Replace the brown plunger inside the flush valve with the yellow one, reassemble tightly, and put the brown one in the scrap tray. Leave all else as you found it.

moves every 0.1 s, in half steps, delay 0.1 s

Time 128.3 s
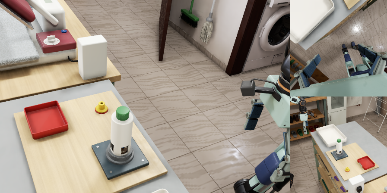C538 R579627363500600500488500599138e647516402

hold
R498484503
R495462506
R487442518
R475434531
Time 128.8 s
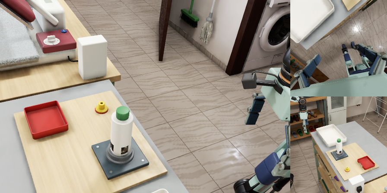C538 R578619365500600500488500599138e649515405

R463438545
R458452551
R459466549
R465478544
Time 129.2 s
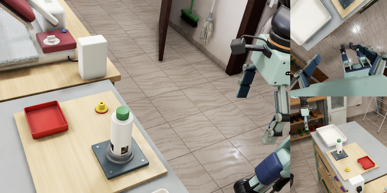C538 R569608375500600500488501599138e648515407

R476488530
hold
hold
hold
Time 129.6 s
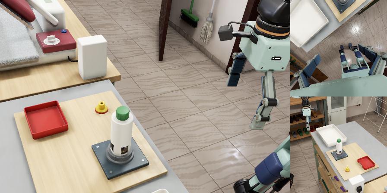C538 R566606379500600500488500599138e647515407

hold
hold
B501498501
B502495503
R499500502 B504492506
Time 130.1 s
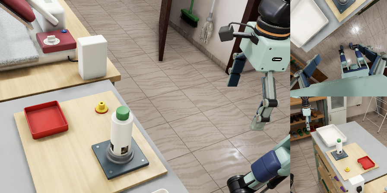C538 R566606379500600500488500599138e646515407

B505489508
B506486509
B508483511
B509480513
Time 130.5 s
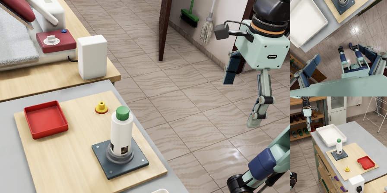C538 R563606382500600500485500599138e643515412

B511477516
B512475517
B513473518
B513470520
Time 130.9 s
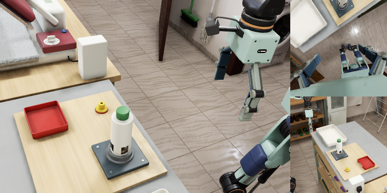C538 R559606386500600500480500598138e637515421

B515468522
B516467523
B516466523
B517464524
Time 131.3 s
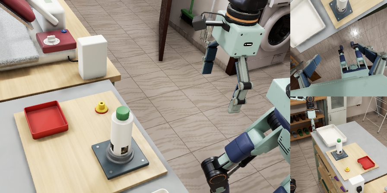C538 R553607392500600500473500596138e628515432

B517463525
B518462526
B518462526
B518462526
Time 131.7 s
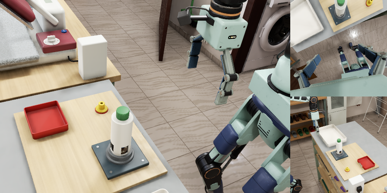C538 R545606398500600500466500594138e617515444

B518461526
B518462526
B518462526
B518463525
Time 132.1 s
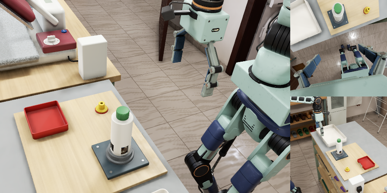C538 R537606404500600500458500591138e605515455

B517464524
B517465524
B516466523
B515468522
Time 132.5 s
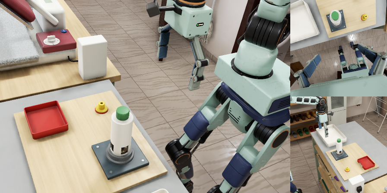C538 R529606408500600500452500588138e593515464

B514470520
B513472519
B512474517
B510477516
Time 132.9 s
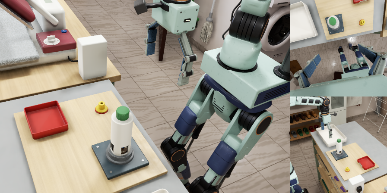C538 R522606411500600500447500585138e583515471

B509480514
B508483512
B507486509
B505488508
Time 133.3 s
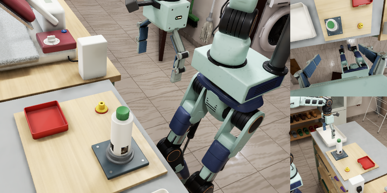C538 R518606413500600500444500583138e577515475

B504491506
B502495504
hold
hold
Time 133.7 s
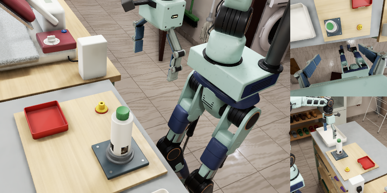C538 R517607414500600500443500582138e575515476

hold
hold
R495502494500542500460
R489504487500584500460
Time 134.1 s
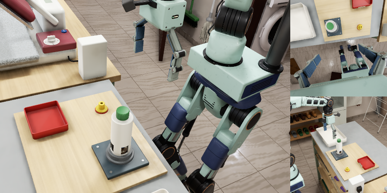C538 R517607413500600500454500589137e575516476

R481506481500598500460
R479508477500600500460
R476510472500602500460
R472512470499600502460
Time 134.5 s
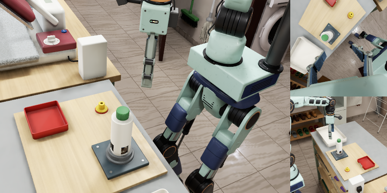C538 R512608408501600501528499596088e572518469

R471514469499600502462
R471514469499600502500
R471516469499600502500
R474516471497600500500
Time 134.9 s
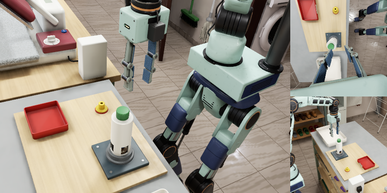C538 R506612401500600501586500551050e569522459

R478516476497600500500e499520457
R481516481500600500500
R486516482500600500500
R489516487499600502500
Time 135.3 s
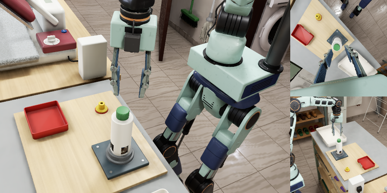C538 R501615397501600500597499476050e568526450

R493514492499598502500
R498512496500592500500e516514472
R497508498500558500500e515512476
hold
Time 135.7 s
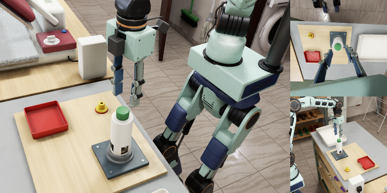C538 R500618396500600500565500424050e571529445

R500500500500502500500
hold
R500502500
R498516503
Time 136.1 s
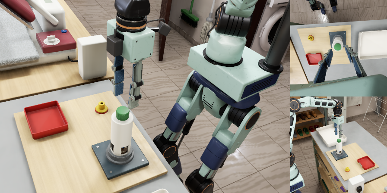C538 R500618396500600500564500423050e571529444

R494534505
R493546502
R497548500
R500540500
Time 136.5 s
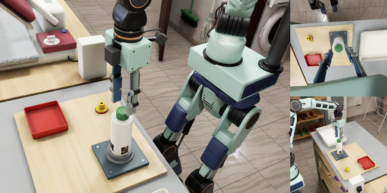C538 R499627396501600500564500423050e570531442

R500528500
R500516500
hold
hold
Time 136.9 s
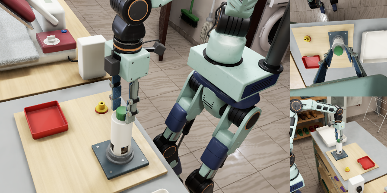C538 R499631396500600500564500423050e569532441

hold
R500500500500500500477
hold
hold
hold
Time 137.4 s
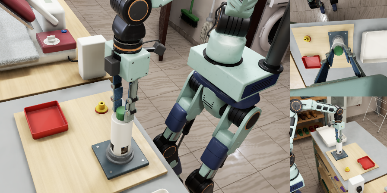C538 R499631396500600500564500423033e569532441

hold
hold
R501500498500480500500
R500500500500436500500
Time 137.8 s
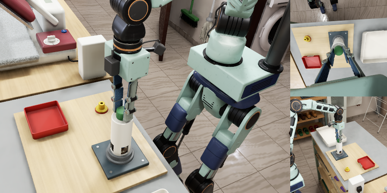C538 R499631396500600500568500427033e569532441

R500502500500404500500
R500502500500392500500
R500502500500392500500
R500502500500394500500
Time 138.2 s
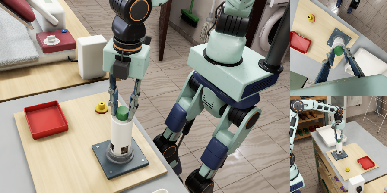C538 R499631396500600500600500496033e565530446

R500502500500394500500
R500500500500392500500
R500500500500390500500
R500500500500390500500
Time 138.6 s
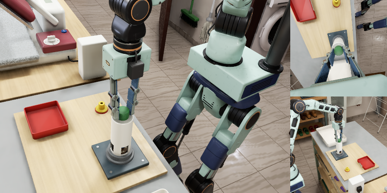C538 R499631396500600500571500570033e561529450

R500500500500392500500
R500500500500392500500
R500500500500392500500
R500500500500392500500
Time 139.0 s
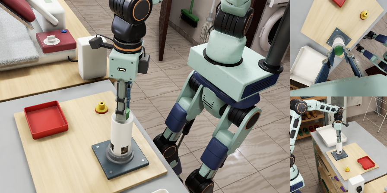C538 R499631396500600500497500600033e558528453

R500500500500392500500
R500500500500392500500
R500500500502392501500
R500500500502390501500
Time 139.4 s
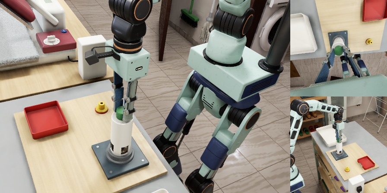C538 R499631396500600500424500565033e555527457

R499500502502392501500
R499500502502392501500
R499502502502392501500
R499502502502392501500
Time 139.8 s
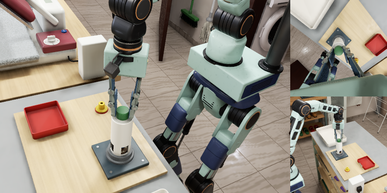C538 R499631396500600499401500488033e551527460

R499502502502392501500
R499502502502392501500
R499502502502394501500
R499502502502390501500
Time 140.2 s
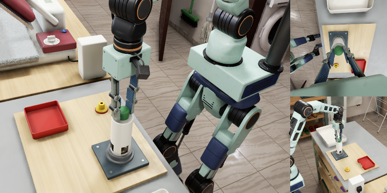C538 R499630396500600500441500420033e548528463

R499502502500390500500
R499502502501390498500
R499502502503392500500
R499502502503394500500e487504508
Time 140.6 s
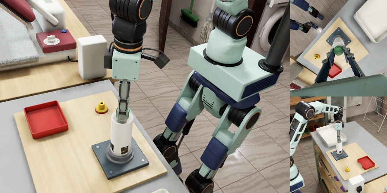C538 R499630396500600500519500402033e544529466

R499502502503398500500
R499504502503410500500
R499504502503420500500e474510516
R499504502503442500500e467514521
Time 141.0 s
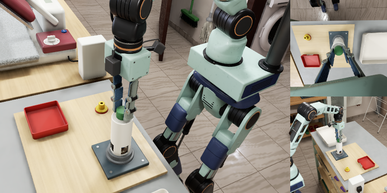C538 R499630396500600500578500437033e540530469

R499504502500472500500
hold
hold
R500500500500500500500
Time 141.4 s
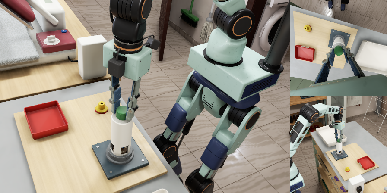C538 R499630396500600499585500448033e537531470

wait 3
R500500500500502500511
hold
R500500500500500500500
hold
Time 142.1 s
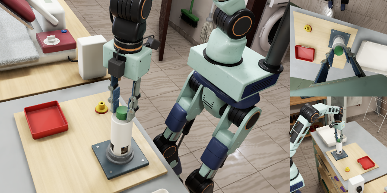C538 R499630396500600499585500447044e537531471

R500500500500502500500
R500502500500538500500
R500502500500582500500
R500502500500604500500
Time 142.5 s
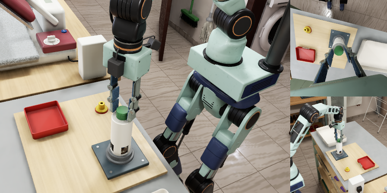C538 R499630396500600500573500432044e539530469

R500500500500610500500
R500500500500608500500
R500498500499610502500
R500500500499608502500
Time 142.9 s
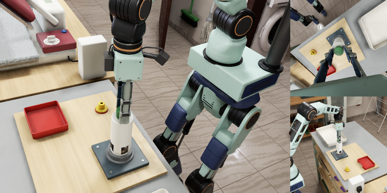C538 R499631396500600500499500400044e544529466

R500500500500608500500
R500500500500608500500
R500498500500608500500
R502498501500610500500
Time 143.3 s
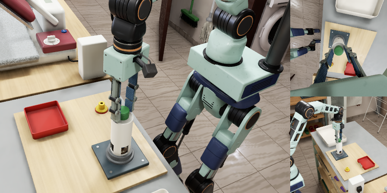C538 R499631396500600500426500433044e547528463

R500500500499608502500
R501502498499610502500
R501500498500608500500
R500500500500606500500
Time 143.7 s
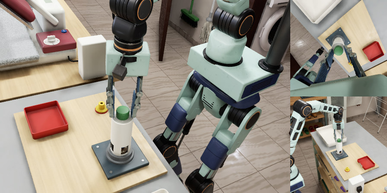C538 R500631396500600500400500509044e551527460

R500500500498608499500
R500500500498610499500
R500498500500610500500
R500500500500610500500
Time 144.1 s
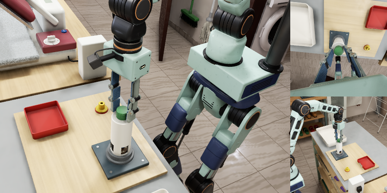C538 R499631396500600500439500579044e554527457

R500500500499608502500
R500500500500608500500
R500500500500608500500
R500500500500606500500
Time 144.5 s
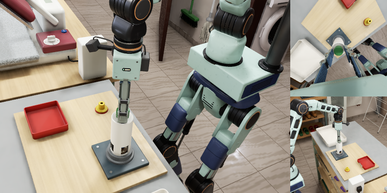C538 R499631396500600500517500599044e557528454

R502500501500608500500
R500500500500608500500
R500500500500610500500
R500500500499608502500
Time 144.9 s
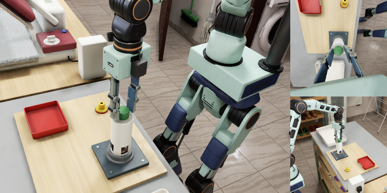C538 R499631396501600500584499555044e561528451

R500500500499608502500
R500500500500608500500
R501500498500608500500
R501500498500608500500
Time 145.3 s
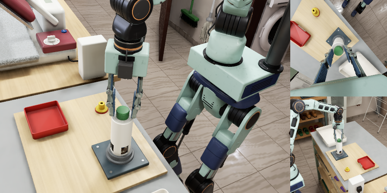C538 R499631396500600500597500476044e564529447

R500500500500606500500e522510476
R500500500500572500500
R501500498500528500500
hold
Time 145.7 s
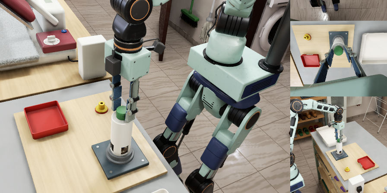C538 R500631396500600500564500423044e568531444

hold
R499500502500498500483
hold
hold
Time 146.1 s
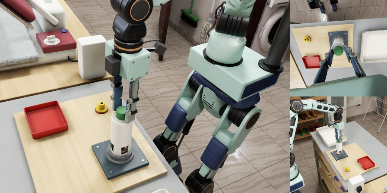C538 R499631396500600500564500423037e567530444

hold
R501500498500498500500
R501500498500464500500
R500500500500418500500
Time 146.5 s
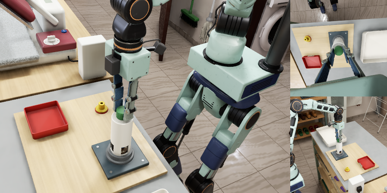C538 R499631396500600500567500426033e567530444

R500500500500396500500
R500500500500390500500
R501500498500392500500
R501500498500392500500
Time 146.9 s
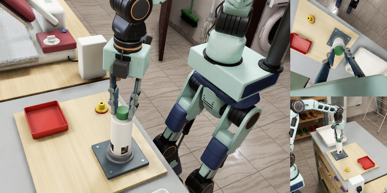C538 R499631396500600500600500493033e563529448

R501500498500392500500
R501500498500392500500
R501500498500390500500
R500502500500390500500
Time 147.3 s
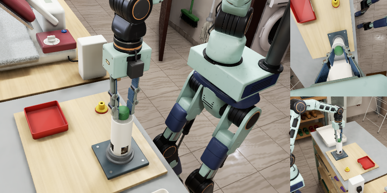C538 R499630396500600500573500569033e560528452

R502502501500392500500
R502502501500392500500
R502502501501392498500
R502502501503390500500
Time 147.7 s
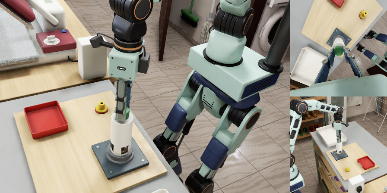C538 R499630396500600500499500600033e556527455

R502502501503392500500
R502502501503390500500
R502502501503390500500
R500502503503392500500
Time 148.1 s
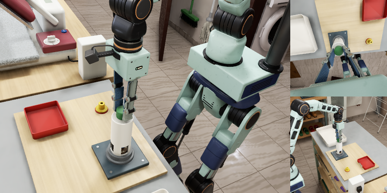C538 R499630396500600500425500566033e553527458

R500502503502392501500
R500502503500394500500
R500502503503392500500
R500502503503390500500
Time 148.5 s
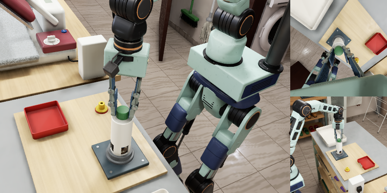C538 R499630396500600499400500491033e549527461

R500502503501392498500
R499502502501392498500
R499502502501390498500
R499504502501392498500
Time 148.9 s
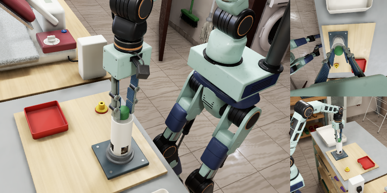C538 R500630396500600500439500421033e546528464

R499504502503390500500
R499504502502392501500
R499504502503392500500
R499504502503390500500
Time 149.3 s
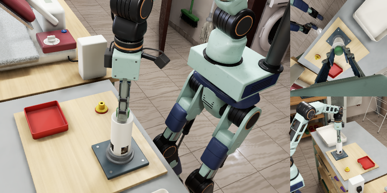C538 R500630396500600499517500401033e542529467

R499504502501390498500
R499504502501396498500
R499504502501428498500
R499504502500472500500
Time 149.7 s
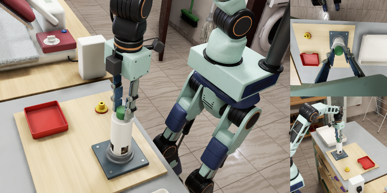C538 R500630396500600500582500442033e537531471

hold
hold
R500500500500500500500
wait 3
R500500500500502500511
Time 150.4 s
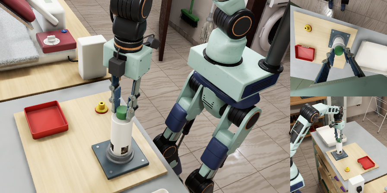C538 R500630396500600499585500448033e538531471

hold
R500500500500500500500
hold
R500500500500510500500
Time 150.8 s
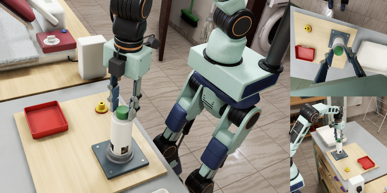C538 R500630396500600499585500447044e538531471

R500502500500552500500
R500504500500590500500
R500502500500608500500
R500500500500610500500
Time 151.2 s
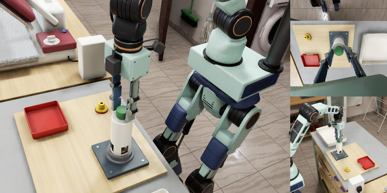C538 R500630396500600500553500415044e540530468

R498498499500610500500
R500500500499608502500
R500500500499608502500
R500500500500606500500
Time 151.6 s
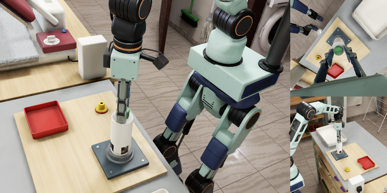C538 R499630396500600500473500404044e545528465

R498500499500610500500
R500500500500610500500
R500498500500610500500
R500500500500608500500
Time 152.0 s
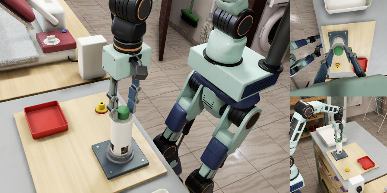C538 R499630396500600500411500455044e548528462

R500500500499606502500
R500500500499608502500
R502498501500608500500
R500500500500608500500
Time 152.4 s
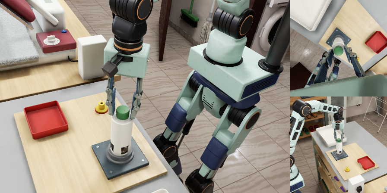C538 R499630396500600500406500535044e552527459

R500500500500608500500
R501500498498608499500
R500500500497610500500
R500500500500610500500
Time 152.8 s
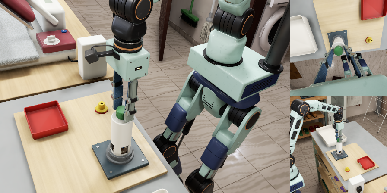C538 R499630396500600500462500592044e555527456

R500498500500608500500
R500500500500608500500
R500500500500608500500
R500500500500608500500
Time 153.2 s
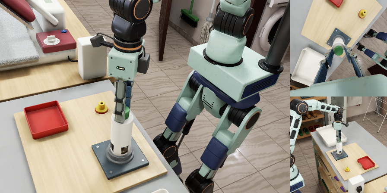C538 R499630396500600500542500591044e558528453

R500500500500608500500
R500500500500608500500
R500500500499610502500
R501500498499608502500
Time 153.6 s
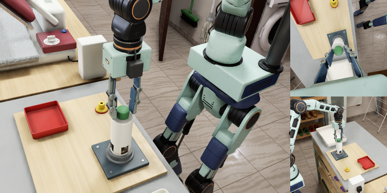C538 R499630396500600500595500530044e562528450

R501500498500608500500
R500500500500608500500
R500500500500608500500
R502500501500598500500e523510475
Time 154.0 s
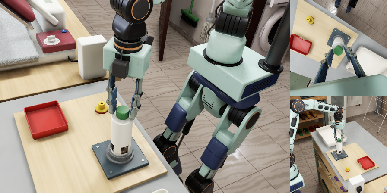C538 R499630396500600500587500451044e566529446

R500500500500558500500
hold
R497500500500502500500
hold
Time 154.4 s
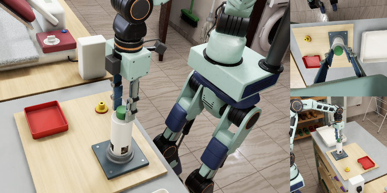C538 R499630396500600500564500423044e568531444

R500500500500500500483
hold
hold
hold
hold
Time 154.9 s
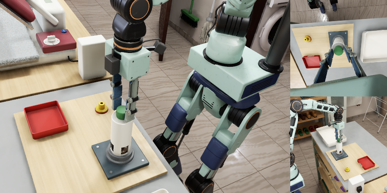C538 R499630396500600500564500423043e568530444

hold
hold
hold
R501500498500488500500
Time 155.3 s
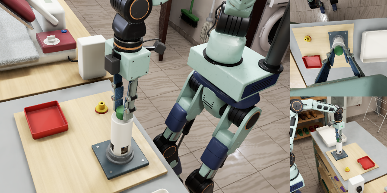C538 R499630396500600500564500423032e567530444

R501500498500450500494
R500500500500412500500
R500500500500394500500
R500502500500390500500
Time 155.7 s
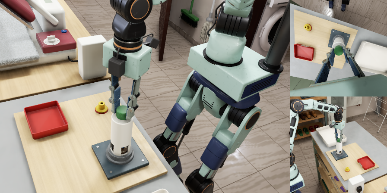C538 R499630396500600500595500469032e565529447

R500502500500390500500
R500502500502392501500
R500502500502392501500
R500502500500392500500
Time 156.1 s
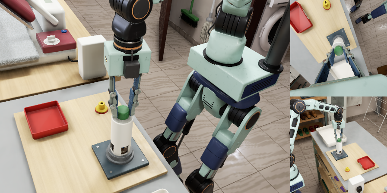C538 R499630396500600500587500549032e561528450

R500502500500392500500
R500502500500392500500
R500502500500392500500
R500502500500392500500
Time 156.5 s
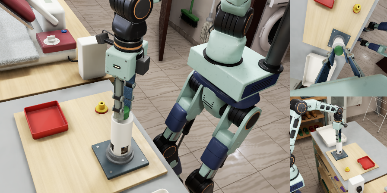C538 R499630396500600500523500597032e558527454

R500502500501390498500
R500502500501390498500
R502502501500390500500
R502502501502390501500
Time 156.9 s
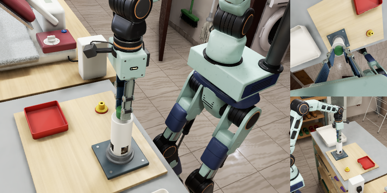C538 R499630396500600499444501583032e554527457

R500502500502392501500
R500502500503392500500
R499502502503392500500
R499502502502390501500
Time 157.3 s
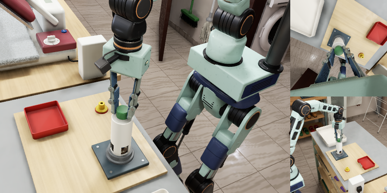C538 R499630396500600500401500515032e551527460

R499504502500392500500
R499504502500392500500
R499504502502392501500
R499504502502390501500
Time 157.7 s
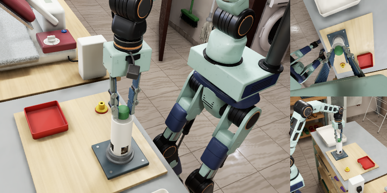C538 R499630396500600500422500438032e547528463

R499504502500392500500
R499504502501392498500
R499504502503392500500
R499504502503390500500
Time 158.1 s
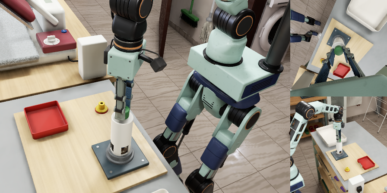C538 R499630396500600500492500400032e544529466

R499504502503390500500
R499502502501390498500
R500500503501392498500
R499500502500402500500
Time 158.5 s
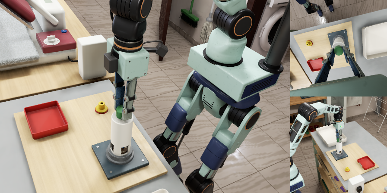C538 R499629396500600500568500427032e539530469

R499500502500442500500
hold
hold
R500496500502508501500
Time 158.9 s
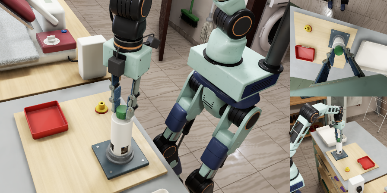C538 R499629396500600499585499447032e538531471

R500484500500544500500
R500472503500582500500
R500468510500600500500
R501476523500604500500
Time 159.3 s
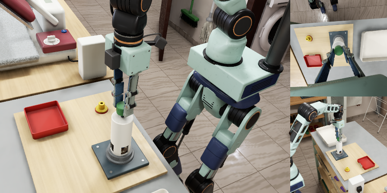C538 R499624397500600500547500412032e542528470

R503494537500602500500
R503510550500602500500
R502526558500602500500
R501538563500604500500
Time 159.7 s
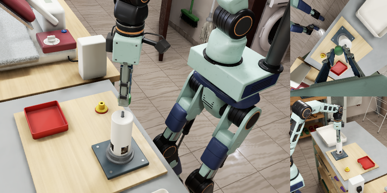C538 R500626407500600500472500404032e549524473

R501546563500604500500
R502552558500602500500
R501556553500602500500
R502562548502604501500
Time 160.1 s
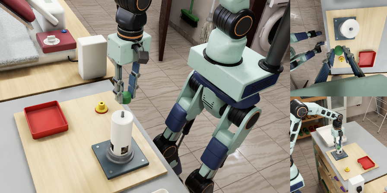C538 R500637420500600500413500452032e553522474

R502566541500604500500
R501568536500602500500
R500570530500604500500
R500572520499602502500
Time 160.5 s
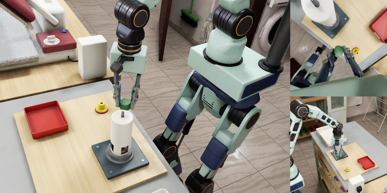C538 R500653428501600500404501529032e550524471

R501568513499600502500
R501562508500598500500
R499552504500576500500
R499542502502548501500
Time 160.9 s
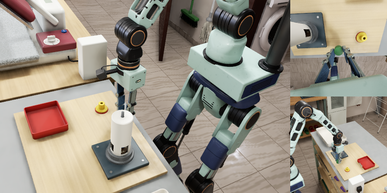C538 R500667430501600500444500583032e546528463

R500530500502522501500
R500520500
R500510500
hold
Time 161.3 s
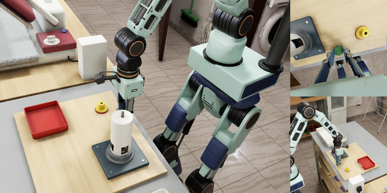C538 R500671430500600500453500588032e545531460

hold
R500500500
hold
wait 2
R500500500500500500540
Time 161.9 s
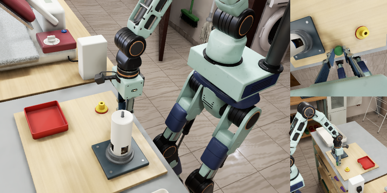C538 R500671430500600501453499588032e545531460

R500500500500500500540
R500500500500500500540
R500500500500500500534
hold
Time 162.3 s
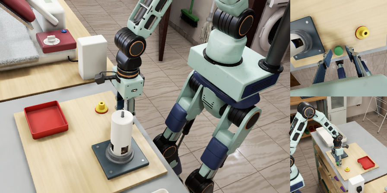C538 R500671430500600501453499588069e545531460

hold
R500492500
R500472500
R501446498
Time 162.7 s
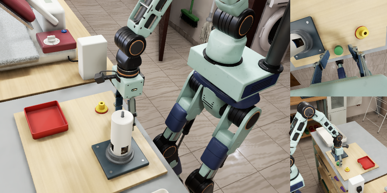C538 R500668430500600501453499588076e546529461

R502420494
R501406488498500499500
R500400480
R500402470500500500500
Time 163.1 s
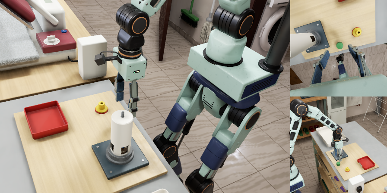C538 R500649428500600500453500588076e556522468

R499406457
R500412443
R499426430
R498440417
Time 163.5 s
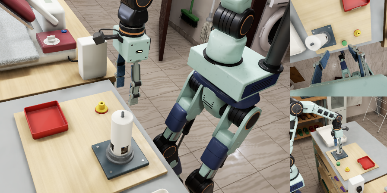C538 R500630416499600500453500588076e560521469

R498458412
R497474416
R497488429
R499496450
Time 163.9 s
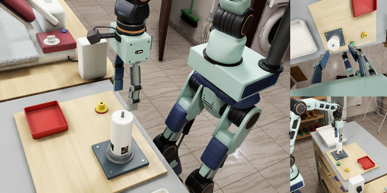C538 R500623399500600500453500588076e557525460

R500500476
R500500493
hold
hold
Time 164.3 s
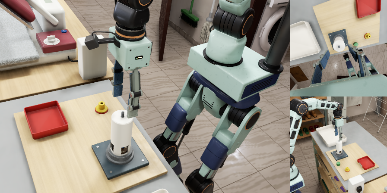C538 R500623396500600500453500588076e556526458

R498522503
R496544505
R498562503
R500570500
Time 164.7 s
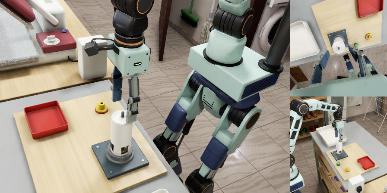C538 R500631396500600500453500588076e554527457

R500566500
R498558499
R500546500
R500534500
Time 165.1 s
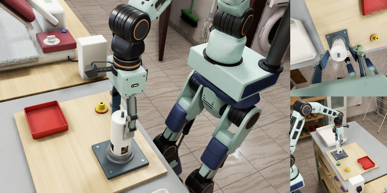C538 R500644396500600500453500588076e551531453

R500516500
hold
hold
R500500500500500500475
R500500500
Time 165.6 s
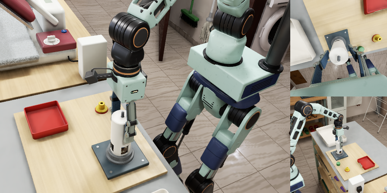C538 R500646396500600500453500588076e551531453

hold
hold
hold
hold
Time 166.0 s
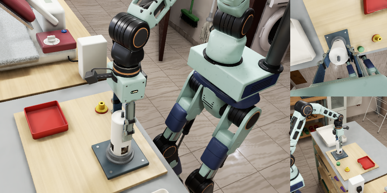C538 R500646396500600500453500588057e551531453

R500496500
R500480500
R500458500
R502434501
R502418501
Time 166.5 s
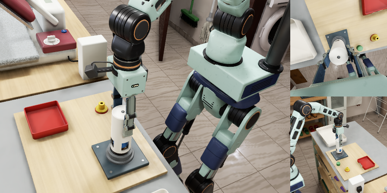C538 R500637396500600500453500588057e553529455

R500412500
R499408502
R499410502
R500414500
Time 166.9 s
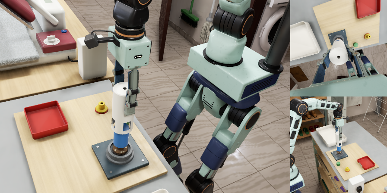C538 R499618396500600500453500588057e557525460

R502428501
R502444501
R500468500
hold
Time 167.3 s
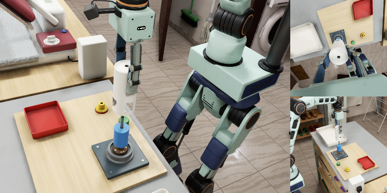C538 R500605396500600500453500588057e558524462

hold
hold
R487492511
R473488520
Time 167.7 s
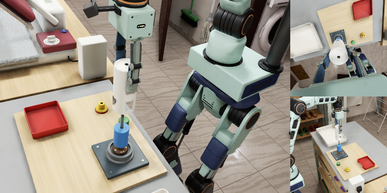C538 R499605397500600500453500588057e558524462

R454504533
R439528542
R436548547
R441560544
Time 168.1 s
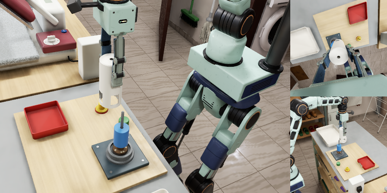C538 R487610405500600500453500588057e553525463

R447572538
R454580533
R462586529
R471590523
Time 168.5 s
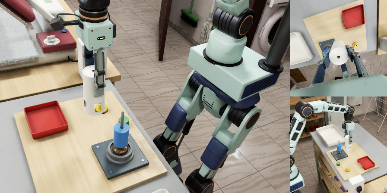C538 R477627413501600500453500588057e545530461

R478588516
R486586509
R491578506
R496566502
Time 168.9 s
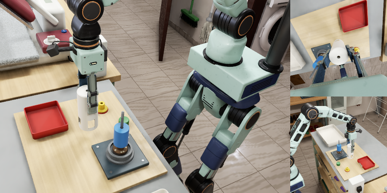C538 R473646415500600500453500588057e539535458

R499548502
R500530500
R500514500
hold
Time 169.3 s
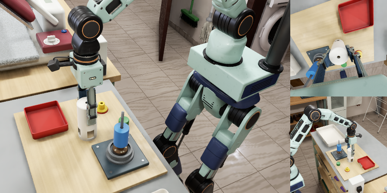C538 R473654416500600500453500588057e536538457

hold
R500500500500500500515
hold
hold
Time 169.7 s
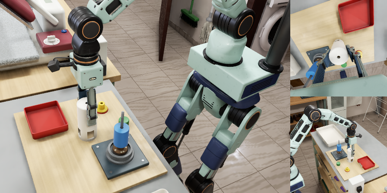C538 R473654416500600500453500588070e536538457

hold
R500488500
R500466500
R503438500
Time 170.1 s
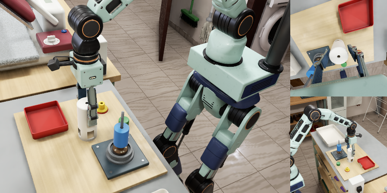C538 R473650416500600500453500588073e537536458

R504418498
R515412489
R533422475
R554436460
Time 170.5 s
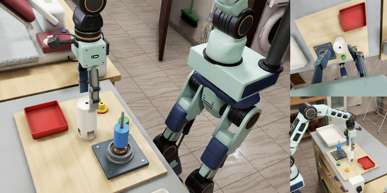C538 R476633413500600499453500588073e544530461

R569452449
R573466447
R572476446
R563486452
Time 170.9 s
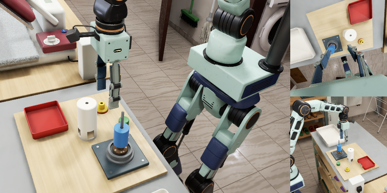C538 R492624402499600500453500588073e553526460

R551492461
R533496475
R514498491
hold
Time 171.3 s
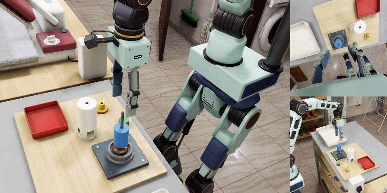C538 R500623396500600500453500588073e556526459

hold
hold
R500524497500500500486
R500550497
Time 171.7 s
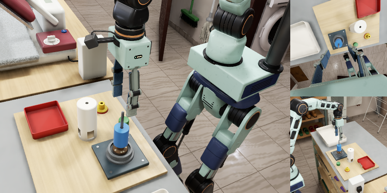C538 R500625396500600500453500588069e556526458

R498570499
R500576500
R500574500
R500566500
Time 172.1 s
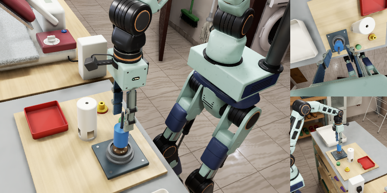C538 R500640396500600500453500588059e552530454

R502552501
R500538500
R500520500
hold
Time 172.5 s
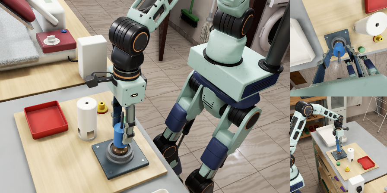C538 R500649396500600500453500588059e550532452

hold
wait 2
R500500500500500500477
hold
hold
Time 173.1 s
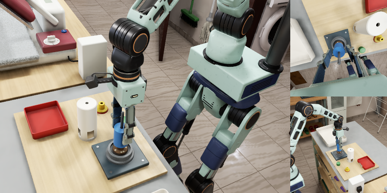C538 R500649396500600500453500588056e550532452

hold
hold
hold
R500488500
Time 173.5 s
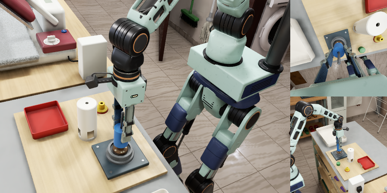C538 R500649396500600500453500588041e550532452

R500466500
R500440500
R500422500
R500410500
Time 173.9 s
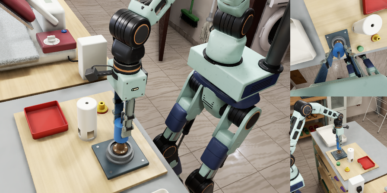C538 R500640396500600500453500588041e553529455

R500406500
R500412500
R500428500
R499454502
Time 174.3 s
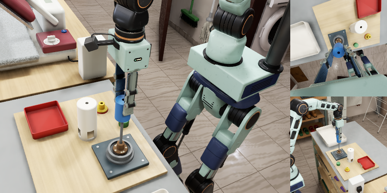C538 R500620396500600500453500588041e557525460

R499480502
hold
hold
hold
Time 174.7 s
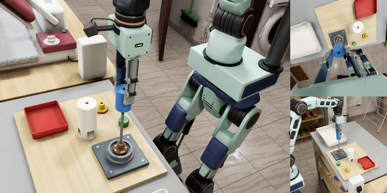C538 R499616396500600500453500588041e557525460

hold
R494496515
R487496535
R476516557
R469544569
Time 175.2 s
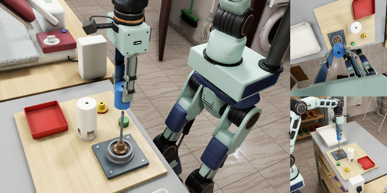C538 R497616401500600500453500588041e557523463

R469568569
R473580564
R477588555
R480596547
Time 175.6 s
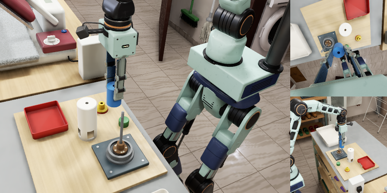C538 R491631416500600500453500588041e553524465

R484600535
R488600526
R494590515
R499578509
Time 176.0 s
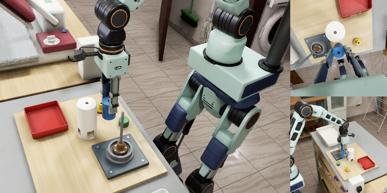C538 R488653423500600500453500588041e545530462

R499554502
R500536500
R500518500
hold
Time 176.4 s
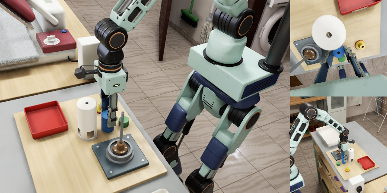C538 R488664423500600500453500588041e541533459

hold
R500502500500500500515
hold
hold
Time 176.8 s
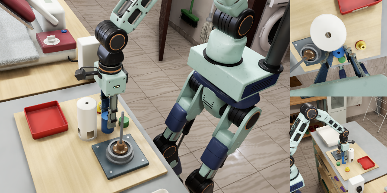C538 R488664423500600500453500588044e541533459

hold
R500498500
hold
R500486500
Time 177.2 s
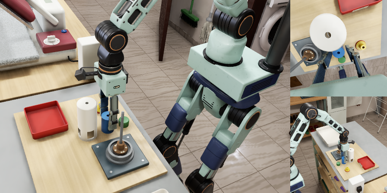C538 R488664423500600500453500588056e541533459

R500462500
R501434498
R503412492
R507402483
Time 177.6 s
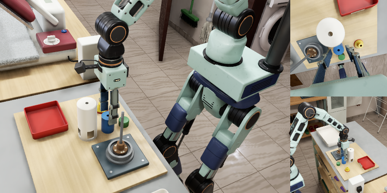C538 R488654423500600500453500588056e547528463

R514400471
R520408455
R525420442
R529436430
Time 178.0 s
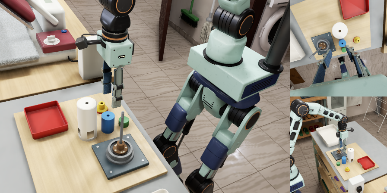C538 R491633416499600500453500588056e554524465

R532452422
R531470426
R526484437
R517494460
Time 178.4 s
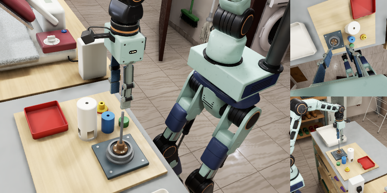C538 R498623400500600500453500588056e556525460

R509498481
hold
hold
hold
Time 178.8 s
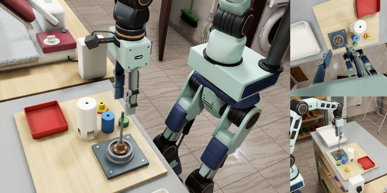C538 R500623396500600500453500588056e556526459

R498526499500500500484
R498554499
R498574499
R500582500
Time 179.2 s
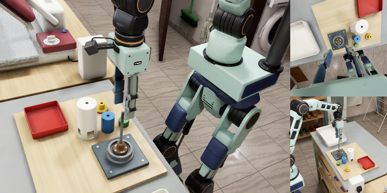C538 R500631396500600500453500588043e554528456

R500586500
R498584499
R500582500
R500572500
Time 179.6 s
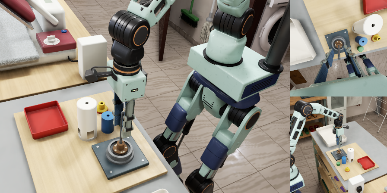C538 R499649396500600500453500588040e549533451

R500556500
R500542500
R500522500
hold
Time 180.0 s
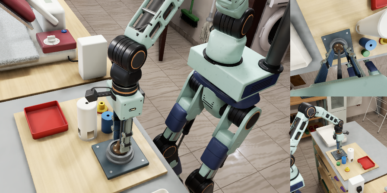C538 R500661396500600500453500588040e546537448

hold
R500498500500500500475
hold
R500500500
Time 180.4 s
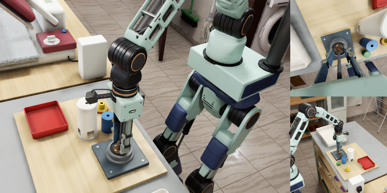C538 R500661396500600500453500588030e546537448

hold
hold
hold
R500498500
R500480500
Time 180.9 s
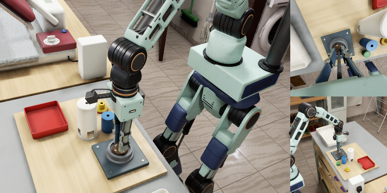C538 R500661396500600500453500588021e546536448

R500458500
R502434501
R502420501
R499412502
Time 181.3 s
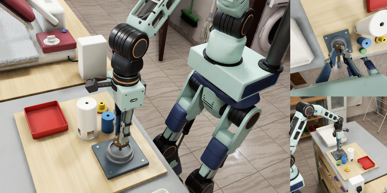C538 R500647396500600500453500588021e550531452

R500410500
R500410500
R500416500
R499428502
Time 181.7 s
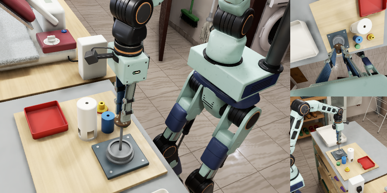C538 R499628396500600500453500588021e555527458

R499442502
R500468500
hold
hold
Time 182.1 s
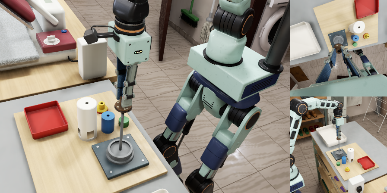C538 R499620396500600500453500588021e556525459

hold
R479494512
R457488525
R430498538
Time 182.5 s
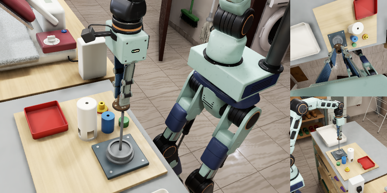C538 R495619399500600500453500588021e554526460

R413514548
R405526552
R404530554
R408536552
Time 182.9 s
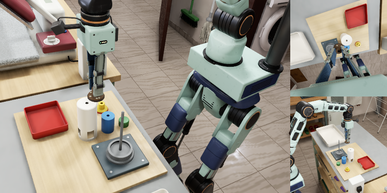C538 R475624410501600500453500588021e544531460

R409542550
R410548548
R413554548
R421562544
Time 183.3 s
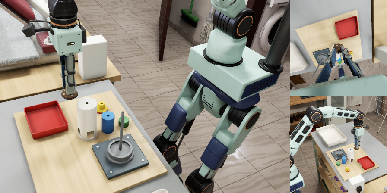C538 R455634420501600500453501588021e530541460

R426570540
R439580532
R455582524
R477572511
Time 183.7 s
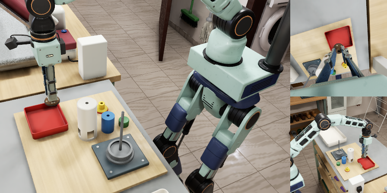C538 R442651428501600500453501588021e519553461

R493554502
R500530500
hold
R500500500
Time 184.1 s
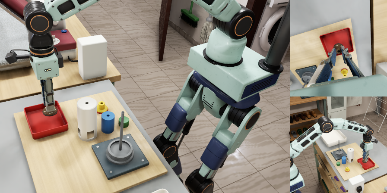C538 R441658428500600500453500588021e517556460

hold
R501504498
R498522496
R496542495
R496544495
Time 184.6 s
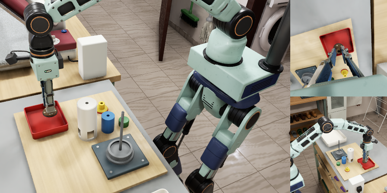C538 R441662428500600500453500588021e515559459

R500532497
R500516500
hold
hold
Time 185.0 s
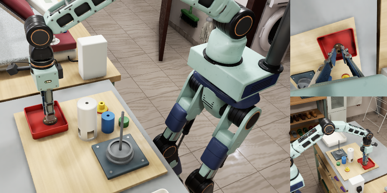C538 R441667427500600500453500588021e514561459

R500502500500500500519
hold
hold
hold
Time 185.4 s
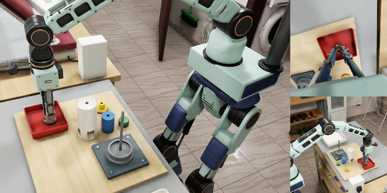C538 R441668427500600499453501588035e514561459

hold
hold
R500488500
R502468501
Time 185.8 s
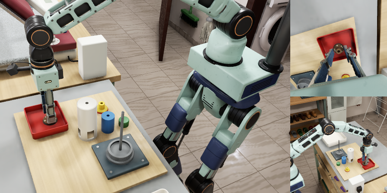C538 R441667427500600500453500588041e515560459

R512456507
R534456518
R559468528
R579480538
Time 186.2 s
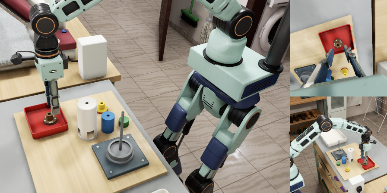C538 R448658431500600499453500588041e521549462

R588492542501500498500
R591498544
R590502543
R587504541
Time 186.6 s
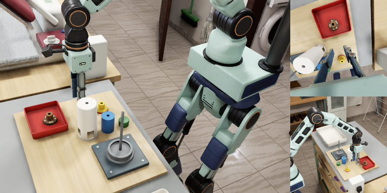C538 R467657440499600500453500588041e534535468

R574506534
R559506528
R539504518
R517502507
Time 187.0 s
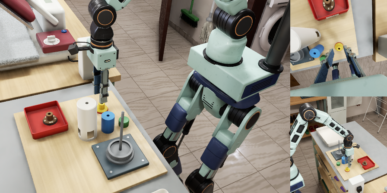C538 R481658446499600500453500588041e541528471

hold
hold
R496524499
R493546500
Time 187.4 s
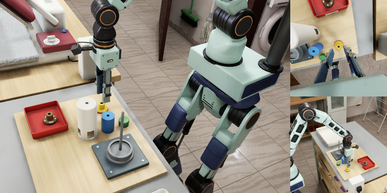C538 R481660447500600500453500588041e540529471

R494550501
R497538500
R500520500
hold
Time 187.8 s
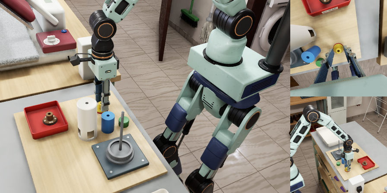C538 R480669446500600500453500588041e535533469

hold
hold
R500500500500500500475
hold
hold
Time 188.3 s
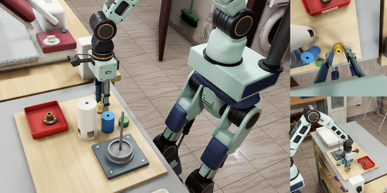C538 R480669446500600500453500588037e535533469

hold
hold
hold
R500484500
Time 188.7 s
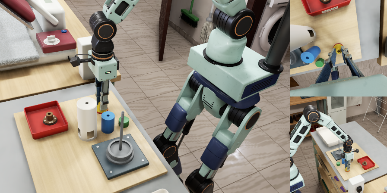C538 R480669446500600500453500588021e535533469

R501460498
R504432491
R509412477
R515406462
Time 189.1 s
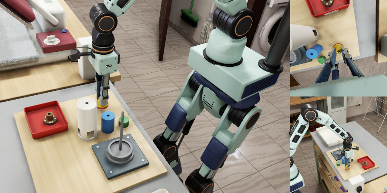C538 R481658445500600500453500588021e543528471

R520408445
R524416433
R527424426
R532428419
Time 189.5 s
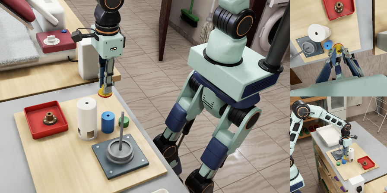C538 R485638433500600500453500588021e552523470

R531436416
R532442412
R536450407
R534460409
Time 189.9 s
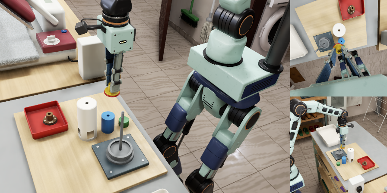C538 R492624414500600501453499588021e556523466

R530472418
R524488433
R516508457
R509514477
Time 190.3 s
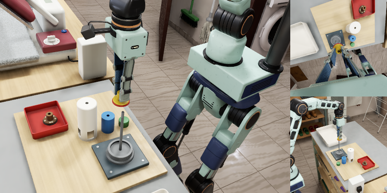C538 R498620398500600501453499588021e555526460

hold
hold
R499500502
hold
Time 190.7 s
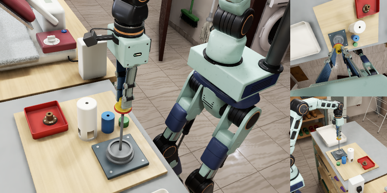C538 R499621396500600500453500588021e555526459

hold
hold
R500504500
R501508498
R501510498
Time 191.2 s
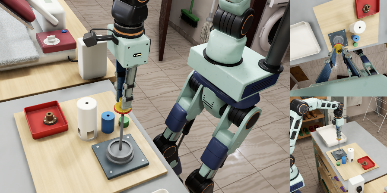C538 R499622396500600500453500588021e555526459

R500510500
R500510500
R500510500
R500510500
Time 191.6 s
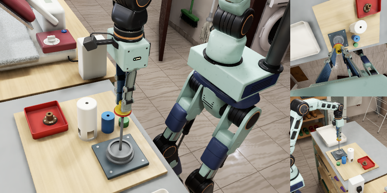C538 R499624396500600500453500588021e555526459

R500510500
R500510500
R500512500
R500510500
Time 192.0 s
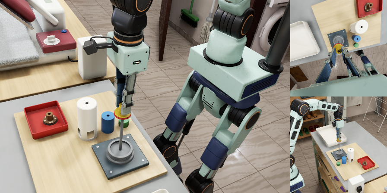C538 R499627396500600500453500588021e554527458

R500510500
R500510500
R500510500
R500510500
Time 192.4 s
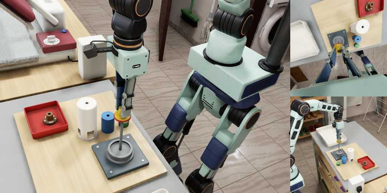C538 R499629396500600500453500588021e554527458

R500510500
hold
hold
hold
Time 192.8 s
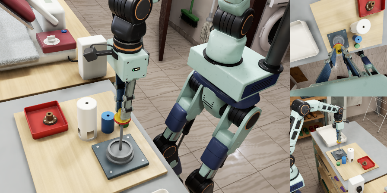C538 R499630396500600500453500588021e553528457

R500520500
R500544500
R500564500
R500570500e489516477
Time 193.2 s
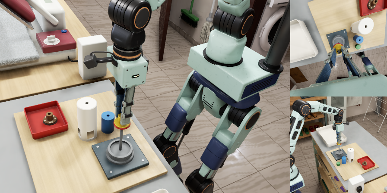C538 R499639396501600501453500588021e551530455

R500574500
R501572498
R501568498
R500558497
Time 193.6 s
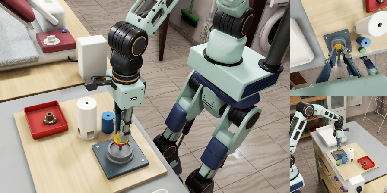C538 R500654396501600501453500588021e548534450

R500542497
R501528498
R501514498
hold
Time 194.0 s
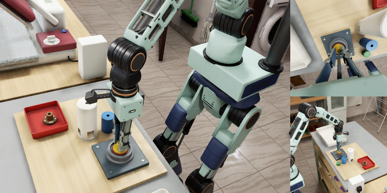C538 R500661396500600500453500588021e546537448

hold
R498500499500500500537
hold
R500500500
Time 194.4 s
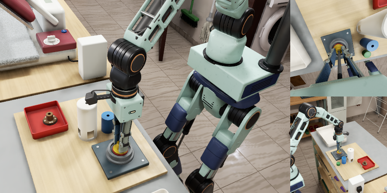C538 R499661396500600500453500588034e546537447

hold
hold
hold
R500496500
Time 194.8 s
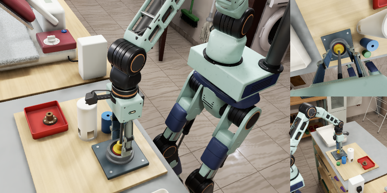C538 R500661396500600500453500588059e546537447

R500474500
R500446500
R502416501
R500396500
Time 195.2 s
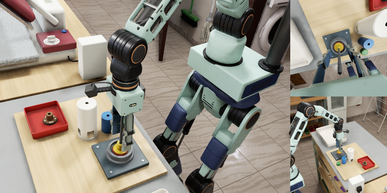C538 R500650396500600500453500588059e549533451

R500390500
R498394506
R491412523
R483434544
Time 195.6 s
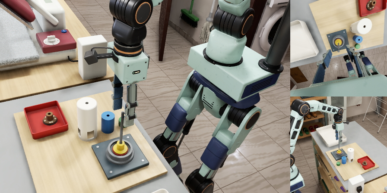C538 R499628398500600500453500588059e555526458

R472476569
R464516587
R463552585
R470574572
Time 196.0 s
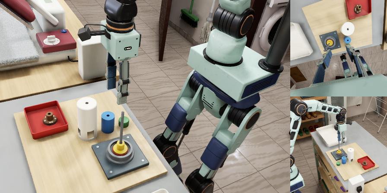C538 R492629414500600500453500588059e554524465

R478588553
R484588535
R492580521
R496562509
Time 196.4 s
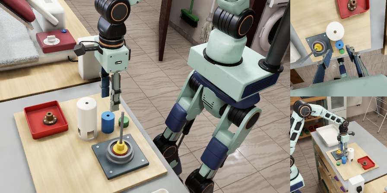C538 R488648423501600500453500588059e547527464

R500534503
R500510500
hold
hold
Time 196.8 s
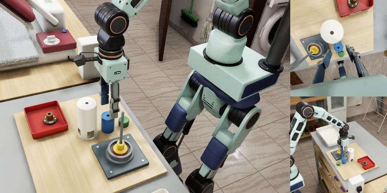C538 R488652424500600500453500588059e546529463

R498526499
R498552499
R500558500
R500544500
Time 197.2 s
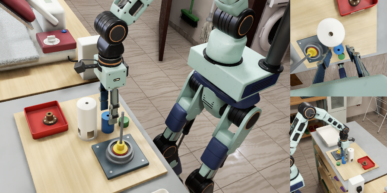C538 R488661423501600500453500588059e542532460

R500524500499500502500
hold
hold
hold
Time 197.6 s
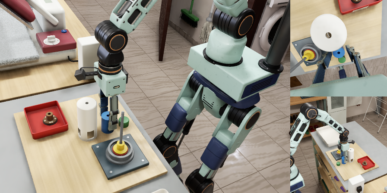C538 R488664423500600500453500588059e541533459

R500500500500500500477
hold
hold
hold
hold
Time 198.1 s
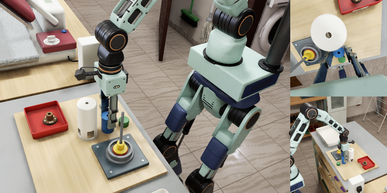C538 R488664423500600500453500588041e541533459

hold
R500496500
R500474500
R501448498
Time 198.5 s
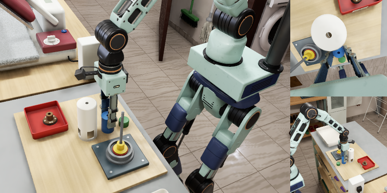C538 R488662423500600500453500588041e542532460

R505420494
R507404488
R509400477
R514400468
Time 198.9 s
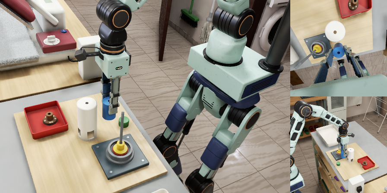C538 R489642420499600500453500588041e550526465

R518406459
R520408448
R524418440
R528426434
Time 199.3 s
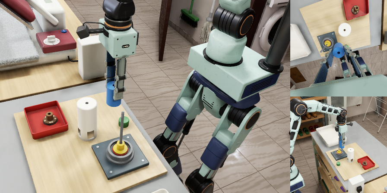C538 R494622410500600500453500588041e556523465

R527446436
R524464440
R517494456
R510514473
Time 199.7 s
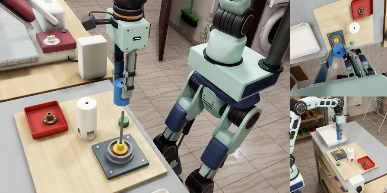C538 R499614398500600501453499588041e557524461

R504514488
hold
hold
hold
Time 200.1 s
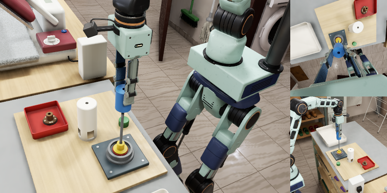C538 R499616396500600500453500588041e557525460

hold
R500504500
R501508498
R501510498
R500512500
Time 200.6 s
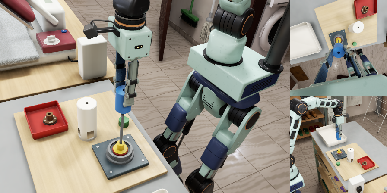C538 R499617396500600500453500588041e556525460

R500512500
R500510500
R500510500
R500510500
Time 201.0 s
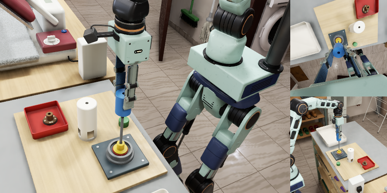C538 R499620396500600500453500588041e556525459

R498510499
R500510500
R500510500
R500510500
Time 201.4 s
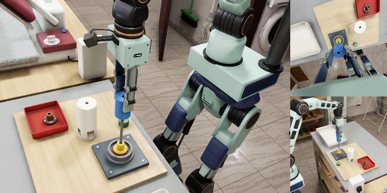C538 R499622396500600500453500588041e556526459

R500512500
R500512500
R500510500
R500510500
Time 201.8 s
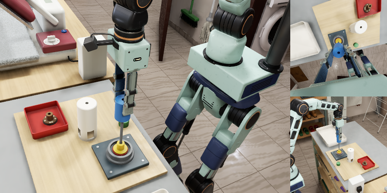C538 R499625396500600500453500588041e555526458

hold
hold
hold
R500500500
R500504500
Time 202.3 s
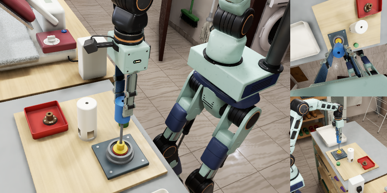C538 R499625396500600500453500588041e555526458

R500522500
R500544500
R501564498
R500572497
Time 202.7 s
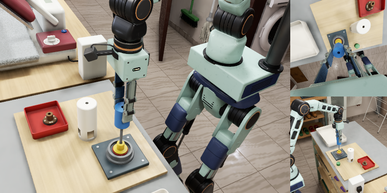C538 R499634396500600500453500588041e553528456

R500568497
R500558497
R500546497
R500532497
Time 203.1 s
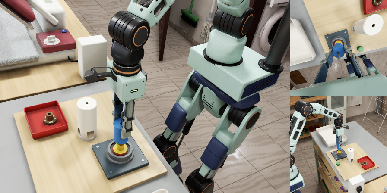C538 R499647396500600500453500588041e550532452

R500516497
hold
hold
R500500500
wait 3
R498500499500500500535
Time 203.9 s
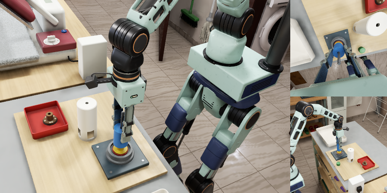C538 R500649396500600500453500588041e549532452

hold
hold
hold
R502500501
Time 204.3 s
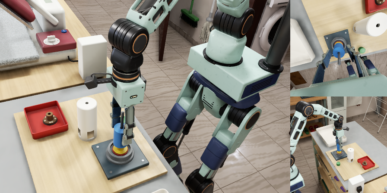C538 R499649396500600500453500588075e549532452

hold
R500490500
R501464498
R501436498
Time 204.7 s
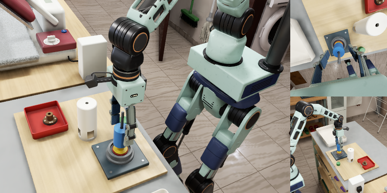C538 R499646396500600500453500588076e550531453

R500412500
R494408505
R479424519
R458452534
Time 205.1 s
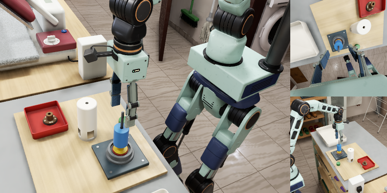C538 R498628397499600500453500588076e554527458

R435488549
R421516561
R421534561
R431538554500502500500
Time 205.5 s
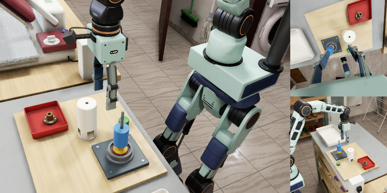C538 R482629409500600500453500588076e547529461

R445534542
R462526529
R482514514
hold
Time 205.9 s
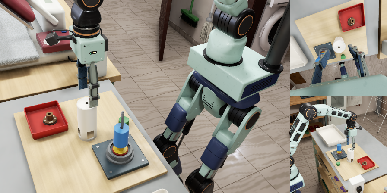C538 R473635416501600500453500589076e541532461

hold
hold
R498526499
R500552497
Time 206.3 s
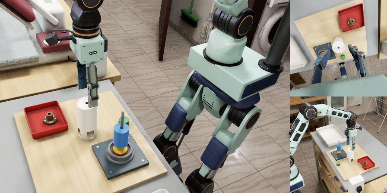C538 R473637416500600500454500589076e541532461

R500568497
R498568499
R500556500
R500542500
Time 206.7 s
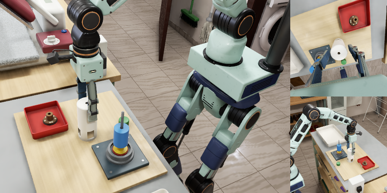C538 R473651415500600500454500589076e537537458

R500520500
R500506500
R500500500500498500500
hold
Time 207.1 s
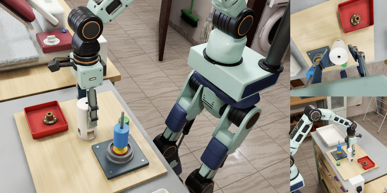C538 R473653415500600500453500588076e536538457

hold
R502500501500500500475
hold
hold
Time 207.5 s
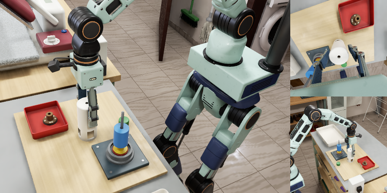C538 R473654416500600500453500588067e536538457

hold
hold
hold
R500494500
R500472500
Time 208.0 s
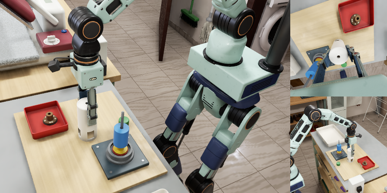C538 R473653416500600500453500588057e536537457

R501444498
R508416493
R515398489
R525394483
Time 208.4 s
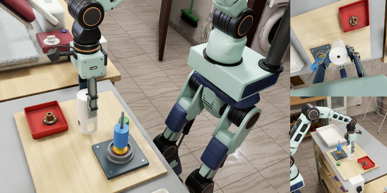C538 R474639415500600500453500588057e542532461

R532398476
R541404468
R546414467
R544430467
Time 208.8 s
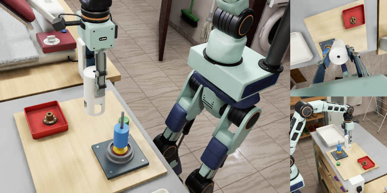C538 R482617409500600500453500588057e550526463

R537448473
R522472484
R506492495
hold
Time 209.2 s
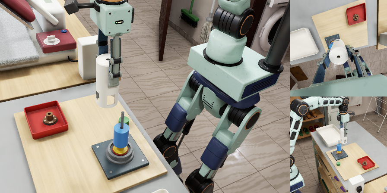C538 R489608404500600500453500588057e553525463

hold
R511478491
R526460482
R540482469
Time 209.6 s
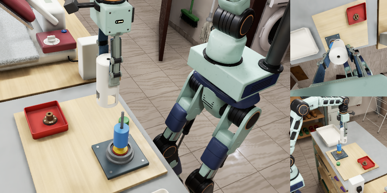C538 R490605403500600500453500588057e555524463

R546520464498500499500
R537556470
R524576480
R511588491
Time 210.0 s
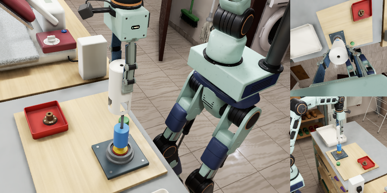C538 R498611396500600500453500588057e556525460

R502590497
R498588499
R498578499
R500562500
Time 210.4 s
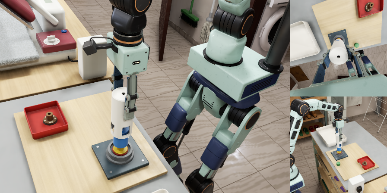C538 R499631396501600500453501588057e553528457

R500544500
R499522502
hold
hold
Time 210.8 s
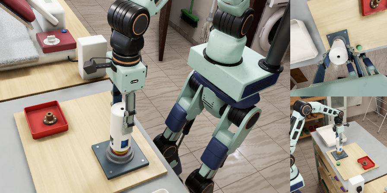C538 R499639396501600499453501588057e551529455

hold
R502500501
R503504502
R503506502502500501500
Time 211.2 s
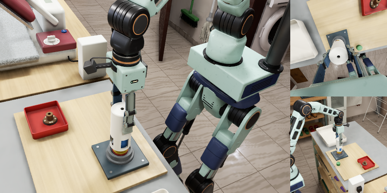C538 R499639396501600499453501588057e552529455

R502508501
R502510501
R500510500
R500508500
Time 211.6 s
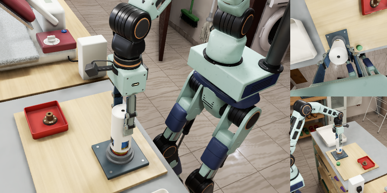C538 R500641396500600500453500588057e551530454

R500510500
R500510500
R500508500
R500508500
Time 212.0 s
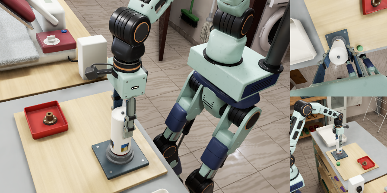C538 R500643396500600500453500588057e551530454

R500510500
R500510500
R500510500
R500508500
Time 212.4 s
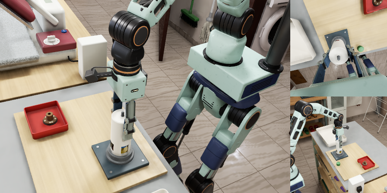C538 R500646396500600500453500588057e550531453

hold
R500502500
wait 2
R500502500500500500515
hold
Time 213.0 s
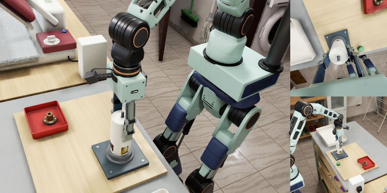C538 R500646396500600500453500588058e550531453

hold
hold
R500486500
R500462500
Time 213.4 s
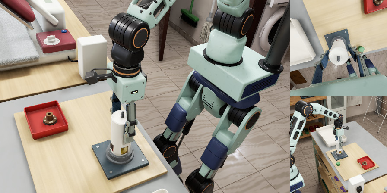C538 R500646396500600500453500588073e550531453

R502438501
R502420501
R501422513
R501442533
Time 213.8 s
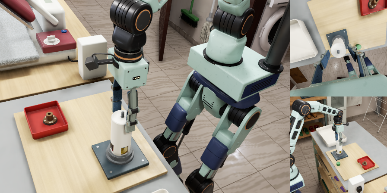C538 R500632396500600500453500588073e554526458

R502472556
R502506578
R504536587
R502556583
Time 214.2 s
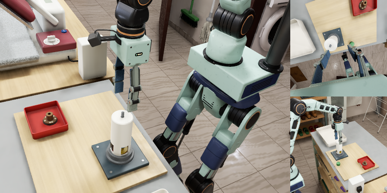C538 R500628410500600500453500588073e558521467

R502572576
R500582564
R501586553
R501588540
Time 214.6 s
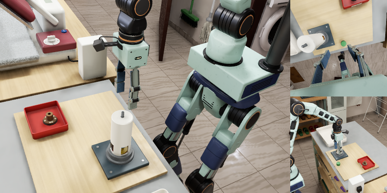C538 R500644426500600500453500588073e556522469

R501580526
R501564513
R502542504
R500518500
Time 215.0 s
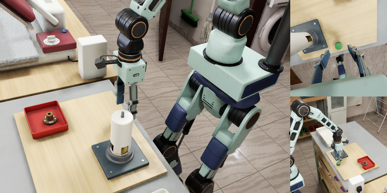C538 R501660431500600500453500588073e549526465

hold
hold
R498524499500500500478
R498546499
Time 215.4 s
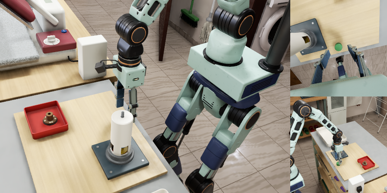C538 R501662430500600500453500588073e548527464

R498548499
R500536500
R500520500
hold
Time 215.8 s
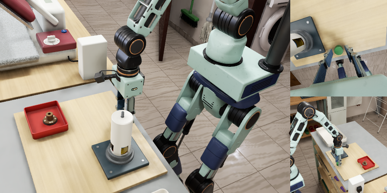C538 R501671430500600500453500588051e544531461

R500500500
hold
R500500500500500500476
hold
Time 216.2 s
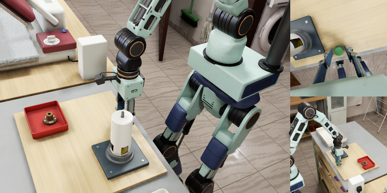C538 R500672430500600500453500588051e544531461

hold
hold
hold
hold
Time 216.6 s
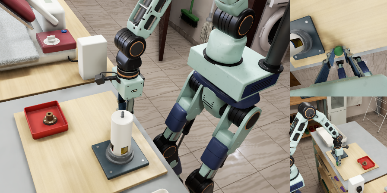C538 R500671430500600500453500588032e544531461

R500498500
R500488500
R500476500
R501462498
R501454496
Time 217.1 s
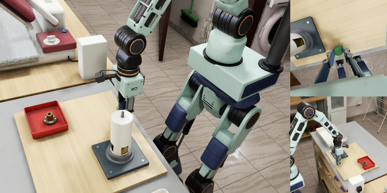C538 R500668430500600500453500588032e546528463

R500446493
R501442488500494500500
R500440483500456500500
R500440480502414501500
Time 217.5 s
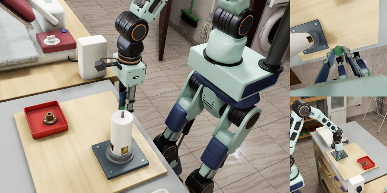C538 R501656428500600500448500585032e552524467

R498442476503396500500
R498446472501396498500
R499446467501392498500
R500448466500392500500
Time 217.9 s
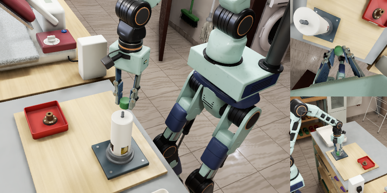C538 R500643422500600500403500524032e554522472

R500452463500394500500
R499454460501394498500
R499454457503392500500
R499458454500394500500
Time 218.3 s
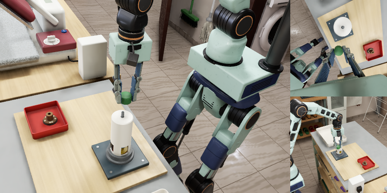C538 R500632414500600500416500446032e552522473

R500462453500394500500
R499466454500392500500
R499474457500392500500
R499480460500392500500
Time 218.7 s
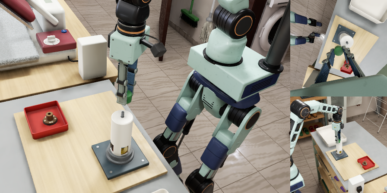C538 R500624404500600500482500402032e548524472

R499490464501394498500
R498498472501394498500
R499510482500392500500
R500516493500400500500
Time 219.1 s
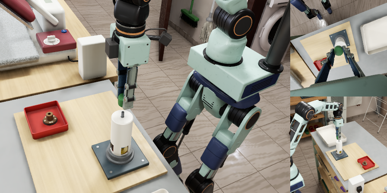C538 R500622397500600500559500419032e541528471

R501510498500438500500
R500504500500478500500
hold
R500500500
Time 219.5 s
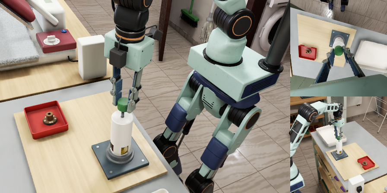C538 R500624396500600500585500447032e540529471

R498500499
R497502498
R496506495
R496510495
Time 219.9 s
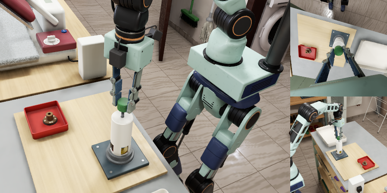C538 R500624396500600500584500446032e539530471

R498512499
R500510500e488506506
R500510500e486506509
R499510502e488506506
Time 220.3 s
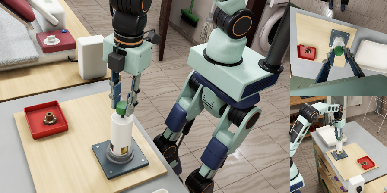C538 R499626396500600500584500446032e537531471

R500510500e489506505
R500514500e490506503
R500514500
R500510500
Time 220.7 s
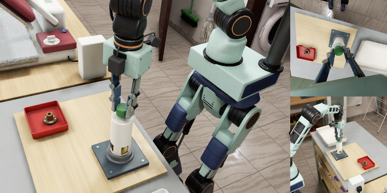C538 R499629396500600500584500446032e535532472

R500510500
R498506499
hold
hold
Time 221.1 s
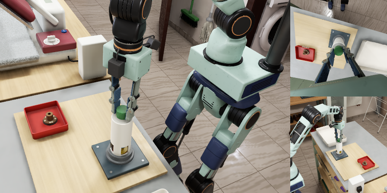C538 R499630396500600500584500446032e534532472

R498504499499546502500
R498504499499592502500
R498504499499608502500
R498504499499608502500
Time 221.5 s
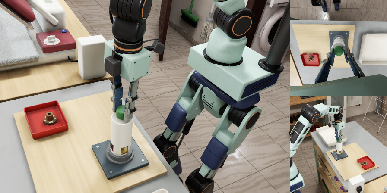C538 R499630396500600500554500416032e538531469

R498504499499610502500
R498504499499610502500
R500504497499612502500
R500504497497610500500
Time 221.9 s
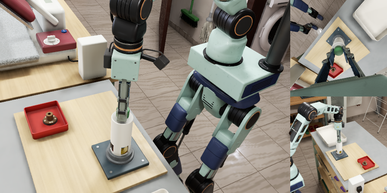C538 R499630396500600500475500403032e542529466

R500504497497610500500
R500502497499608502500
R500502497499610502500
R500502497498612503500
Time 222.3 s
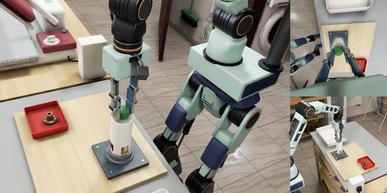C538 R499630396500600501412501452032e546528463

R500502497498612503500
R500502497499610502500
R500502497499610502500
R500502497499610502500
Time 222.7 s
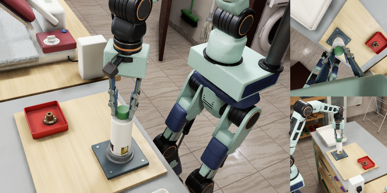C538 R499631396501600500406500533032e550528460

R500502497499608502500
R498502496499608502500
R498502496499610502500
R500502497499610502500
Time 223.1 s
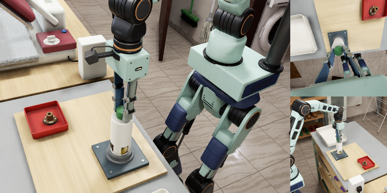C538 R499631396501600500460500592032e553527457

R500500497499608502500
R500500497499610502500
R500500497499610502500
R500500497499610502500
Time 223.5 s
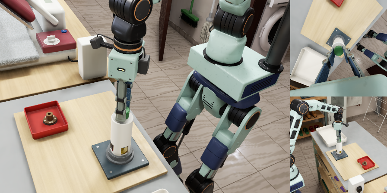C538 R499631396500600500540500592032e557528454

R500500497499610502500
R500500497499608502500
R500500497499608502500
R500500497499608502500
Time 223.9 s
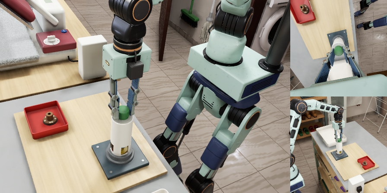C538 R499631396501600500595499532032e560528450

R500500497499608502500
R500500497499606502500
R500500497499584502500
R500500497499560502500
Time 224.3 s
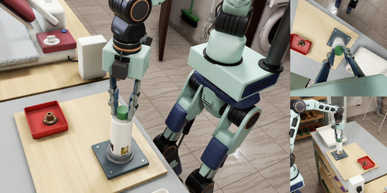C538 R499631396501600500589500455032e563529447

R500500497499550502500
R500500497499548502500e523508479
R501500496499536502500e527512473
hold
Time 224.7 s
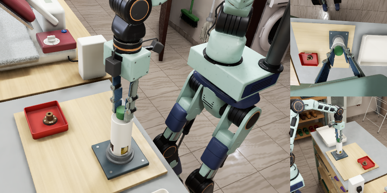C538 R499631396500600500566500425032e567531443

R501500496500502500500
hold
R501500498500500500500
hold
hold
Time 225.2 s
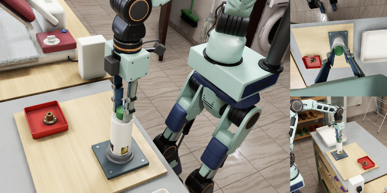C538 R499631396500600500563500422032e568531443

hold
hold
R500500500500500500500
hold
hold
hold
R500500500500500500512
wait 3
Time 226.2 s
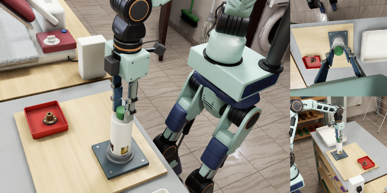C538 R499631396500600500563500422044e568531443

R500500500500486500500
R501498498502444501500
R500496497502408501500
R498496499500394500500
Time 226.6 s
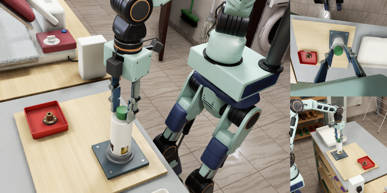C538 R499631396500600500588501452044e566530445

R500498500500396500500
R500498500500394500500
R500498500500392500500
R500500500500392500500
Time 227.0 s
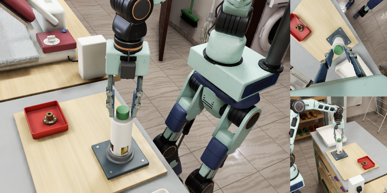C538 R499630396500600500596500530044e562528449

R500500500502394501500
R500500500502394501500
R500500500501394498500
R499500502501396498500
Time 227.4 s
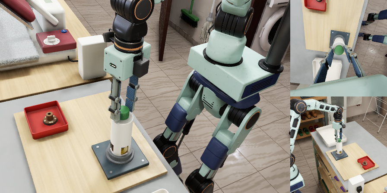C538 R499630396500600500545500590044e559528452

R500500500500394500500
R500500500500394500500
R500500500502396501500
R500500500503394500500
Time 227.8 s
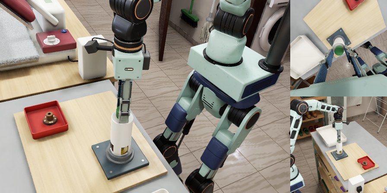C538 R499630396499600500467500594044e556527456

R502500501503394500500
R499502502500394500500
R500502500500394500500
R500500500501396498500
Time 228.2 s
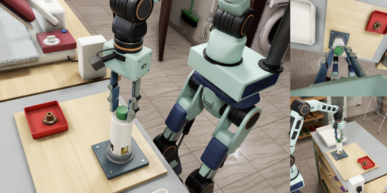C538 R499630396499600500409500541044e552527459

R500500500503394500500
R499500502502394501500
R500500500500394500500
R500500500501392498500
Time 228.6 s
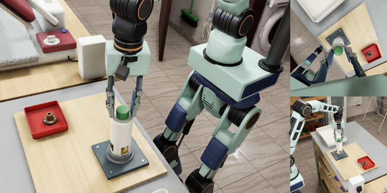C538 R499630396499600500407499463044e549527462

R500502500501394498500
R500502500500394500500
R500500500500396500500
R500500500502394501500
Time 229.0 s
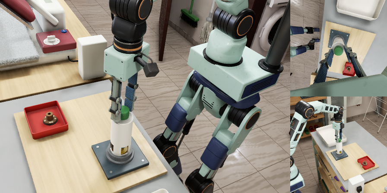C538 R499630396500600500463500407044e545528464

R500500500502394501500
R500500500501392498500
R500502500501394498500
R500502500501394498500
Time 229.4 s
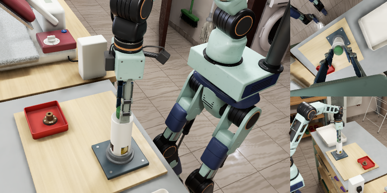C538 R499630396500600500542500409044e541530467

R500500500500408500500
R500500500500448500500
hold
hold
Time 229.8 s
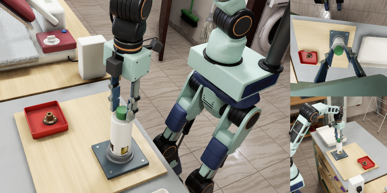C538 R499630396500600500576500435044e538531469

hold
R500500500500500500482
hold
hold
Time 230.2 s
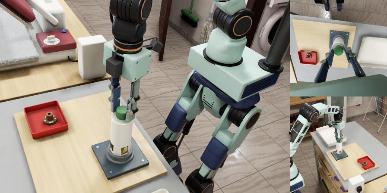C538 R499630396500600500576500435033e538531469

R500500500
R500500500500514500500
R500500500500554500500
R500500500499590502500
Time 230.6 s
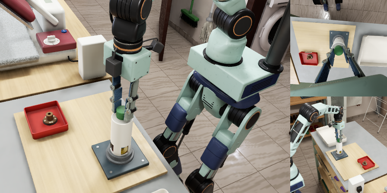C538 R499630396500600500564500423032e539530468

R500498500499606502500
R500498500499606502500
R501498498499604502500
R501498498499606502500
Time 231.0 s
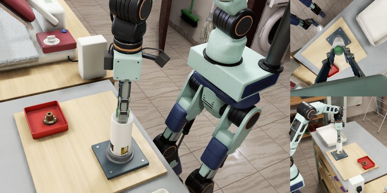C538 R499630396500600500489500401032e544529465

R500498497499606502500
R500498497499606502500
R500498497499606502500
R500498497498606503500
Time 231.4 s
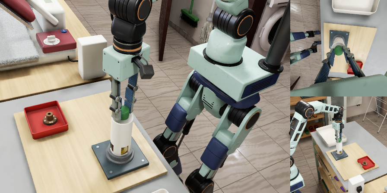C538 R499630396501600501421501439032e547528462

R500498497498606503500
R500498497498606503500
R500498497498608503500
R500498497498606503500
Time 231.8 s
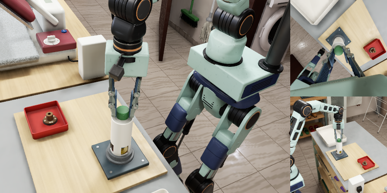C538 R499631396501600501401500515032e551528459

R498496496498606503500
R498496496498606503500
R498496496498606503500
R498496496499608502500
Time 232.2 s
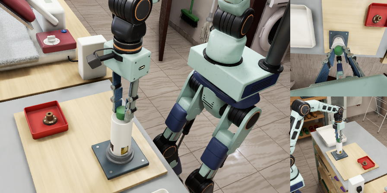C538 R500631396501600500443500582032e554527457

R498496496499608502500
R498496496499606502500
R497496498499606502500
R498496499499606502500
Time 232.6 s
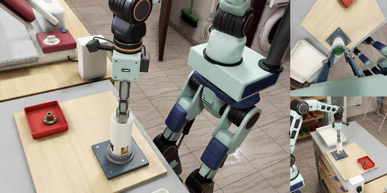C538 R500631396501600500520500598032e557528454

R498496499499606502500
R498496499499606502500e524502480
R498496499499606502500
R498496499499608502500
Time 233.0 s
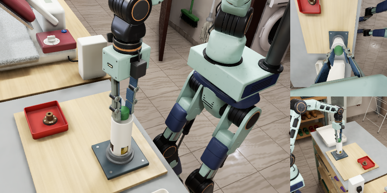C538 R499631396501600500585499553032e561529450

R498496499499604502500
R498496499500606503500
R501496498500606503500
R501496498499606502500
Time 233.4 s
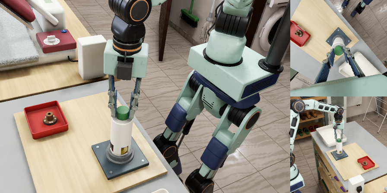C538 R499631396501600500597500476032e565530446

R501496498499608502500
R501496498499594502500
R501496498499554502500
hold
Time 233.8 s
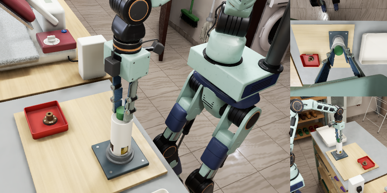C538 R499631396500600500564500423032e568531443

hold
R501494498500498500512
hold
R503498500
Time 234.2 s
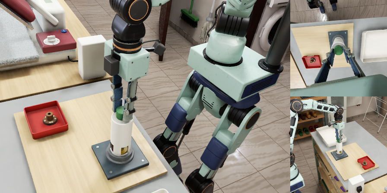C538 R499630396500600500564500423044e568531443

hold
hold
R500500500502468501500
R500500500502424501500
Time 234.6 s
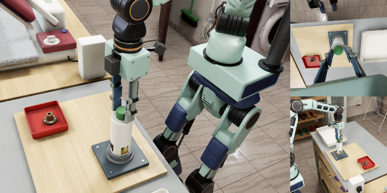C538 R499630396500600500571500429045e568531443

R500500500500398500500
R499500502500390500500
R499500502500392500500
R500500500500392500500
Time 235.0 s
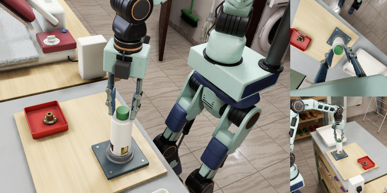C538 R499630396500600500600500501045e564529448

R500502500502390501500
R500500500502390501500
R500500500501392498500
R499500502501394498500
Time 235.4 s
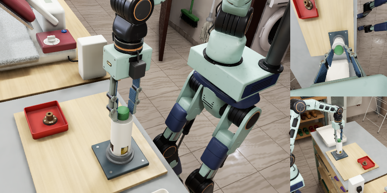C538 R499630396500600500567500574045e560528451

R499500502502390501500
R500500500502392501500
R502500501501394498500
R500500500501392498500
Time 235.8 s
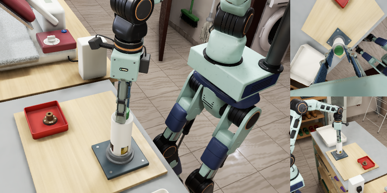C538 R499630396500600500491500600045e557527454

R500500500500392500500
R500500500500392500500
R500500500503390500500
R499500502503392500500
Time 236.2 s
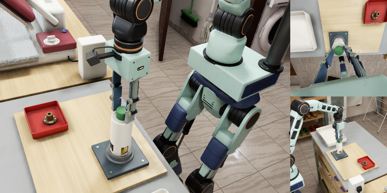C538 R499630396500600500420500561045e553527457

R500502500500392500500
R500500500500392500500
R500500500501394498500
R500500500503392500500
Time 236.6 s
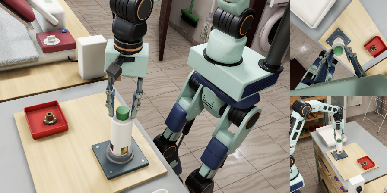C538 R499630396500600500401500483045e550528461

R500502500500392500500
R500500500500390500500
R499500502502392501500
R500500500503392500500
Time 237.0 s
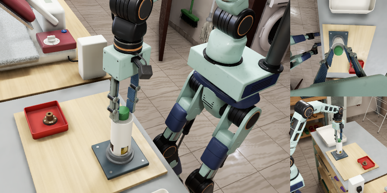C538 R499630396499600500446500416045e546528464

R500502500501392498500
R500502500501392498500
R500500500500394500500
R500500500500392500500
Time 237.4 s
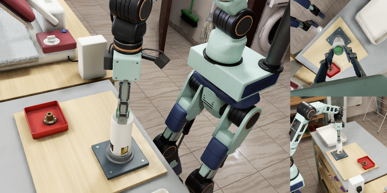C538 R499630396500600500525500403045e542529467

R500500500501392498500
R500500500501394498500
R500500500500424500500
R500500500500468500500
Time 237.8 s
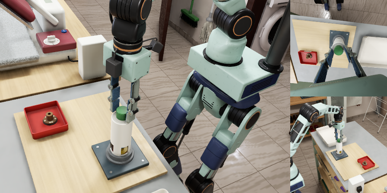C538 R499630396500600500583500444045e538531470

R500500500500494500500
hold
R500500500500500500460
R500500500500500500460
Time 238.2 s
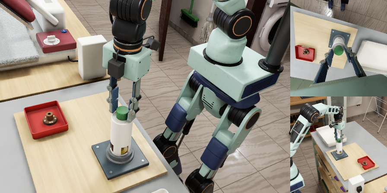C538 R499630396500600500585500447043e538531470

R500500500500500500460
R500500500500500500465
hold
hold
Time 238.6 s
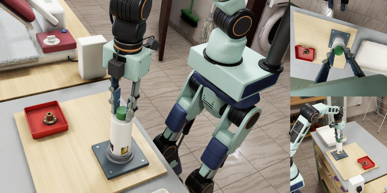C538 R499630396500600500585500447033e538531470

R500500500500502500500
R500500500500534500500
R500500500500576500500
R500500500499600502500
R500500500499606502500
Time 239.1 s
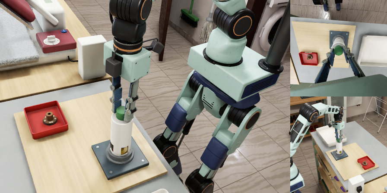C538 R499630396500600500559500419033e540530468

R500500500499608502500
R500500500499606502500
R500500500499606502500
R500498500497608500500
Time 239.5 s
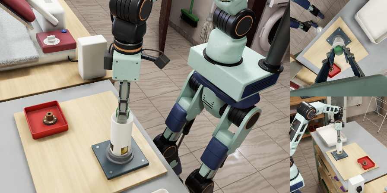C538 R499631396500600501483500402033e544529464

R501498498497608500500
R500498497497608500500
R500498497499606502500
R500498497498606503500
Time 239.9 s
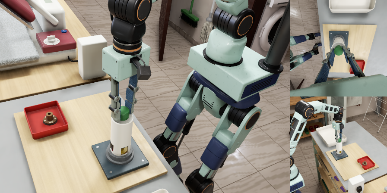C538 R499631396501600501416501445033e548528461

R500498497498608503500
R500498497498608503500
R500498497498608503500
R500498497499606502500
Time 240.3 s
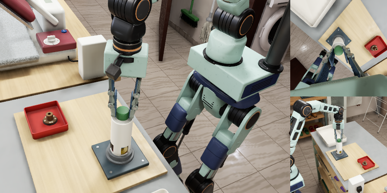C538 R499631396501600500403501524033e551528459

R500498497499606502500
R500498497499608502500
R500498497499606502500
R498498496499606502500
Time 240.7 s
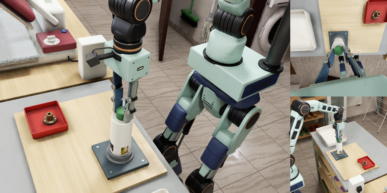C538 R499631396501600500450500587033e555527456

R498498496499606502500
R498498499499608502500
R498498499499608502500
R498498499499608502500
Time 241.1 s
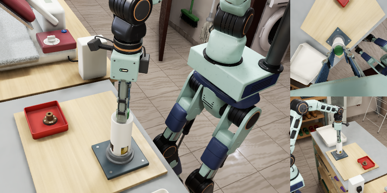C538 R499631396500600500529500596033e558528453

R498500499499608502500
R498502499499606502500
R498502499499606502500
R498502499499604502500
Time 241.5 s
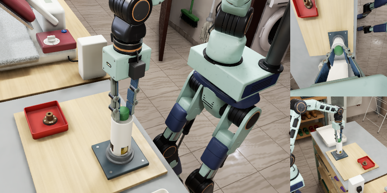C538 R499631396501600500589499545033e561529449

R498502499499594502500
R501502498499576502500
R501502498499560502500
R501502498499548502500
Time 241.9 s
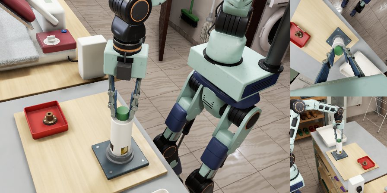C538 R499631396500600500598500482033e564529447

R501502498502540501500e514504488
R501500498502534501500
R501500498500524500500
hold
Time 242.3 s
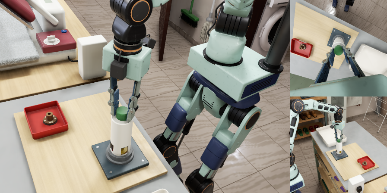C538 R499631396500600500590500456033e565530445

R502500501500504500500
hold
R502500501500502500540
R502500501500502500540
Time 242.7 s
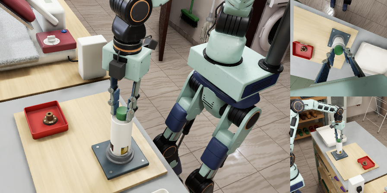C538 R499631396500600500589500454033e565530445

R500498500500502500540
R500498500500500500540
R500500500500500500540
R500500500500500500540
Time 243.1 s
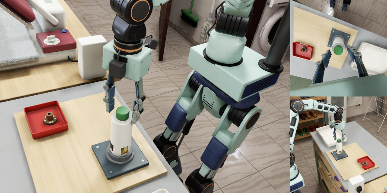C538 R499631396500600500589500454078e566530445

R500500500500500500540
R500500500500500500539
hold
hold
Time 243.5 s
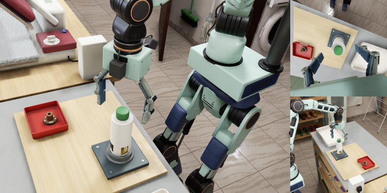C538 R499631396500600500589500454135e566530445

hold
hold
R500498500
R500482500
R500460500
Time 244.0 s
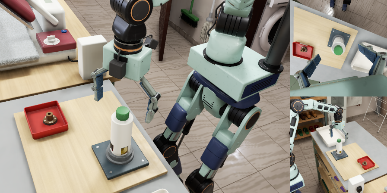C538 R499630396500600500589500454138e566529446

R511440505
R525428513
R547430527
R569438538
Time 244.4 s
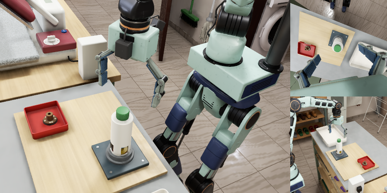C538 R505615399499600499589500454138e571524454

R581450542
R584462541
R572474537
R555482530
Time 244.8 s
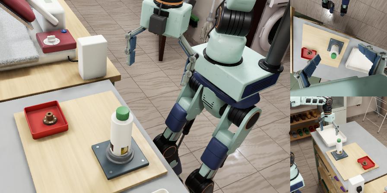C538 R522606407499600499589501454138e579516473

R534492518
hold
R503500500
hold
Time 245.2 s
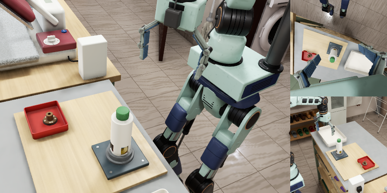C538 R526605410499600500589501454138e580515477

R500500500
hold
hold
hold
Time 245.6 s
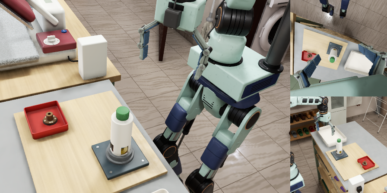C538 R526605410499600500589500454138e580515477

hold
hold
hold
hold
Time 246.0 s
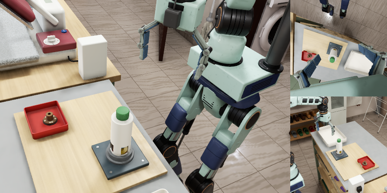C538 R526605410499600500589500454138e580515477

done
